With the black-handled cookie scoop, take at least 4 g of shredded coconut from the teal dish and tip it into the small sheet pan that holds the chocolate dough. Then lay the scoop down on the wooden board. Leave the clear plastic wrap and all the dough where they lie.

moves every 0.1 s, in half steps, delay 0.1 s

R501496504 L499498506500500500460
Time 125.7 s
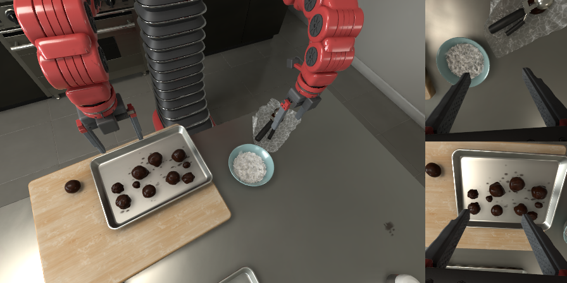C559 R454622316500600500589500545080e437558362 L568634347500600501589500546080e560561396

R501498504 L500502503499496498460
L500510503498490497460
L497524502494474492465e497514512
L497542502488458487500e495548521
L491558504484440485500
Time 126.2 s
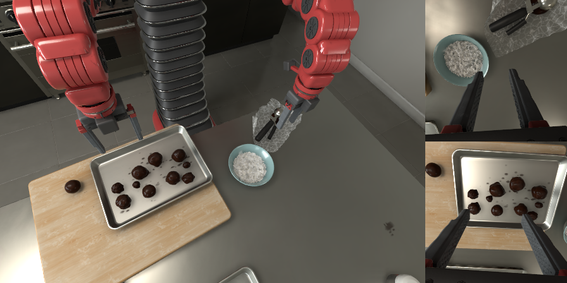C559 R454622316500600500589500545080e437558362 L568636346503600499585498552033e559561396

L482566503477426485500
Re506498495 L478562504471416487500e470584544
L474560509467412489500e467582546
Re502500496 L477548512470420492500
L483530510475438496500
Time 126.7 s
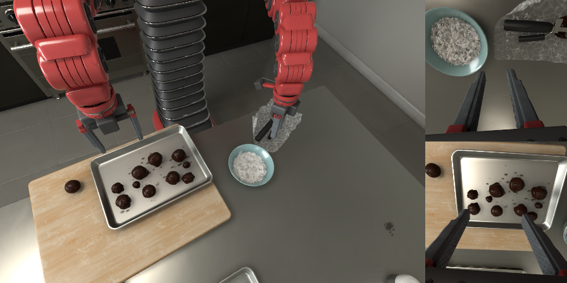C559 R454622316500600500589500545080e437558362 L564649347516598489550502587033e556575404

L487520509480456497500e471556524
L490510503484466499500e453576517
L493512508487468499500e431596511
L496516515490468500500e428586510
L501522524488460501500e419580512
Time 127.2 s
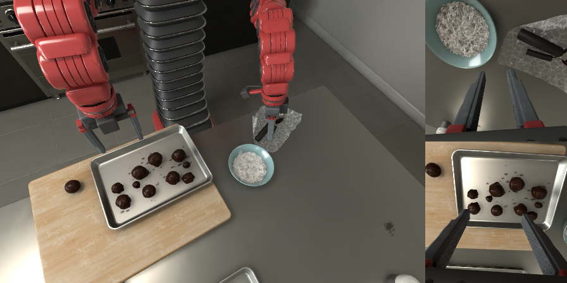C559 R454622316500600500589500545080e438558362 L561652347522596481521514597033e545590410

L500530534486446501500e403580514
L500536544481432501500e386586514
L503546558478418501500e383590516
L505550571478412501500e397584521
L508550578480408503500
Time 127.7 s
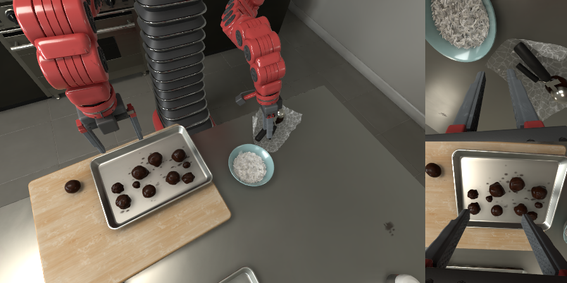C559 R454622316500600500589500545080e438558362 L562659355528594481477526594033e525606413

L510548582481410501500
L511540576486420501500
L507534564488436501500
L507520544493458500500
L504512526496474501500
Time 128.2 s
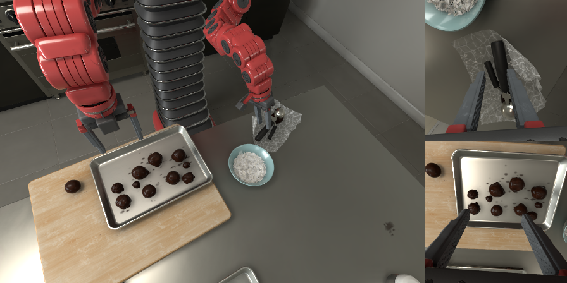C559 R454622316500600500589500545080e438558362 L563668368534593487435534568033e516616419

hold
hold
hold
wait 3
L501496504
L500496507
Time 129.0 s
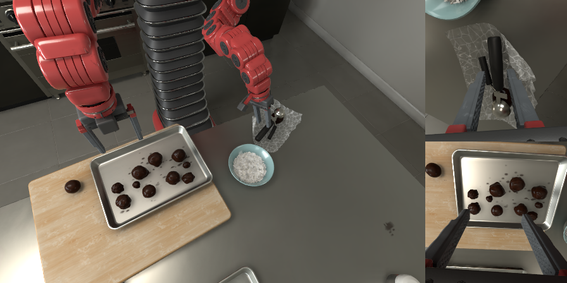C559 R454622316500600500589500545080e438558362 L563669370535593489431534564033e515616419

hold
hold
hold
hold
L506506501
L509518499500500497500
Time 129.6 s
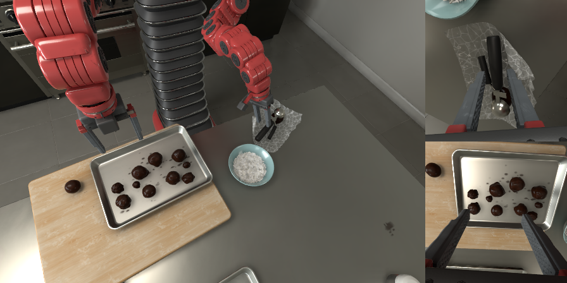C559 R454622316500600500589500545080e438558362 L563669370535593489431534565033e515616420

L515536497
L516550495
L518552494500502497500
L518546494
L513532498
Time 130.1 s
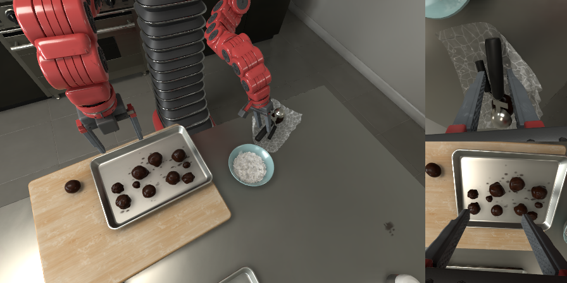C559 R454622316500600500589500545080e438558362 L566676369537592489432534565033e518620420

L510522500
hold
hold
hold
L501498502500500500467
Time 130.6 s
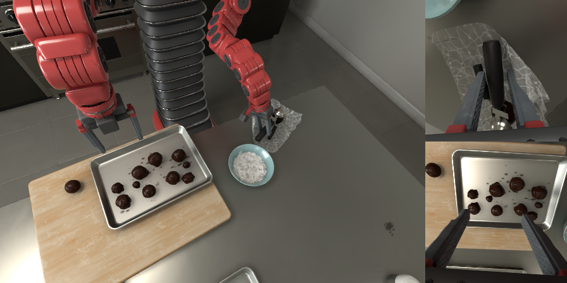C559 R454622316500600500589500545080e438558362 L568680368537592489433535565033e520623420

hold
hold
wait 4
R501492504 L501494502
R501480504e502480499 L501480502e503476500
R501462504e502460499 L501462502e503456500
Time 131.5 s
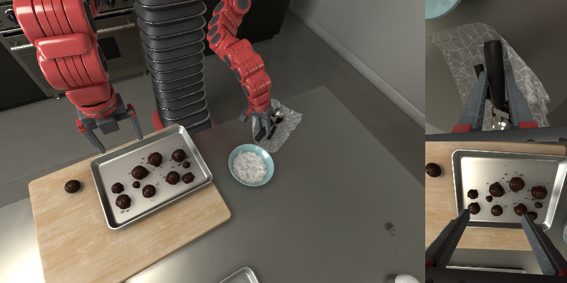C559 R454622316500600500589500545080e438558362 L568680368537592489433534565025e520623420

R501442504e503442498 L501442504e502438499
R501428504e502432496 L501426504e502430499
R501422504e504428495 L500420503e500428497
R501424504e504428495 L501422502e502428496
R502434503e503434498 L501434502e503434498
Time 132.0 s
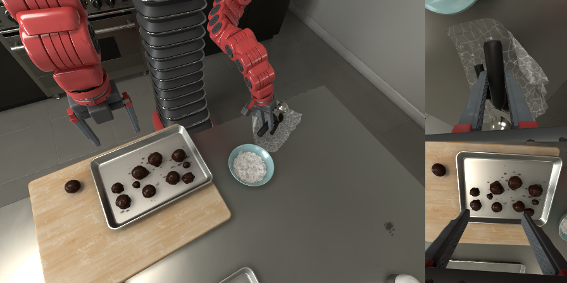C559 R454610316500600500589500545080e438546362 L568669368537592489432535565025e520610420

R502452503e503446498 L501452502e504446499
Le506468501
R501486504 L500486503
hold
Re502498499 Le502498499
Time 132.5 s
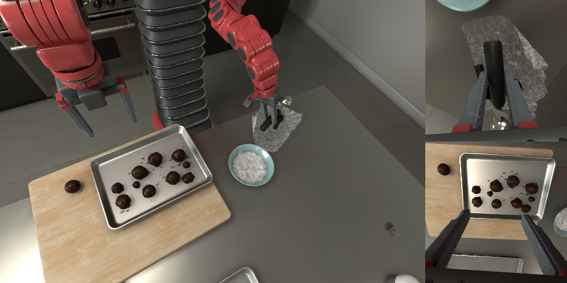C559 R454603316500600500589500546080e438539362 L567662368537592489433534565025e520604420

R500496503
hold
hold
R510500503498498497460 L502494506
R522504503499494491460 L500494507
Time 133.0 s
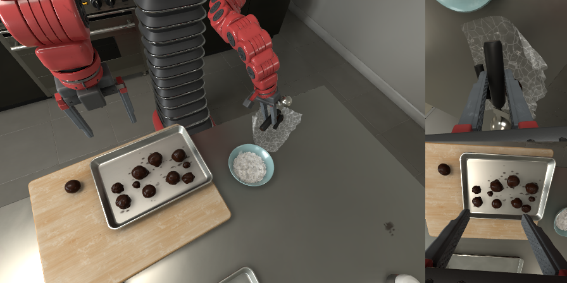C559 R454603316500600500589500545080e437539362 L567661368537592489433534565025e520603420

R545514504497488482460 L500492510
R565522504494480472463 L496488508498502501500
R591528505490474463500 L488478494495508504500
R605528505487470455500 L477468475491518509500
R618528508486470451500e492560513 L461452444486530515500
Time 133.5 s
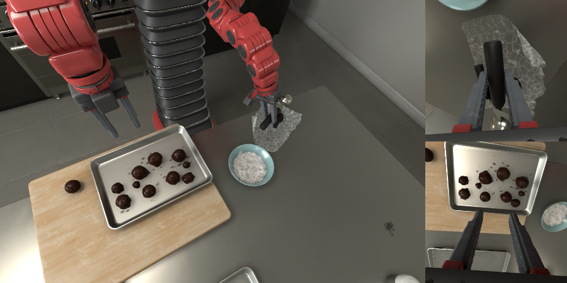C559 R465607316515599498583489555038e437548363 L567660368536593487433535566025e519602421

R620526509485470449500e495560514 L449436416481544521500e526458481
R620522511484470447500 L440424395476552525500
R620518511483472446500 L434416382474560529500e562458470
R619514514483472446500e520598517 L429412379472562530500
R617510511480476445500e527602517 L426408378471564531500
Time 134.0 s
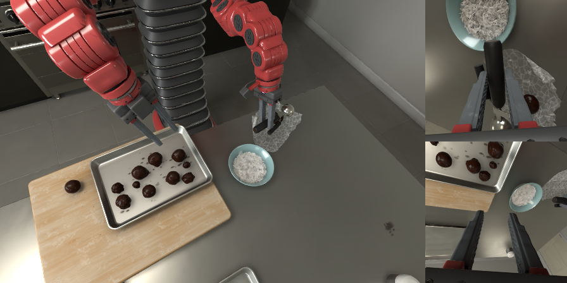C559 R487613317548588496563470572038e437562366 L556648351515593468450535579025e526594416

R615506512480476445500e542612517 L427410383472562530500
R609504514480478445500e551616515 L427410387471562531500e639436460
R605504515479480448500 L430416398472560530500
R597506514479482448500 L435422408477556529500
R585504512481486454500 L451434427480542527500
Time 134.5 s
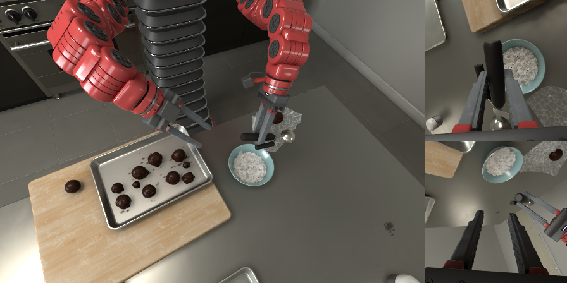C559 R507614319574567495540462583038e444579369 L543633329485587453476543587025e545583409

R567500510484490462500 L468446449485528521500
R546496509488494474500 L483462470491516514500
R528494507493496483500
L498488497
hold
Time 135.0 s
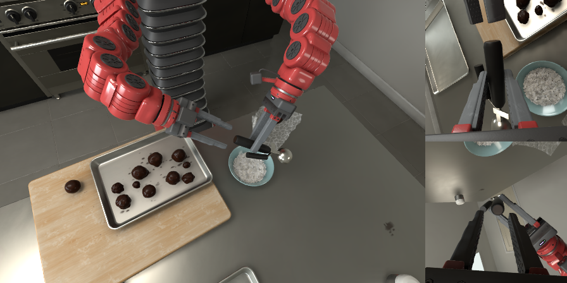C559 R520615320588548495525463589038e448590371 L536624318464580451489548587025e558572402

R501498504
L502496503
hold
hold
hold
hold
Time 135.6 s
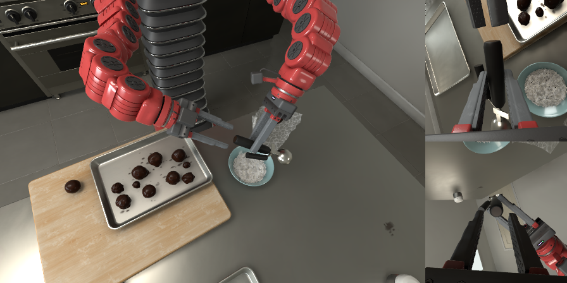C559 R520615320589546496524463590038e448591371 L536624318464579451489548587025e559571402

R502496506
R501494509
L500496507
L500496507498500501500
hold
hold
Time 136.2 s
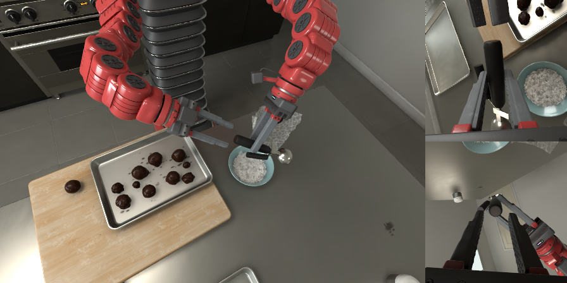C559 R520614320589546496524463590038e448591372 L536624318464579451489549587025e559571402

L498498504
hold
R502496503
R507500502503500500500
R514502502504502499500
R526508501507504500500
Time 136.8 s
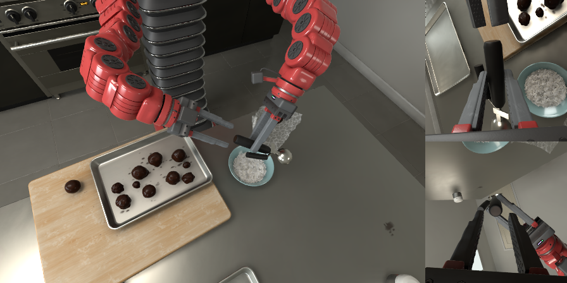C559 R521615320589546496524462589038e448591371 L536624318463579451489549587025e559572402

R536514501509504499500
R546518501509504499500
R547520500
R542518504
R534514502
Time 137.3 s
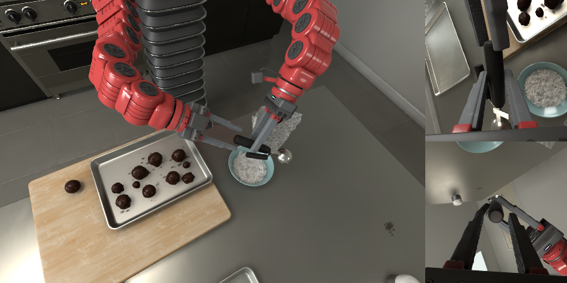C559 R528618320589546497525457587038e451590369 L536624318463579451489549587025e559572402

R522508503
hold
hold
R501498504
R501498504500500500462
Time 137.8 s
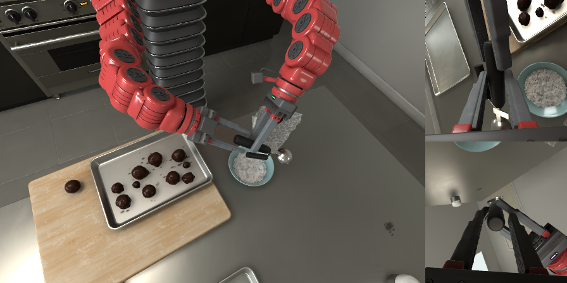C559 R532620320589545496525457587038e452590369 L536624318463579451489549587025e559572402

hold
hold
hold
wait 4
L501498504499500498515
hold
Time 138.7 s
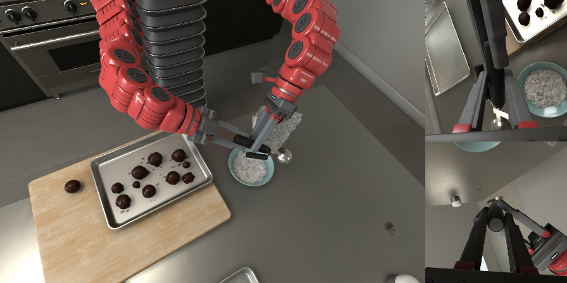C559 R532620320589546496525457587024e452590369 L536624318463579451489549587025e559572402

hold
L500498503500500500500
hold
hold
hold
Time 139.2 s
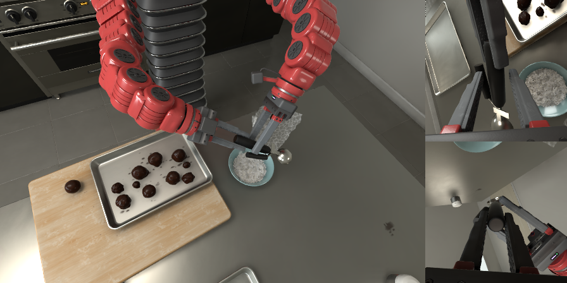C559 R532620320589546496526457587024e452590369 L536624318464579451489549587040e559572402

hold
L501490509
L506480515
L519466526
R501496504497500500500 L534452537500498500500
R503494500488498504500 L562448541500494500500
R506494498473494510500 L594456538500486500500
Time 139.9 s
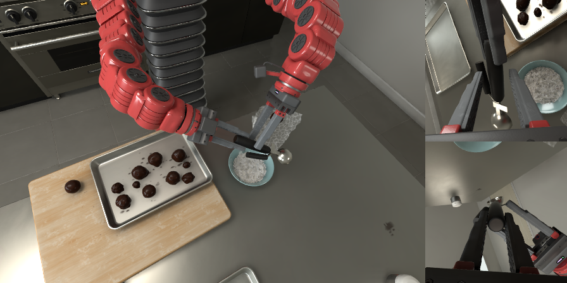C559 R532620320589546496525457587024e452590369 L538620320464579451489549586040e559573404

R510496493457490516500e539502513 L620474536500482500500
R511498492444484521500e554508520 L635490535501478502500
R512502489434482526500 L646494534500476500500
R508502487425476533500 L656496540500474500500
R507504485415470540500 L667498552500470500500
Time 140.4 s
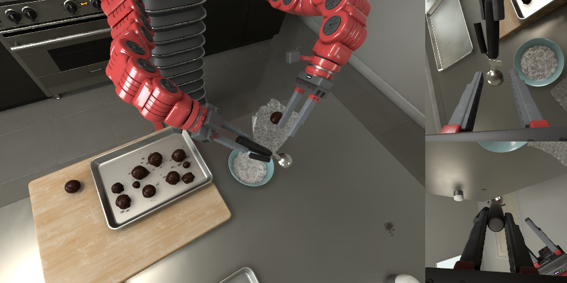C559 R533620317583554488521490597024e462591374 L562615327470579446477549584040e571575411

R502508489411464545500 L674496561500468500500
R497510492409458549500 L677496569500468500500
R495510496412454552500 L670498574500468500500
R494514505414452555500 L660498576500470500500
R492516513418446557500 L628498567502474499500
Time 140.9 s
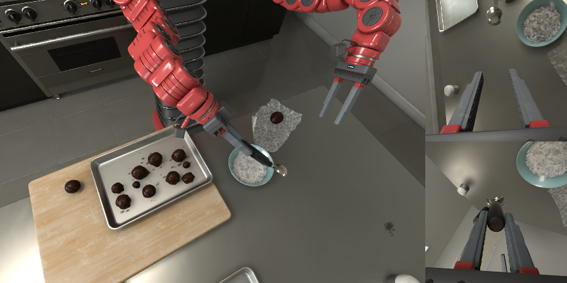C559 R533622315572565474495543590024e475592380 L592614338481579441462549578040e583577419

R490516520421444558500 L596498554502482499500
R488518528426438559500 L556498536502488499500
R489520535430436561500 L530498520
R487524544436432562500e525544534 L509496509
R488522551440430561500e512546531
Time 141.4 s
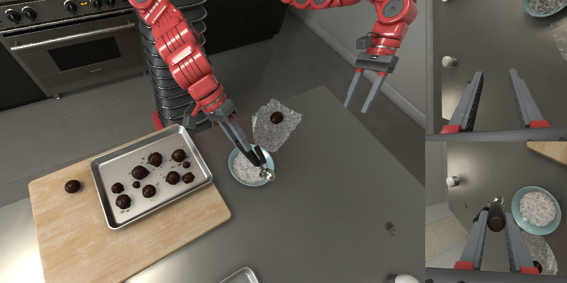C559 R532626319557573462445568549024e487597389 L611615347488579440453549573040e592578426

R488524561446426562500
R489524570450422564500
R487526577456420562500
R486530579463422557500
R488526571473434547500e451528501
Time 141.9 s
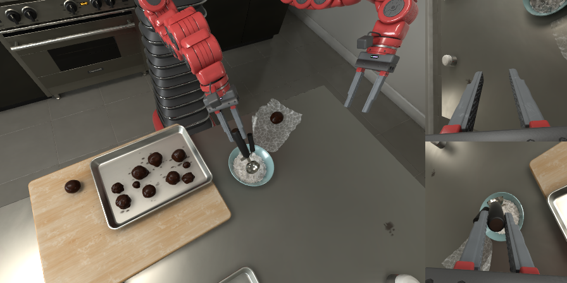C559 R529631330545579459411545491024e488605396 L612615347489579440452549573040e592578426

R490520557480448537500e429518480
R491516541489464525500e428506469
R493510525495478514500
R495504514
hold
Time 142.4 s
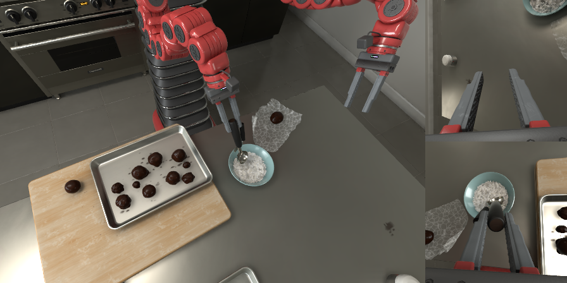C559 R528635340538584461412519456024e477609395 L612615347489579440452549573040e592578426

hold
hold
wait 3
R496498501 L496498501
L494498499
R494498499
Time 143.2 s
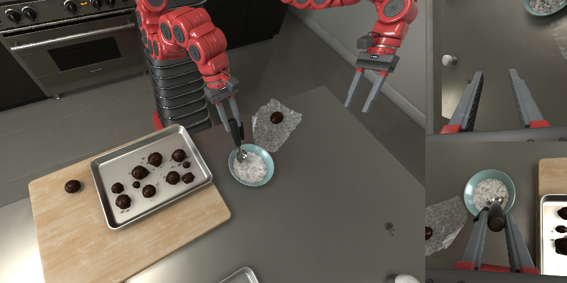C559 R527636341538584462413519454024e476609395 L612615347489579440452549573040e592578426

L496496501
hold
R498496501
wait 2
R498504501
R498512501e490506497
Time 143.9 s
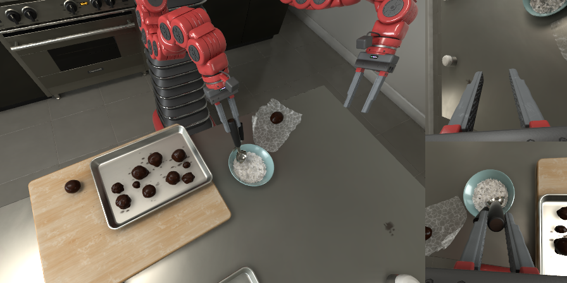C559 R527636340538584462413519454024e476609395 L611615347489579440452549573040e592578426

R500530503e480514500
R500546503e473520500
R501554504e470524502
R500554503e468522501
R497542502e473514497
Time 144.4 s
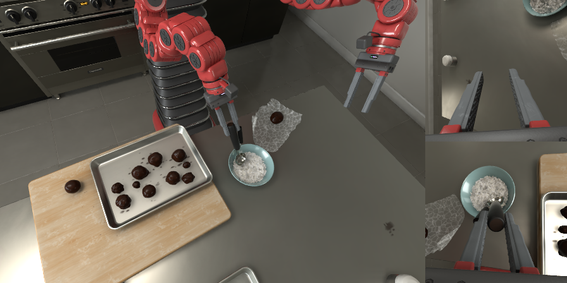C559 R527643341538585462413519454024e471612395 L611615347489579440452549573040e592578426

R498526501e480504493
R503514498e489498491
R508506494e498492487
R516502488498500501500e505488484
R521500485497502500500e510486483
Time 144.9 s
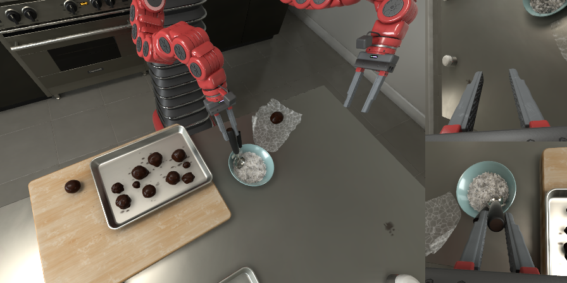C559 R528648340539584462413519454024e468613395 L611614347489579440452549573040e592578426

R524500482
R523500481498500497500
R523500481495500494500
R524502482494500492500
R522508486488500487500
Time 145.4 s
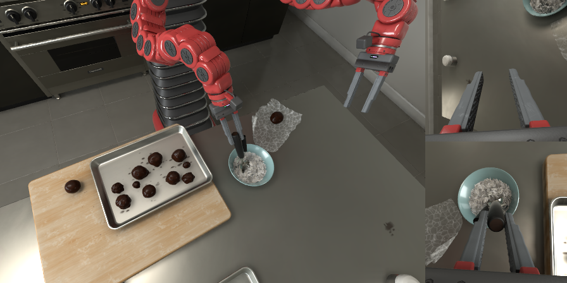C559 R532648337539583461413519454024e470611392 L611615347489579440452549573040e592578426

R520512490484500482500
R513516498481500477500
R501518504481500477500
R493520510481500477500
R489518513481500477500
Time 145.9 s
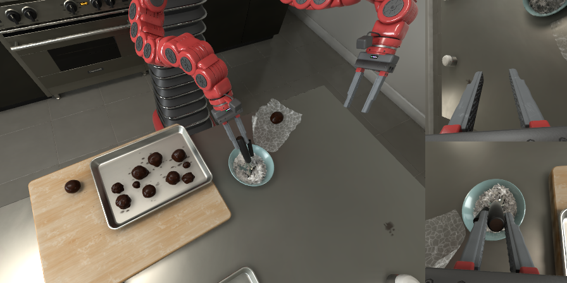C559 R536651335548575454416525452024e467617396 L611615347489579440452549573040e592578426

R489518513482500479500
R487518512485500479500
R487516512484500482500e453528534
R485516513484500482500e451524531
R485518513484500482500e452522530
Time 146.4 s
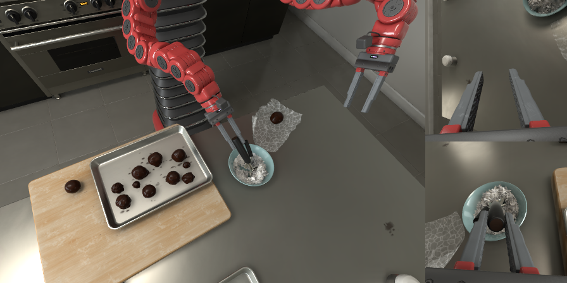C559 R534655337558561446419531449024e457625405 L611615347489579440452549573040e592578426

R485516513486500481500e456522527
R483516515485500479500e456520527
R483510515483500480500
R481502519481500477500
R478492524478500474500
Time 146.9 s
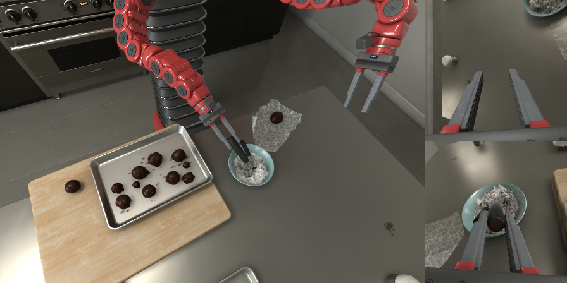C559 R532659339564548440424535446024e448629411 L611614347489579440452549573040e592578426

R476484528476500471500
R475480531472500468500
R475482531473500470500
R477484527476500471500
R483488520482500479500
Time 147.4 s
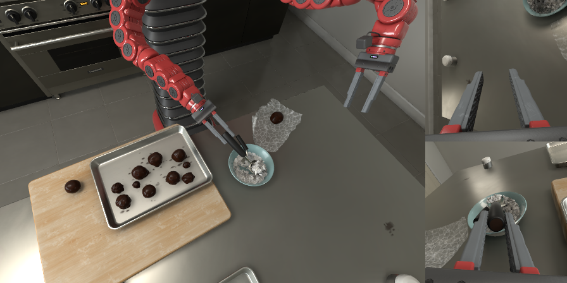C559 R527656344572522434431540439024e440637423 L611614347489579440452549573040e592578426

R488494514489500485500
hold
hold
hold
hold
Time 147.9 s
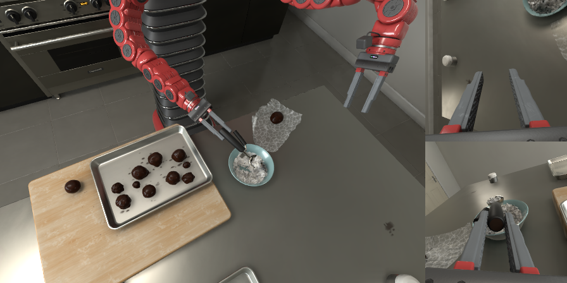C559 R525655346573513433435542437024e439639426 L611615347489579440452549573040e592578426

hold
hold
hold
hold
R494494495
R486488488
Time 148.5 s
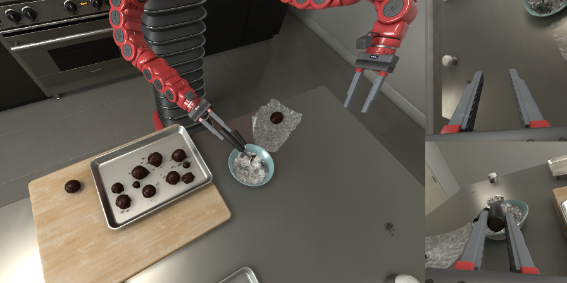C559 R525655346573513433435542437024e439639426 L611615347489579440452549573040e592578426

R471482474500500500500
R456476460501502502500
R433472445502502503500
R413468435504504505500
R395466431504504505500
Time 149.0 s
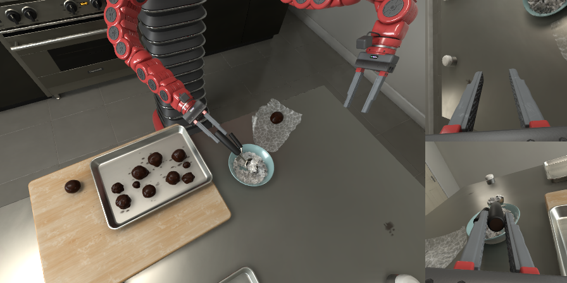C559 R520653341573514433434542437024e434634421 L611615347489579440452549573040e592578426

R386466432504504505500
R394466444502504503500
R407470457e452444478
R416474467501504502500e464470494
R407478471502504503500e463486510
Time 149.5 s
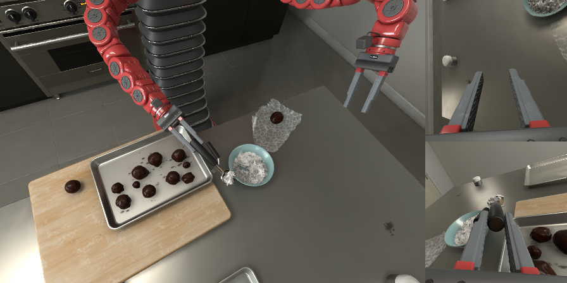C559 R500647329571519432432541439024e420618411 L611615347489579440452549573040e592578426

R391480473e459496518
R373484479504502505500e451494524
R361490486505502506500e449496525
R356492493505504506500e448494528
R354492500506504505500e451496531
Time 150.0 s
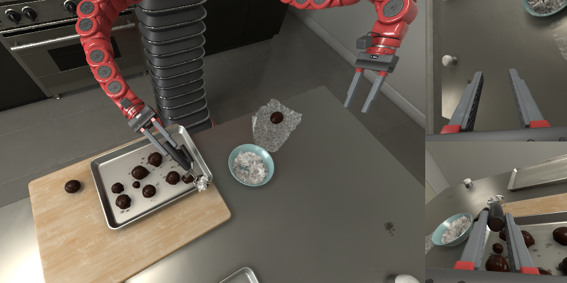C559 R480643324570521432430540441024e412615415 L611615347489579440452549573040e592578426

R355494512506504505500e452500535
R357492521e454504536
R360492528504502505500e457508539
R360494536504502505500e460512540
R363496543504504505500e462514540
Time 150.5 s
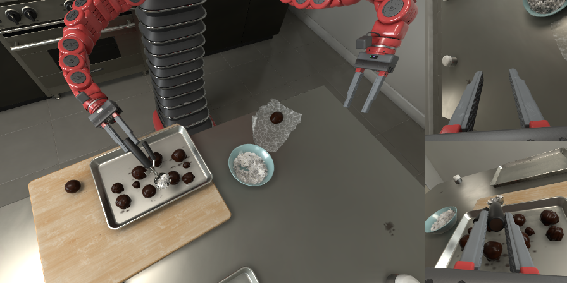C559 R449643326567527431427540445024e400615423 L611615347489579440452549573040e592578426

R366496551e464516539
R375498557502502503500e465514540
R386498558502502503500e470516537
R406502554504502499500
R426504544510506493500
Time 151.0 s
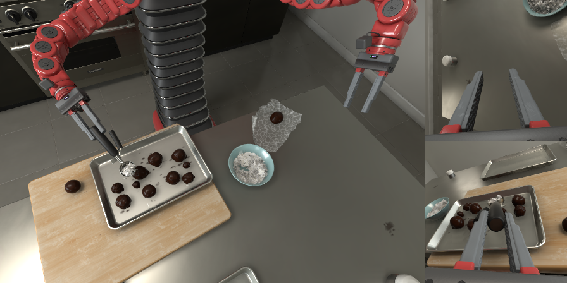C559 R424643335565531430425539447024e394618432 L611614347489579440452549573040e592578426

R452506533522514479500
R474512522542524462500e495498516
R489516513559534445500e501500514
R498518507572544432500e505502511
R502518506577548426500e507502510
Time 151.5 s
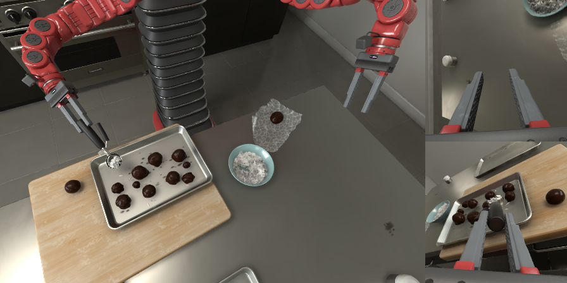C559 R416645340562534430430564469024e392617435 L611614347489579440452549573040e592578426

R504516505581550421500e506502505
R504508502583552420500e504498499
R503502500583552420500e501494494
R502496499583552420500e497488490
R500494500583552420500e497490485
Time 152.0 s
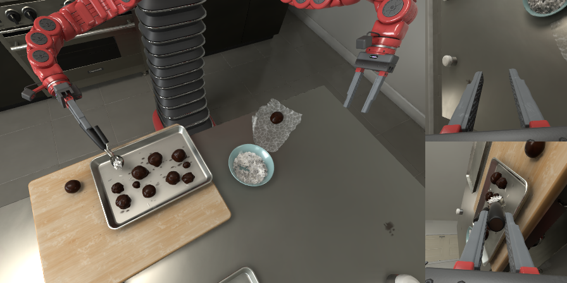C559 R417648341558542430472591531024e393617436 L611615347489579440452549573040e592578426

R500492500584554419500
R500490500584554419500e495488476
R501492502581550424500e494488475
R501492502571544431500
R500494500555534447500
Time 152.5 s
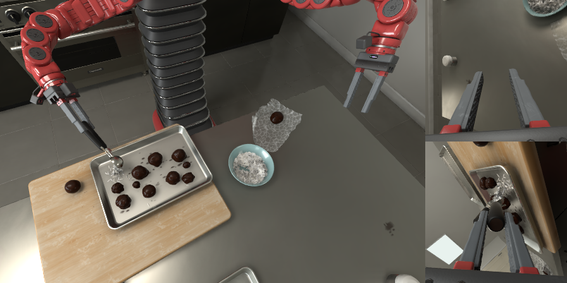C559 R417647340559549435533559574024e391614432 L611614347489579440452549573040e592578426

R499494498536524464500
R500496500520514480500
Re502506493
R500496503
hold
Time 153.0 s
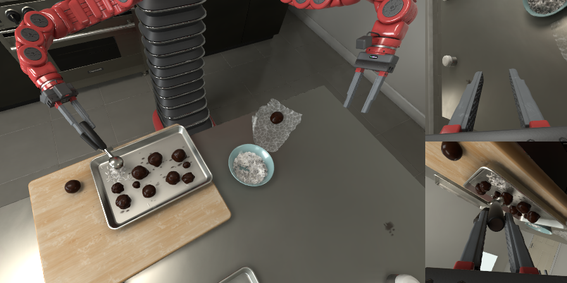C559 R417647340560550438552534578024e391613430 L611615347489579440452549573040e592578426

hold
hold
hold
hold
hold
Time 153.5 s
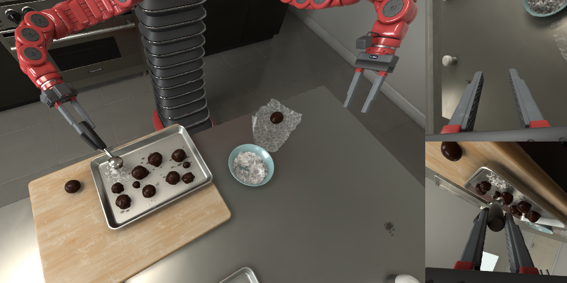C559 R417647340560550438553534578024e391613430 L611615347489579440452549573040e592578426

R502498503
hold
hold
R501496504
hold
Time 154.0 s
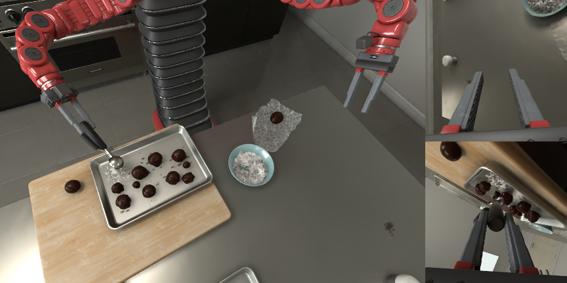C559 R417647340560550438553534578024e391613430 L611614347489579440452549573040e592578426

hold
hold
hold
hold
hold
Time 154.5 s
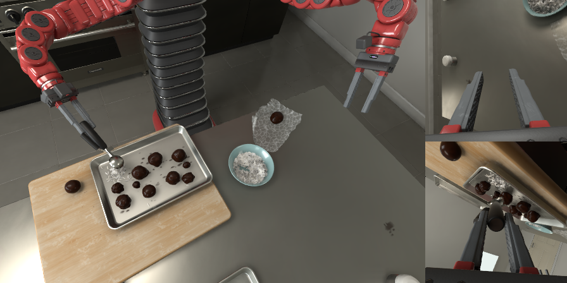C559 R417647340560550438553534578024e391613430 L611614347489579440452549573040e592578426

hold
hold
hold
hold
hold
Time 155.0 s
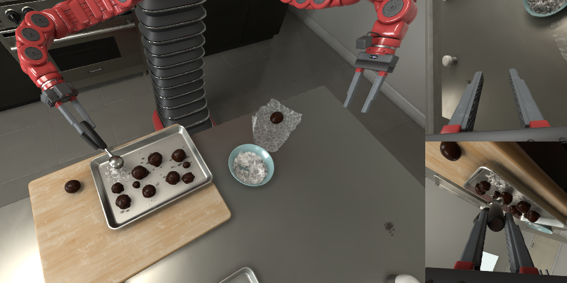C559 R417647340560550438553534578024e391613430 L611615347489579440452549573040e592578426

hold
hold
hold
hold
hold
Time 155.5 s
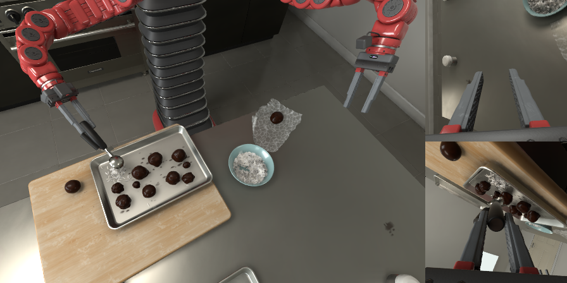C559 R417647340560550438553534578024e391613430 L611614347489579440452549573040e592578426

hold
hold
hold
hold
hold
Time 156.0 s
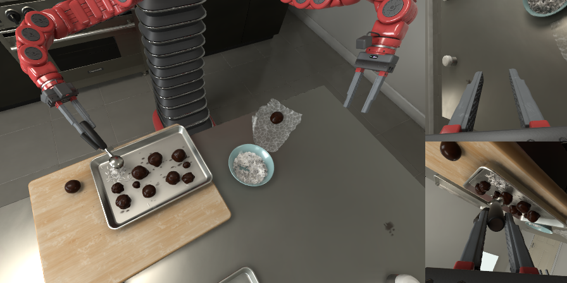C559 R417647340560550438553534578024e391613430 L611615347489579440452549573040e592578426

hold
hold
hold
hold
hold
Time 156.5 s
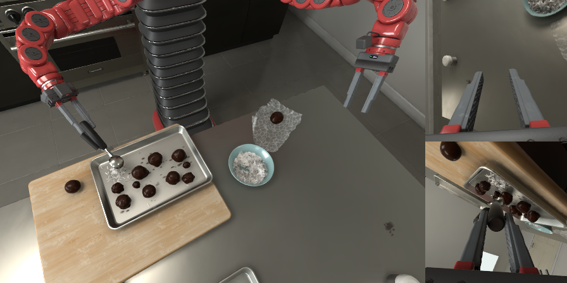C559 R417647340560550438553534578024e391613430 L611614347489579440452549573040e592578426

hold
hold
hold
hold
hold
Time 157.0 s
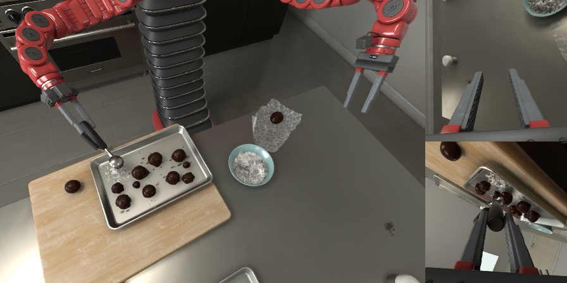C559 R417647340560550438553534578024e391613430 L611614347489579440452549573040e592578426

hold
hold
hold
hold
hold
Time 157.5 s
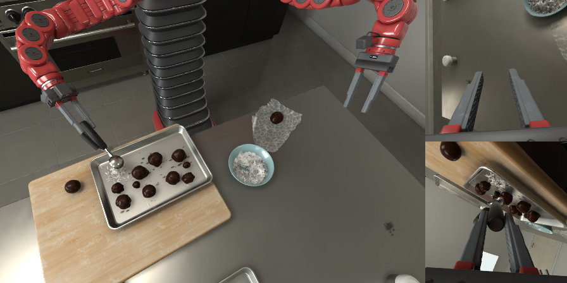C559 R417647340560550438553534578024e391613430 L611614347489579440452549573040e592578426

hold
hold
hold
hold
hold
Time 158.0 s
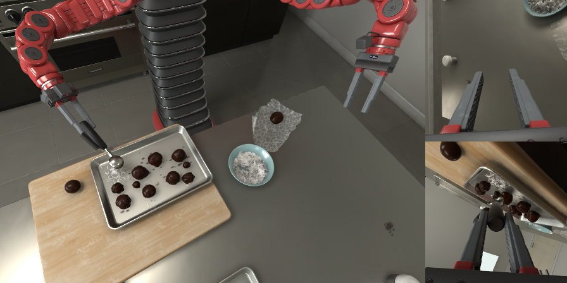C559 R417647340560550438553534578024e391613430 L611615347489579440452549573040e592578426

hold
hold
hold
hold
hold
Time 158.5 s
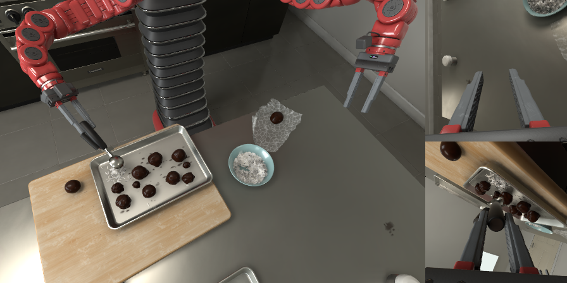C559 R417647340560550438553534578024e391613430 L611615347489579440452549573040e592578426

hold
hold
hold
hold
hold
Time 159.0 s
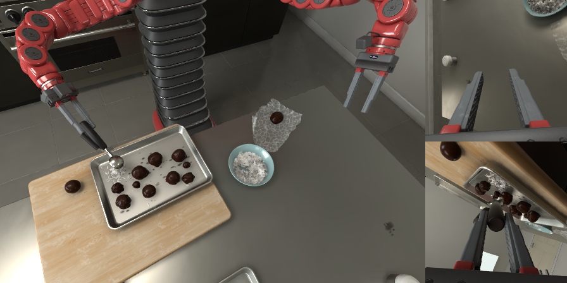C559 R417647340560550438553534578024e391613430 L611614347489579440452549573040e592578426

hold
hold
hold
R507490492498498504500
R516482481494494509500
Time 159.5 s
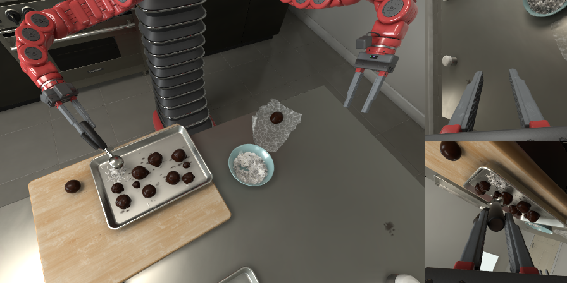C559 R417647340560550438553534578024e391613430 L611614347489579440452549573040e592578426

R535470460487486522500
R555462440480480534500e520480439
R579454422473472547500e533480416
R599450412469464555500e542472405
R617450412465458560500e555468395
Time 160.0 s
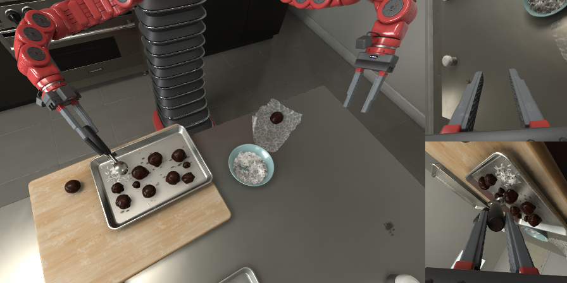C559 R424643332558555439539547579024e393610423 L611614347489579440452549573040e592578426

R629450418463454564500
R641456432463450564500e576468400
R647460444464448563500e585474406
R656464460465446560500
R659468473466444559500
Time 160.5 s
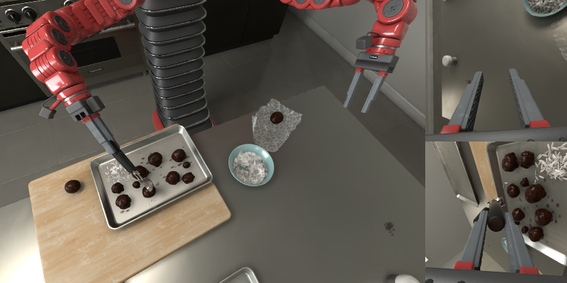C559 R449635316551564443490571570024e405604403 L611615347489579440452549573040e592578426

R661474489468442558500
R664478504468440558500
R664482521470438557500
R663488537472436553500
R659494552475436551500e613486465
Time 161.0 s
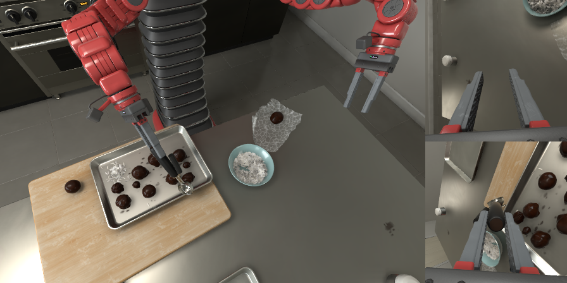C559 R483630314544572447435566536024e428596389 L611615347489579440452549573040e592578426

R653500564477434549500e614494473
R648502577477434547500e616500482
R644504588479434545500e613496492
R636510601482434543500e609498500
R625514607482436540500
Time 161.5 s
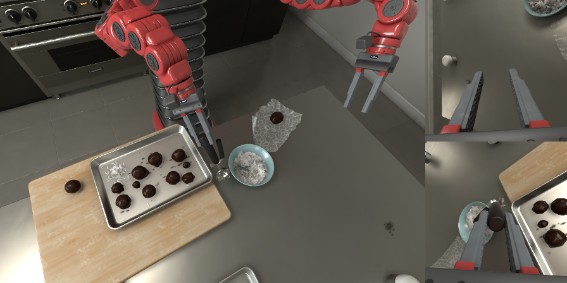C559 R510631325541578454411545497024e445595386 L611615347489579440452549573040e592578426

R604518605486442535500
R586516593488450528500
R558514572493464520500
R535512548497476512500
R517506527
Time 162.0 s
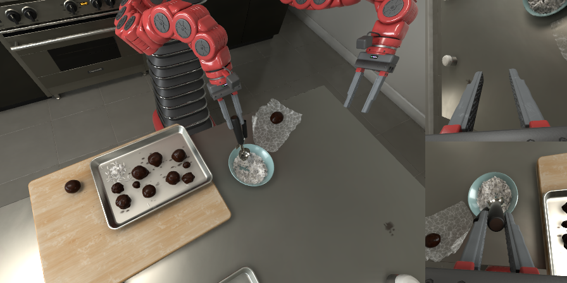C559 R531634344538584461411521459024e462595388 L611615347489579440452549573040e592578426

R507502512500494503500
hold
R500498503
hold
hold
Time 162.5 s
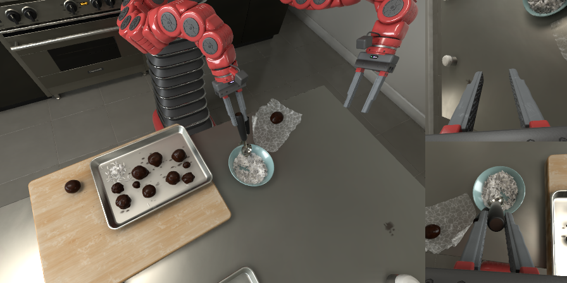C559 R533635346538585463413519455024e463595388 L611615347489579440452549573040e592578426

hold
hold
R496496501
hold
hold
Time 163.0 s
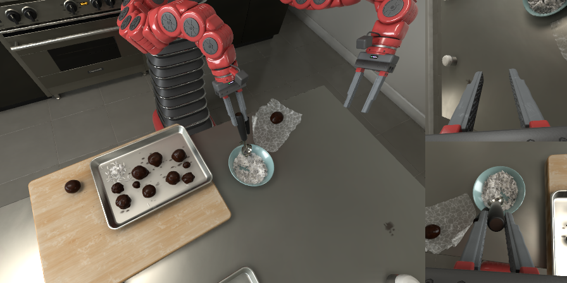C559 R533636346538585462413519455024e463595388 L611615347489579440452549573040e592578426

hold
hold
hold
hold
hold
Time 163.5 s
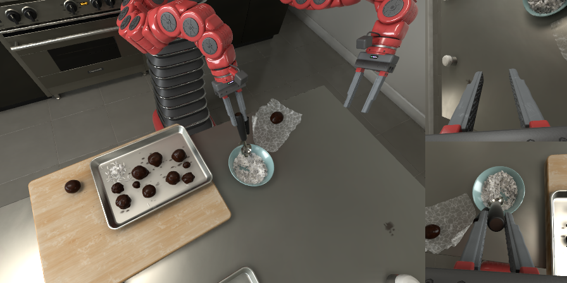C559 R532635346538585462413519455024e463595388 L611615347489579440452549573040e592578426

hold
hold
hold
hold
hold
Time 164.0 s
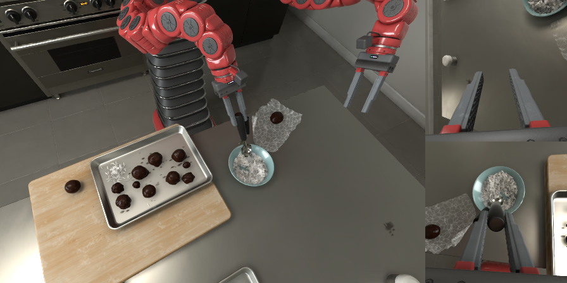C559 R532635346538585462413519455024e463595388 L611615347489579440452549573040e592578426

hold
hold
hold
hold
hold
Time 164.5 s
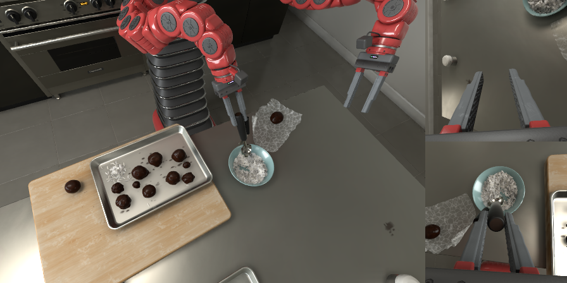C559 R532635346538585462413519455024e463595388 L611615347489579440452549573040e592578426

hold
hold
hold
hold
hold
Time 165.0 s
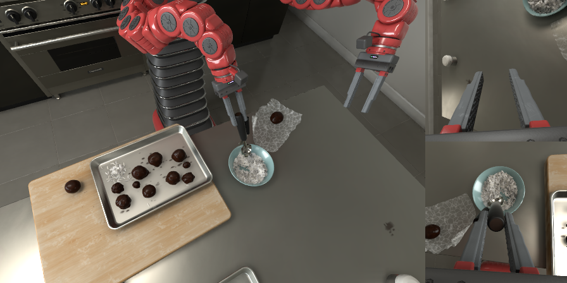C559 R532635346538585462413519455024e463595388 L611615347489579440452549573040e592578426

hold
hold
hold
hold
hold
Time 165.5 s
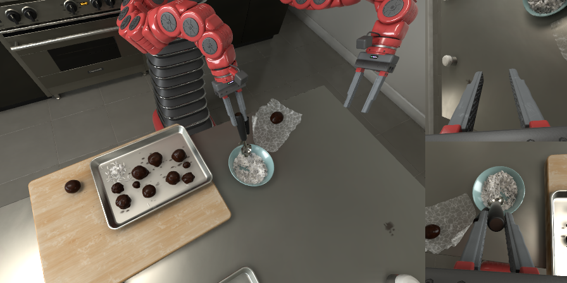C559 R532635346538585462413519455024e463595388 L611615347489579440452549573040e592578426

hold
hold
hold
hold
hold
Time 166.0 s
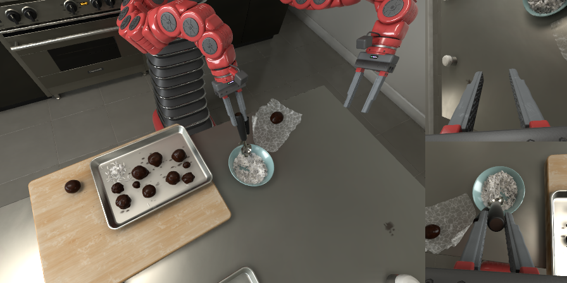C559 R532635346538585462413519455024e463595388 L611615347489579440452549573040e592578426

hold
hold
hold
hold
hold
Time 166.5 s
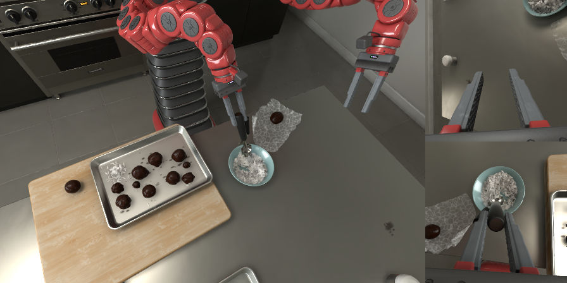C559 R532635346538585462413519455024e463595388 L611615347489579440452549573040e592578426

hold
hold
hold
hold
hold
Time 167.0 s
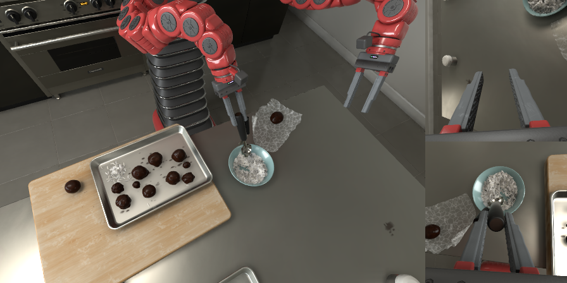C559 R532635346538585462413519455024e463595388 L611615347489579440452549573040e592578426

hold
hold
hold
hold
hold
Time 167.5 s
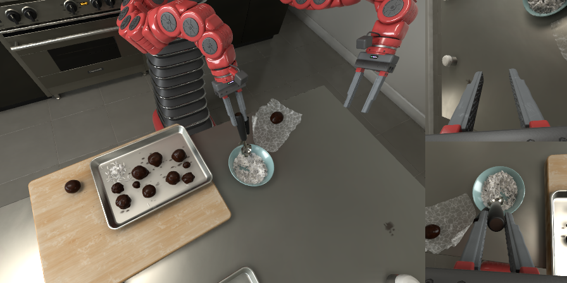C559 R532635346538585462413519455024e463595388 L611615347489579440452549573040e592578426

hold
hold
hold
hold
hold
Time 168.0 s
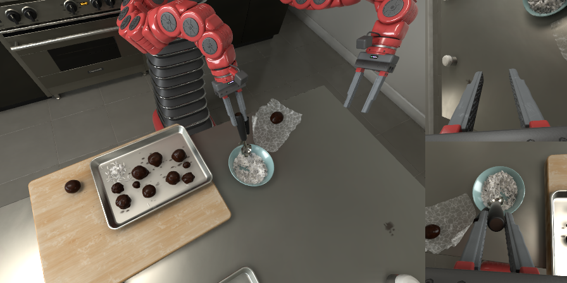C559 R532635346538585462413519455024e463595388 L611615347489579440452549573040e592578426

hold
hold
hold
hold
hold
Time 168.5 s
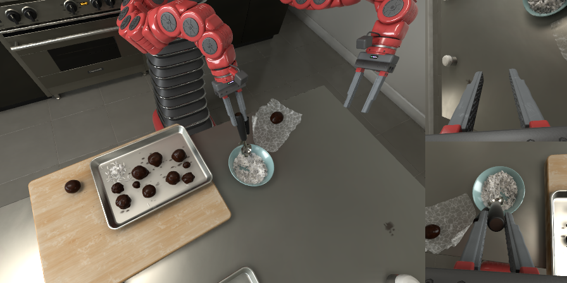C559 R532635346538585462413519455024e463595388 L611615347489579440452549573040e592578426

hold
hold
hold
hold
hold
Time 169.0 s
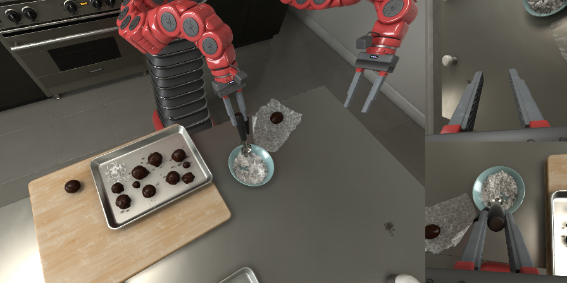C559 R532635346538585462413519455024e463595388 L611615347489579440452549573040e592578426

hold
hold
hold
hold
hold
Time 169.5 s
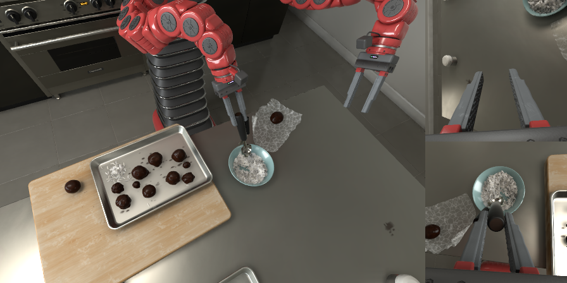C559 R532635346538585462413519455024e463595388 L611615347489579440452549573040e592578426

hold
hold
hold
hold
hold
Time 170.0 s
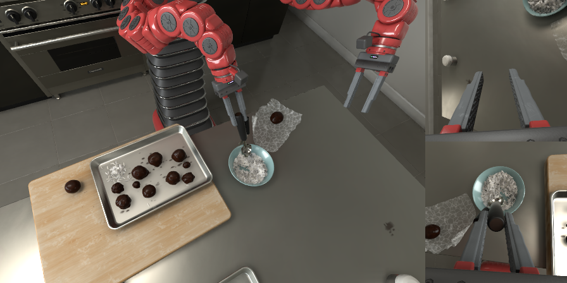C559 R532635346538585462413519455024e463595388 L611615347489579440452549573040e592578426

hold
hold
hold
hold
hold
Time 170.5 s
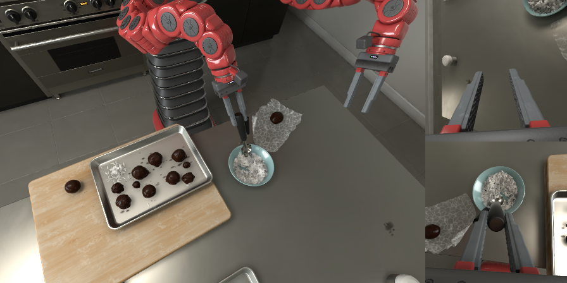C559 R532635346538585462413519455024e463595388 L611615347489579440452549573040e592578426

hold
hold
hold
hold
R498504501
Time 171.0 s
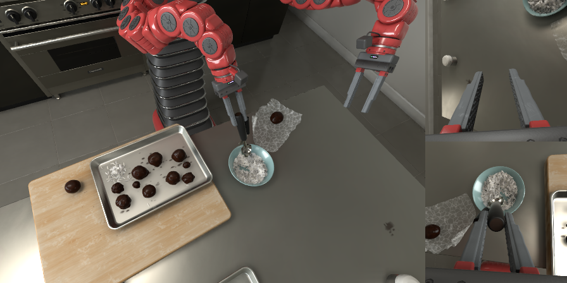C559 R532635346538585462413519455024e463595388 L611615347489579440452549573040e592578426

R498514501
R498534504500502500500
R498548504
R498556504502504499500
R498554504
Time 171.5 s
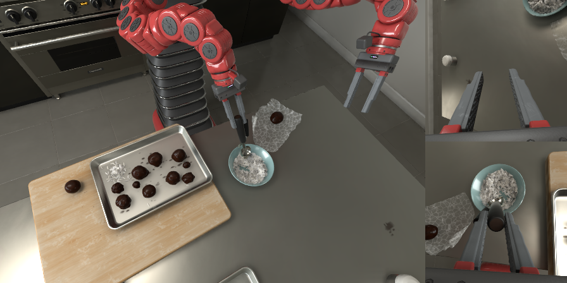C559 R533640346537585462412519456024e463597389 L611615347489579440452549573040e592578426

R498540501
R497528502499502498500
R500514497
R507506492
R515500487499500498500
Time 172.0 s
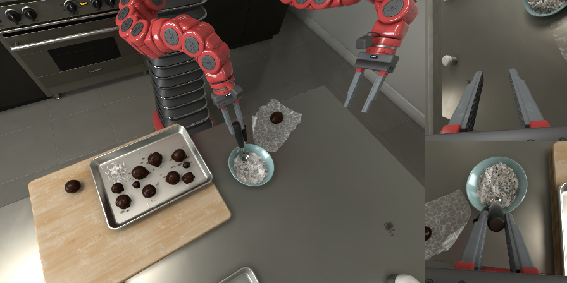C559 R533648346538584461412520457025e462602392 L611614347489579440452549573040e592578426

R523500483
R526500481498500497500
R525500479498500497500
R520502480495500494500
R519504481491500491500
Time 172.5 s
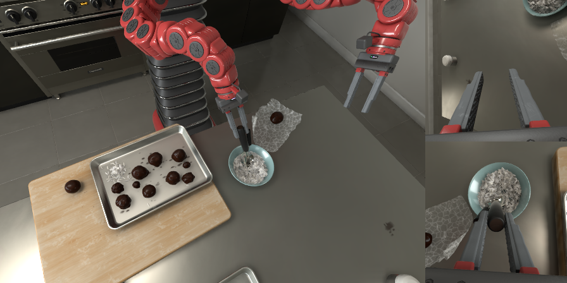C559 R537648343539584461412521457024e466602391 L611615347489579440452549573040e592578426

R519508481487500485500
R514512482484500482500
R505516486482500479500e468542524
R496518495481500477500
R490520503481500477500
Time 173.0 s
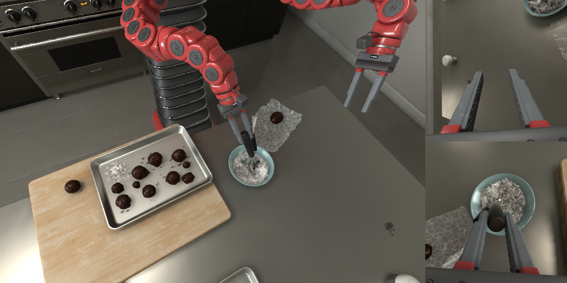C559 R540651339547576454415526455025e463608394 L611615347489579440452549573040e592578426

R484520509482500479500
R484518509483500480500
R485516511485500479500
R485516511485500479500
R485516513486500481500
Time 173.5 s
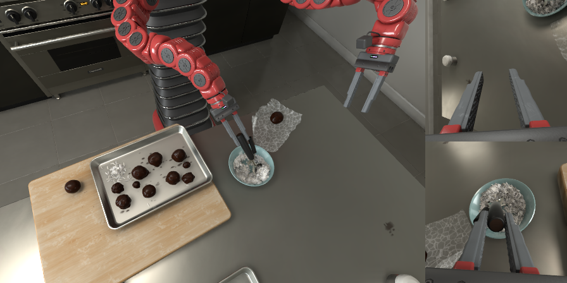C559 R538655340556563447418531452024e455614399 L611614347489579440452549573040e592578426

R485516513483500480500
R485516513484500482500
R483512515484500482500
R483504515485500483500
R479488515487500485500
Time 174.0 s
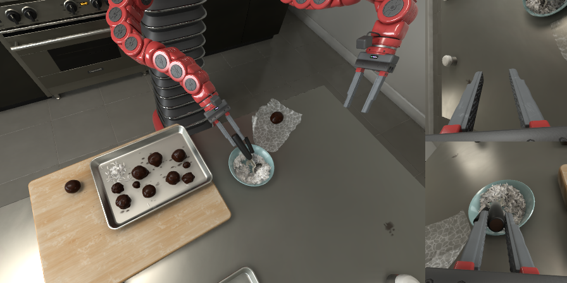C559 R535658342564549440423537448024e447624408 L611615347489579440452549573040e592578426

R475472516487500485500
R469458518488500484500
R466452518488500484500
R472454516489500485500
R478458514489498488500e477510527
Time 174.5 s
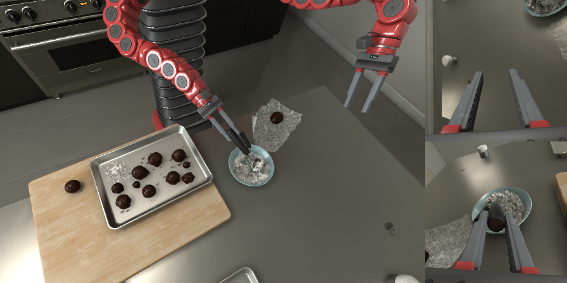C559 R531654345567539437426540446024e441626414 L611615347489579440452549573040e592578426

hold
R491486504
R494494502499500498500
hold
hold
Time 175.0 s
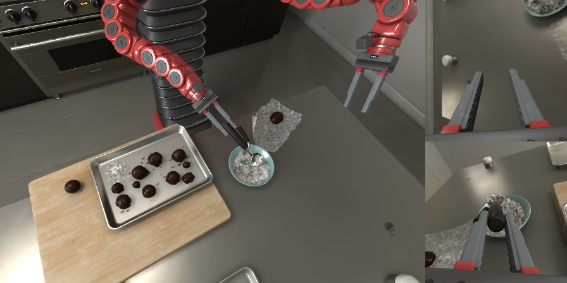C559 R528649346570532436429541443024e438627417 L611615347489579440452549573040e592578426

hold
hold
hold
hold
R495494496
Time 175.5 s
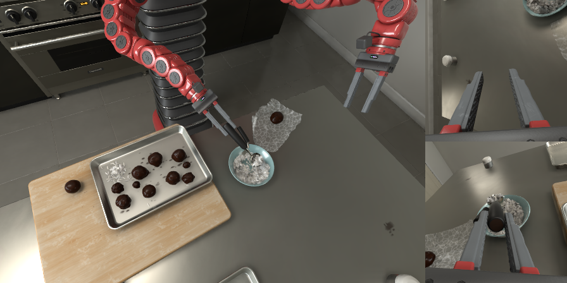C559 R528649346569533436428541443024e438627417 L611615347489579440452549573040e592578426

R486490488
R470486472499502498500e484484482
R454482457e471472474
R431480444e456460467
R414476434500502500500e446446463
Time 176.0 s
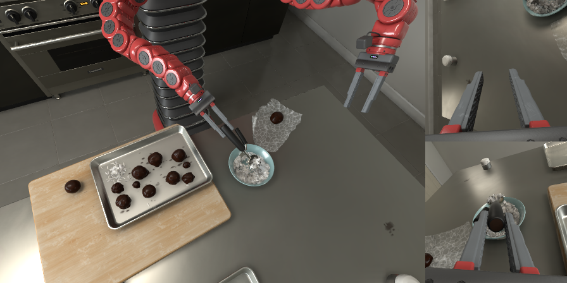C559 R525648343569532436428541444024e435625415 L611615347489579440452549573040e592578426

R408476436499504498500e444438467
R407476441e449448475
R409480447499506498500e457468489
R403482452e461498504
R400482459e469532518
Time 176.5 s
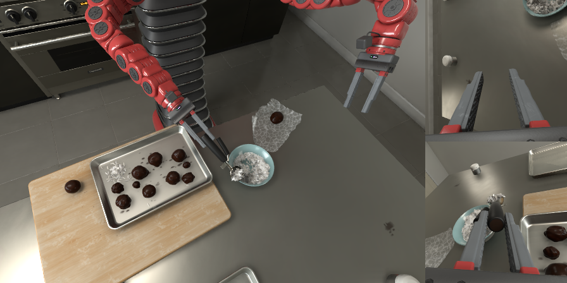C559 R508645331568533435427541445024e425614409 L611615347489579440452549573040e592578426

R391480463499502498500e472548526
R383478469e472546526
R373480476497500500500
R367480484496502498500
R361486493
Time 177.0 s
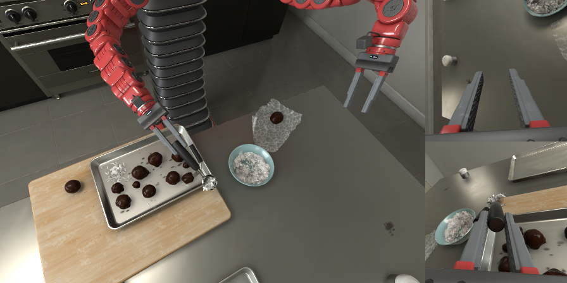C559 R484642323567533433426541447024e417621415 L611615347489579440452549573040e592578426

R358488500
R357490508499502498500
R359492517500502500500
R361494527500504500500
R362496534
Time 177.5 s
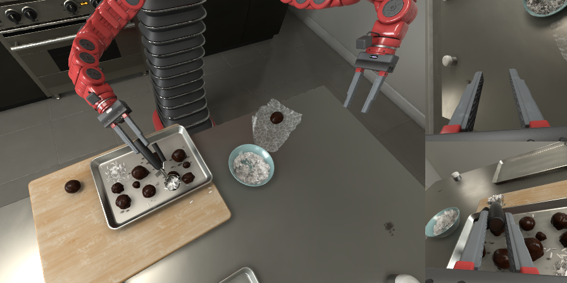C559 R460641323566532432426542447024e409622419 L611615347489579440452549573040e592578426

R363498543
R366500551
R373500556500502500500
R380502563500502500500
R394506562502504499500
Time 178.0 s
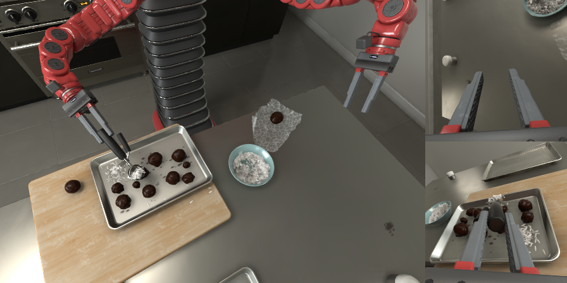C559 R434640331565532431425541448024e398621427 L611614347489579440452549573040e592578426

R413506557502504496500e473502537
R439508545513510488500e482502530
R461512531529518472500
R480516520547530456500
R491520511564538438500
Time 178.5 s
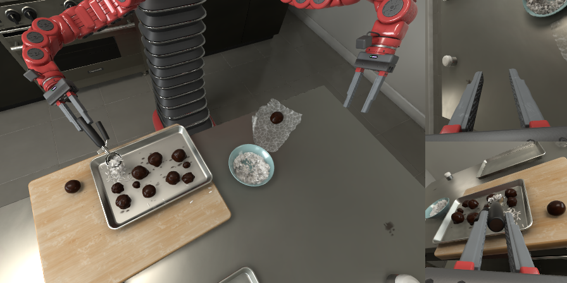C559 R417642340563532430425548455024e393620435 L611614347489579440452549573040e592578426

R498520507575546430500
R501520504581550424500e500482507
R504516505584552421500e501484502
R504508502583552420500e502490496
R503500500583552420500e500492490
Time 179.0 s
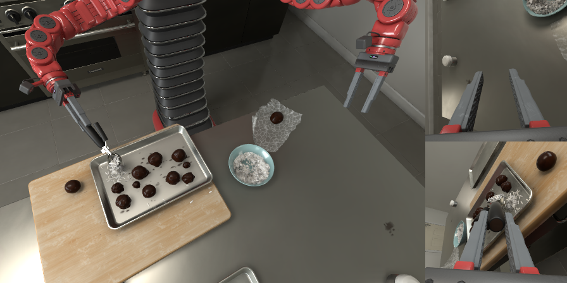C559 R416646342558539429450587507024e393617438 L611614347489579440452549573040e592578426

R503494500583554420500
R500492500583554420500e494484482
R498492501583554420500e493488478
R499492498581552421500e493490473
R497494500578550423500e492488471
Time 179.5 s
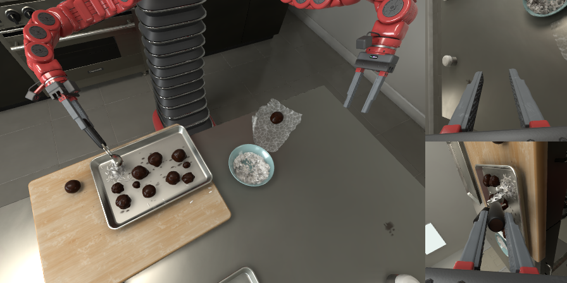C559 R417646341557548433516573566024e392614434 L611615347489579440452549573040e592578426

R500496500566542434500e494494472
R498496501549532452500
R500494500530520470500
hold
hold
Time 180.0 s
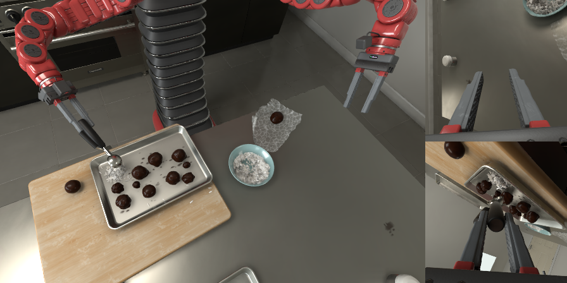C559 R416646341559551438552535578024e391613431 L611615347489579440452549573040e592578426

hold
hold
hold
R500498503
hold
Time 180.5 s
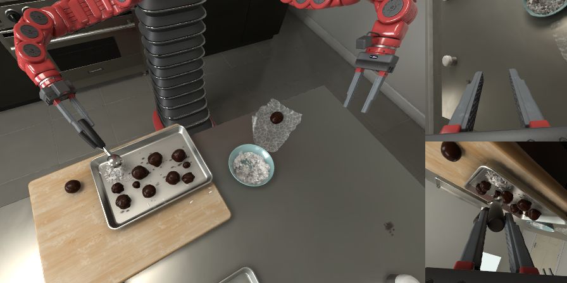C559 R417646341560551438555531578024e391613431 L611615347489579440452549573040e592578426

hold
hold
hold
hold
hold
R497490492496500505500
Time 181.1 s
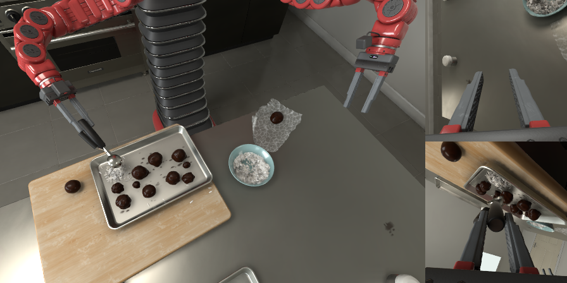C559 R417646341560551438554531578024e391613431 L611614347489579440452549573040e592578426

R492484479489498513500
R483476450478494528500
R475470422465490543500
R465464392454486563500
R462460370446482579500
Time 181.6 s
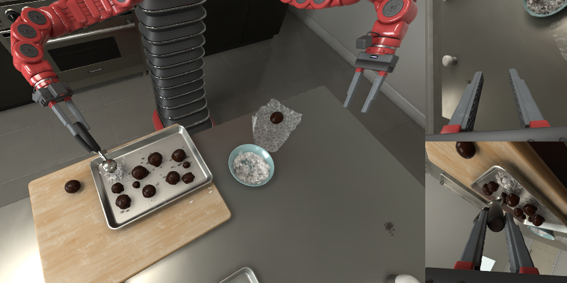C559 R414643333554552434546547575024e391610424 L611614347489579440452549573040e592578426

R460460361443478591500
R463464358446476599500e538486400 Le500498500
R468470365450474604500
R477472371454470606500
R487476381459466610500
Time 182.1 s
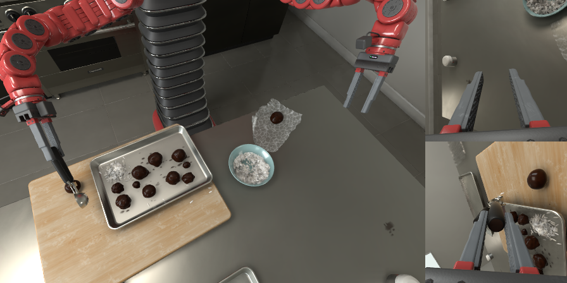C559 R408638309536554424500581558024e396607409 L611615347489579440453549573040e592578426

R497484391464464610500
R506488399471462613500
R514494408478460613500
R524500418484458611500
R528506430491460606500
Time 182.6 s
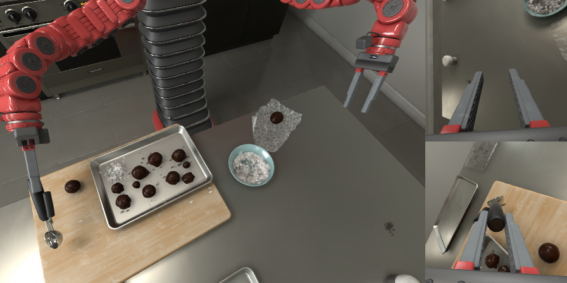C559 R407635285514555418426561528024e410604389 L611614347489579440452549573040e592578426

R531516445496462592500
R530530463500470574500
R522546479499478550500
R515556489500486530500
R506558498
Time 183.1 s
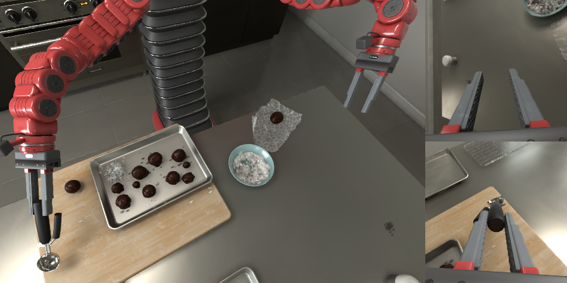C559 R412639276503557418402517509024e420604381 L611615347489579440452549573040e592578426

R504556502
R500544507
R503538515
R506538525
R508550531
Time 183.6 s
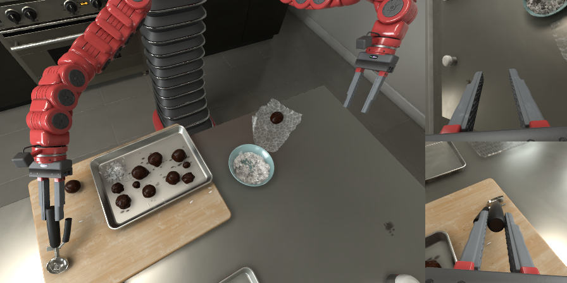C559 R413650276502557418401511506025e423610382 L611614347489579440452549573040e592578426

R508556531
R507562530
R508564524
R507564520
R508562514
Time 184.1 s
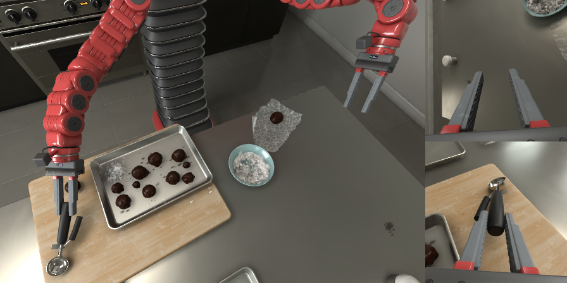C559 R415661281502557418401511506025e423616386 L611615347489579440452549573040e592578426

R507554510
R505542506
R505530506
hold
hold
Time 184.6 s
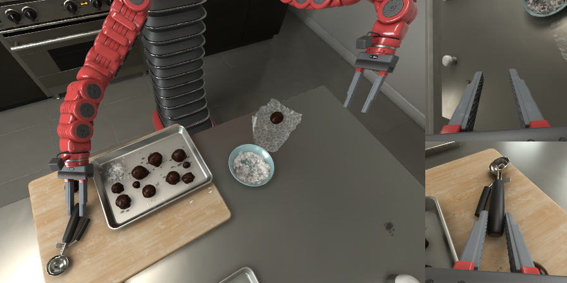C559 R416671282502556417401512506025e426621387 L611614347489579440452549573040e592578426

hold
hold
hold
hold
R501502502
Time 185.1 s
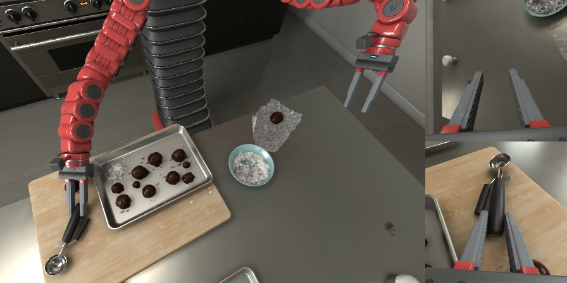C559 R416671283502556417401512506025e426621387 L611614347489579440452549573040e592578426

hold
hold
hold
hold
hold
hold
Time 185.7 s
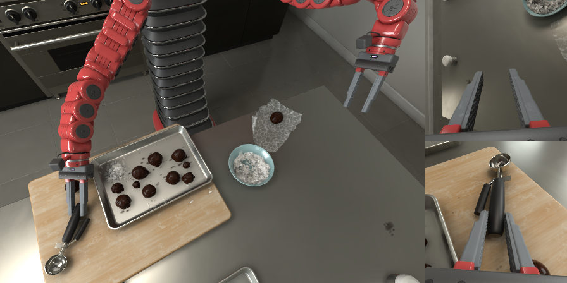C559 R416671283502557418401512506024e426621386 L611614347489579440452549573040e592578426

R500498503500500500500
hold
hold
hold
R500498503500500500500
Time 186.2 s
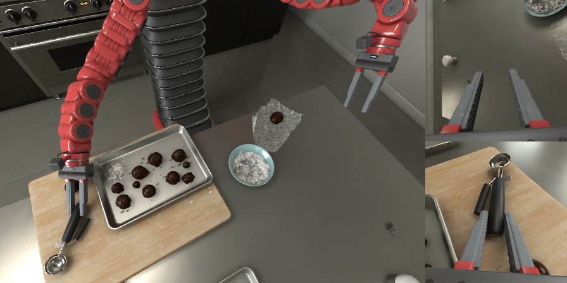C559 R416671283502556417401512506024e426621387 L611614347489579440452549573040e592578426

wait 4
R500496503500500500500
hold
hold
hold
R500496503500500500516
hold
hold
R501498502
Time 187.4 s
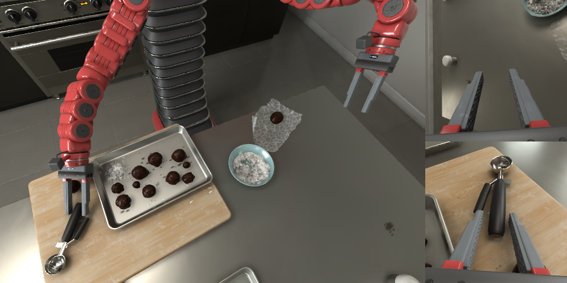C559 R415671283502557418401513506040e425621387 L611614347489579440452549573040e592578426

R500496503
R501490509501500502500
R500474517502500503500
R500450530
R499428543
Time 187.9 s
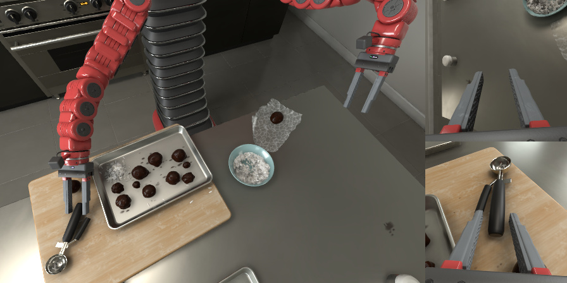C559 R416669284502557418401512506040e425621388 L611615347489579440452549573040e592578426

R501410552
R503406552
R505418548
R506438538e466476535 Le503498498
R502460523
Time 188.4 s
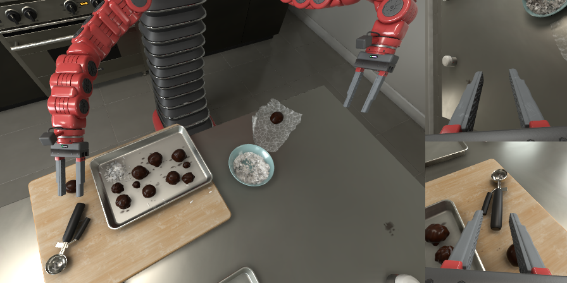C559 R415654293501558418401511507040e416614398 L611614347489579440452549573040e592578426

hold
hold
R501496504
hold
hold
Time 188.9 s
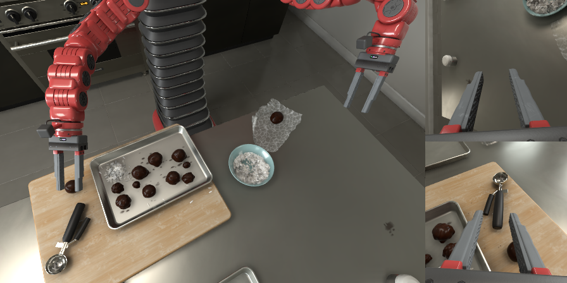C559 R416651295501558418401511506040e414612401 L611615347489579440452549573040e592578426

hold
hold
hold
hold
hold
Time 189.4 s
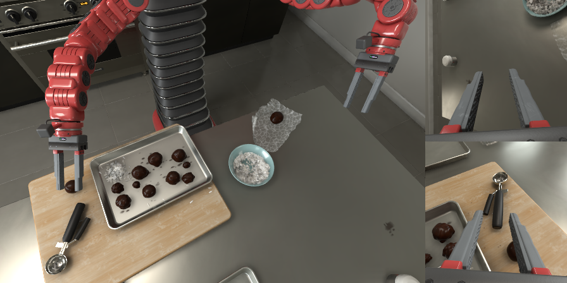C559 R416651295501558418401511506040e413613401 L611615347489579440452549573040e592578426

hold
hold
hold
hold
hold
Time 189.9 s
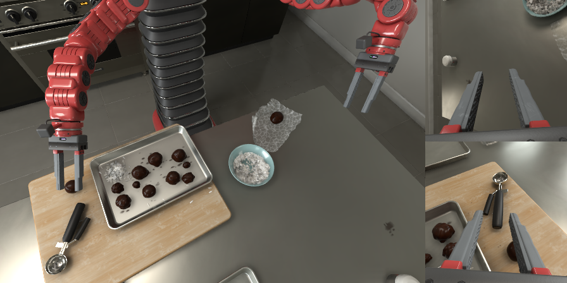C559 R416651295501558418401511506040e413613401 L611614347489579440452549573040e592578426

done
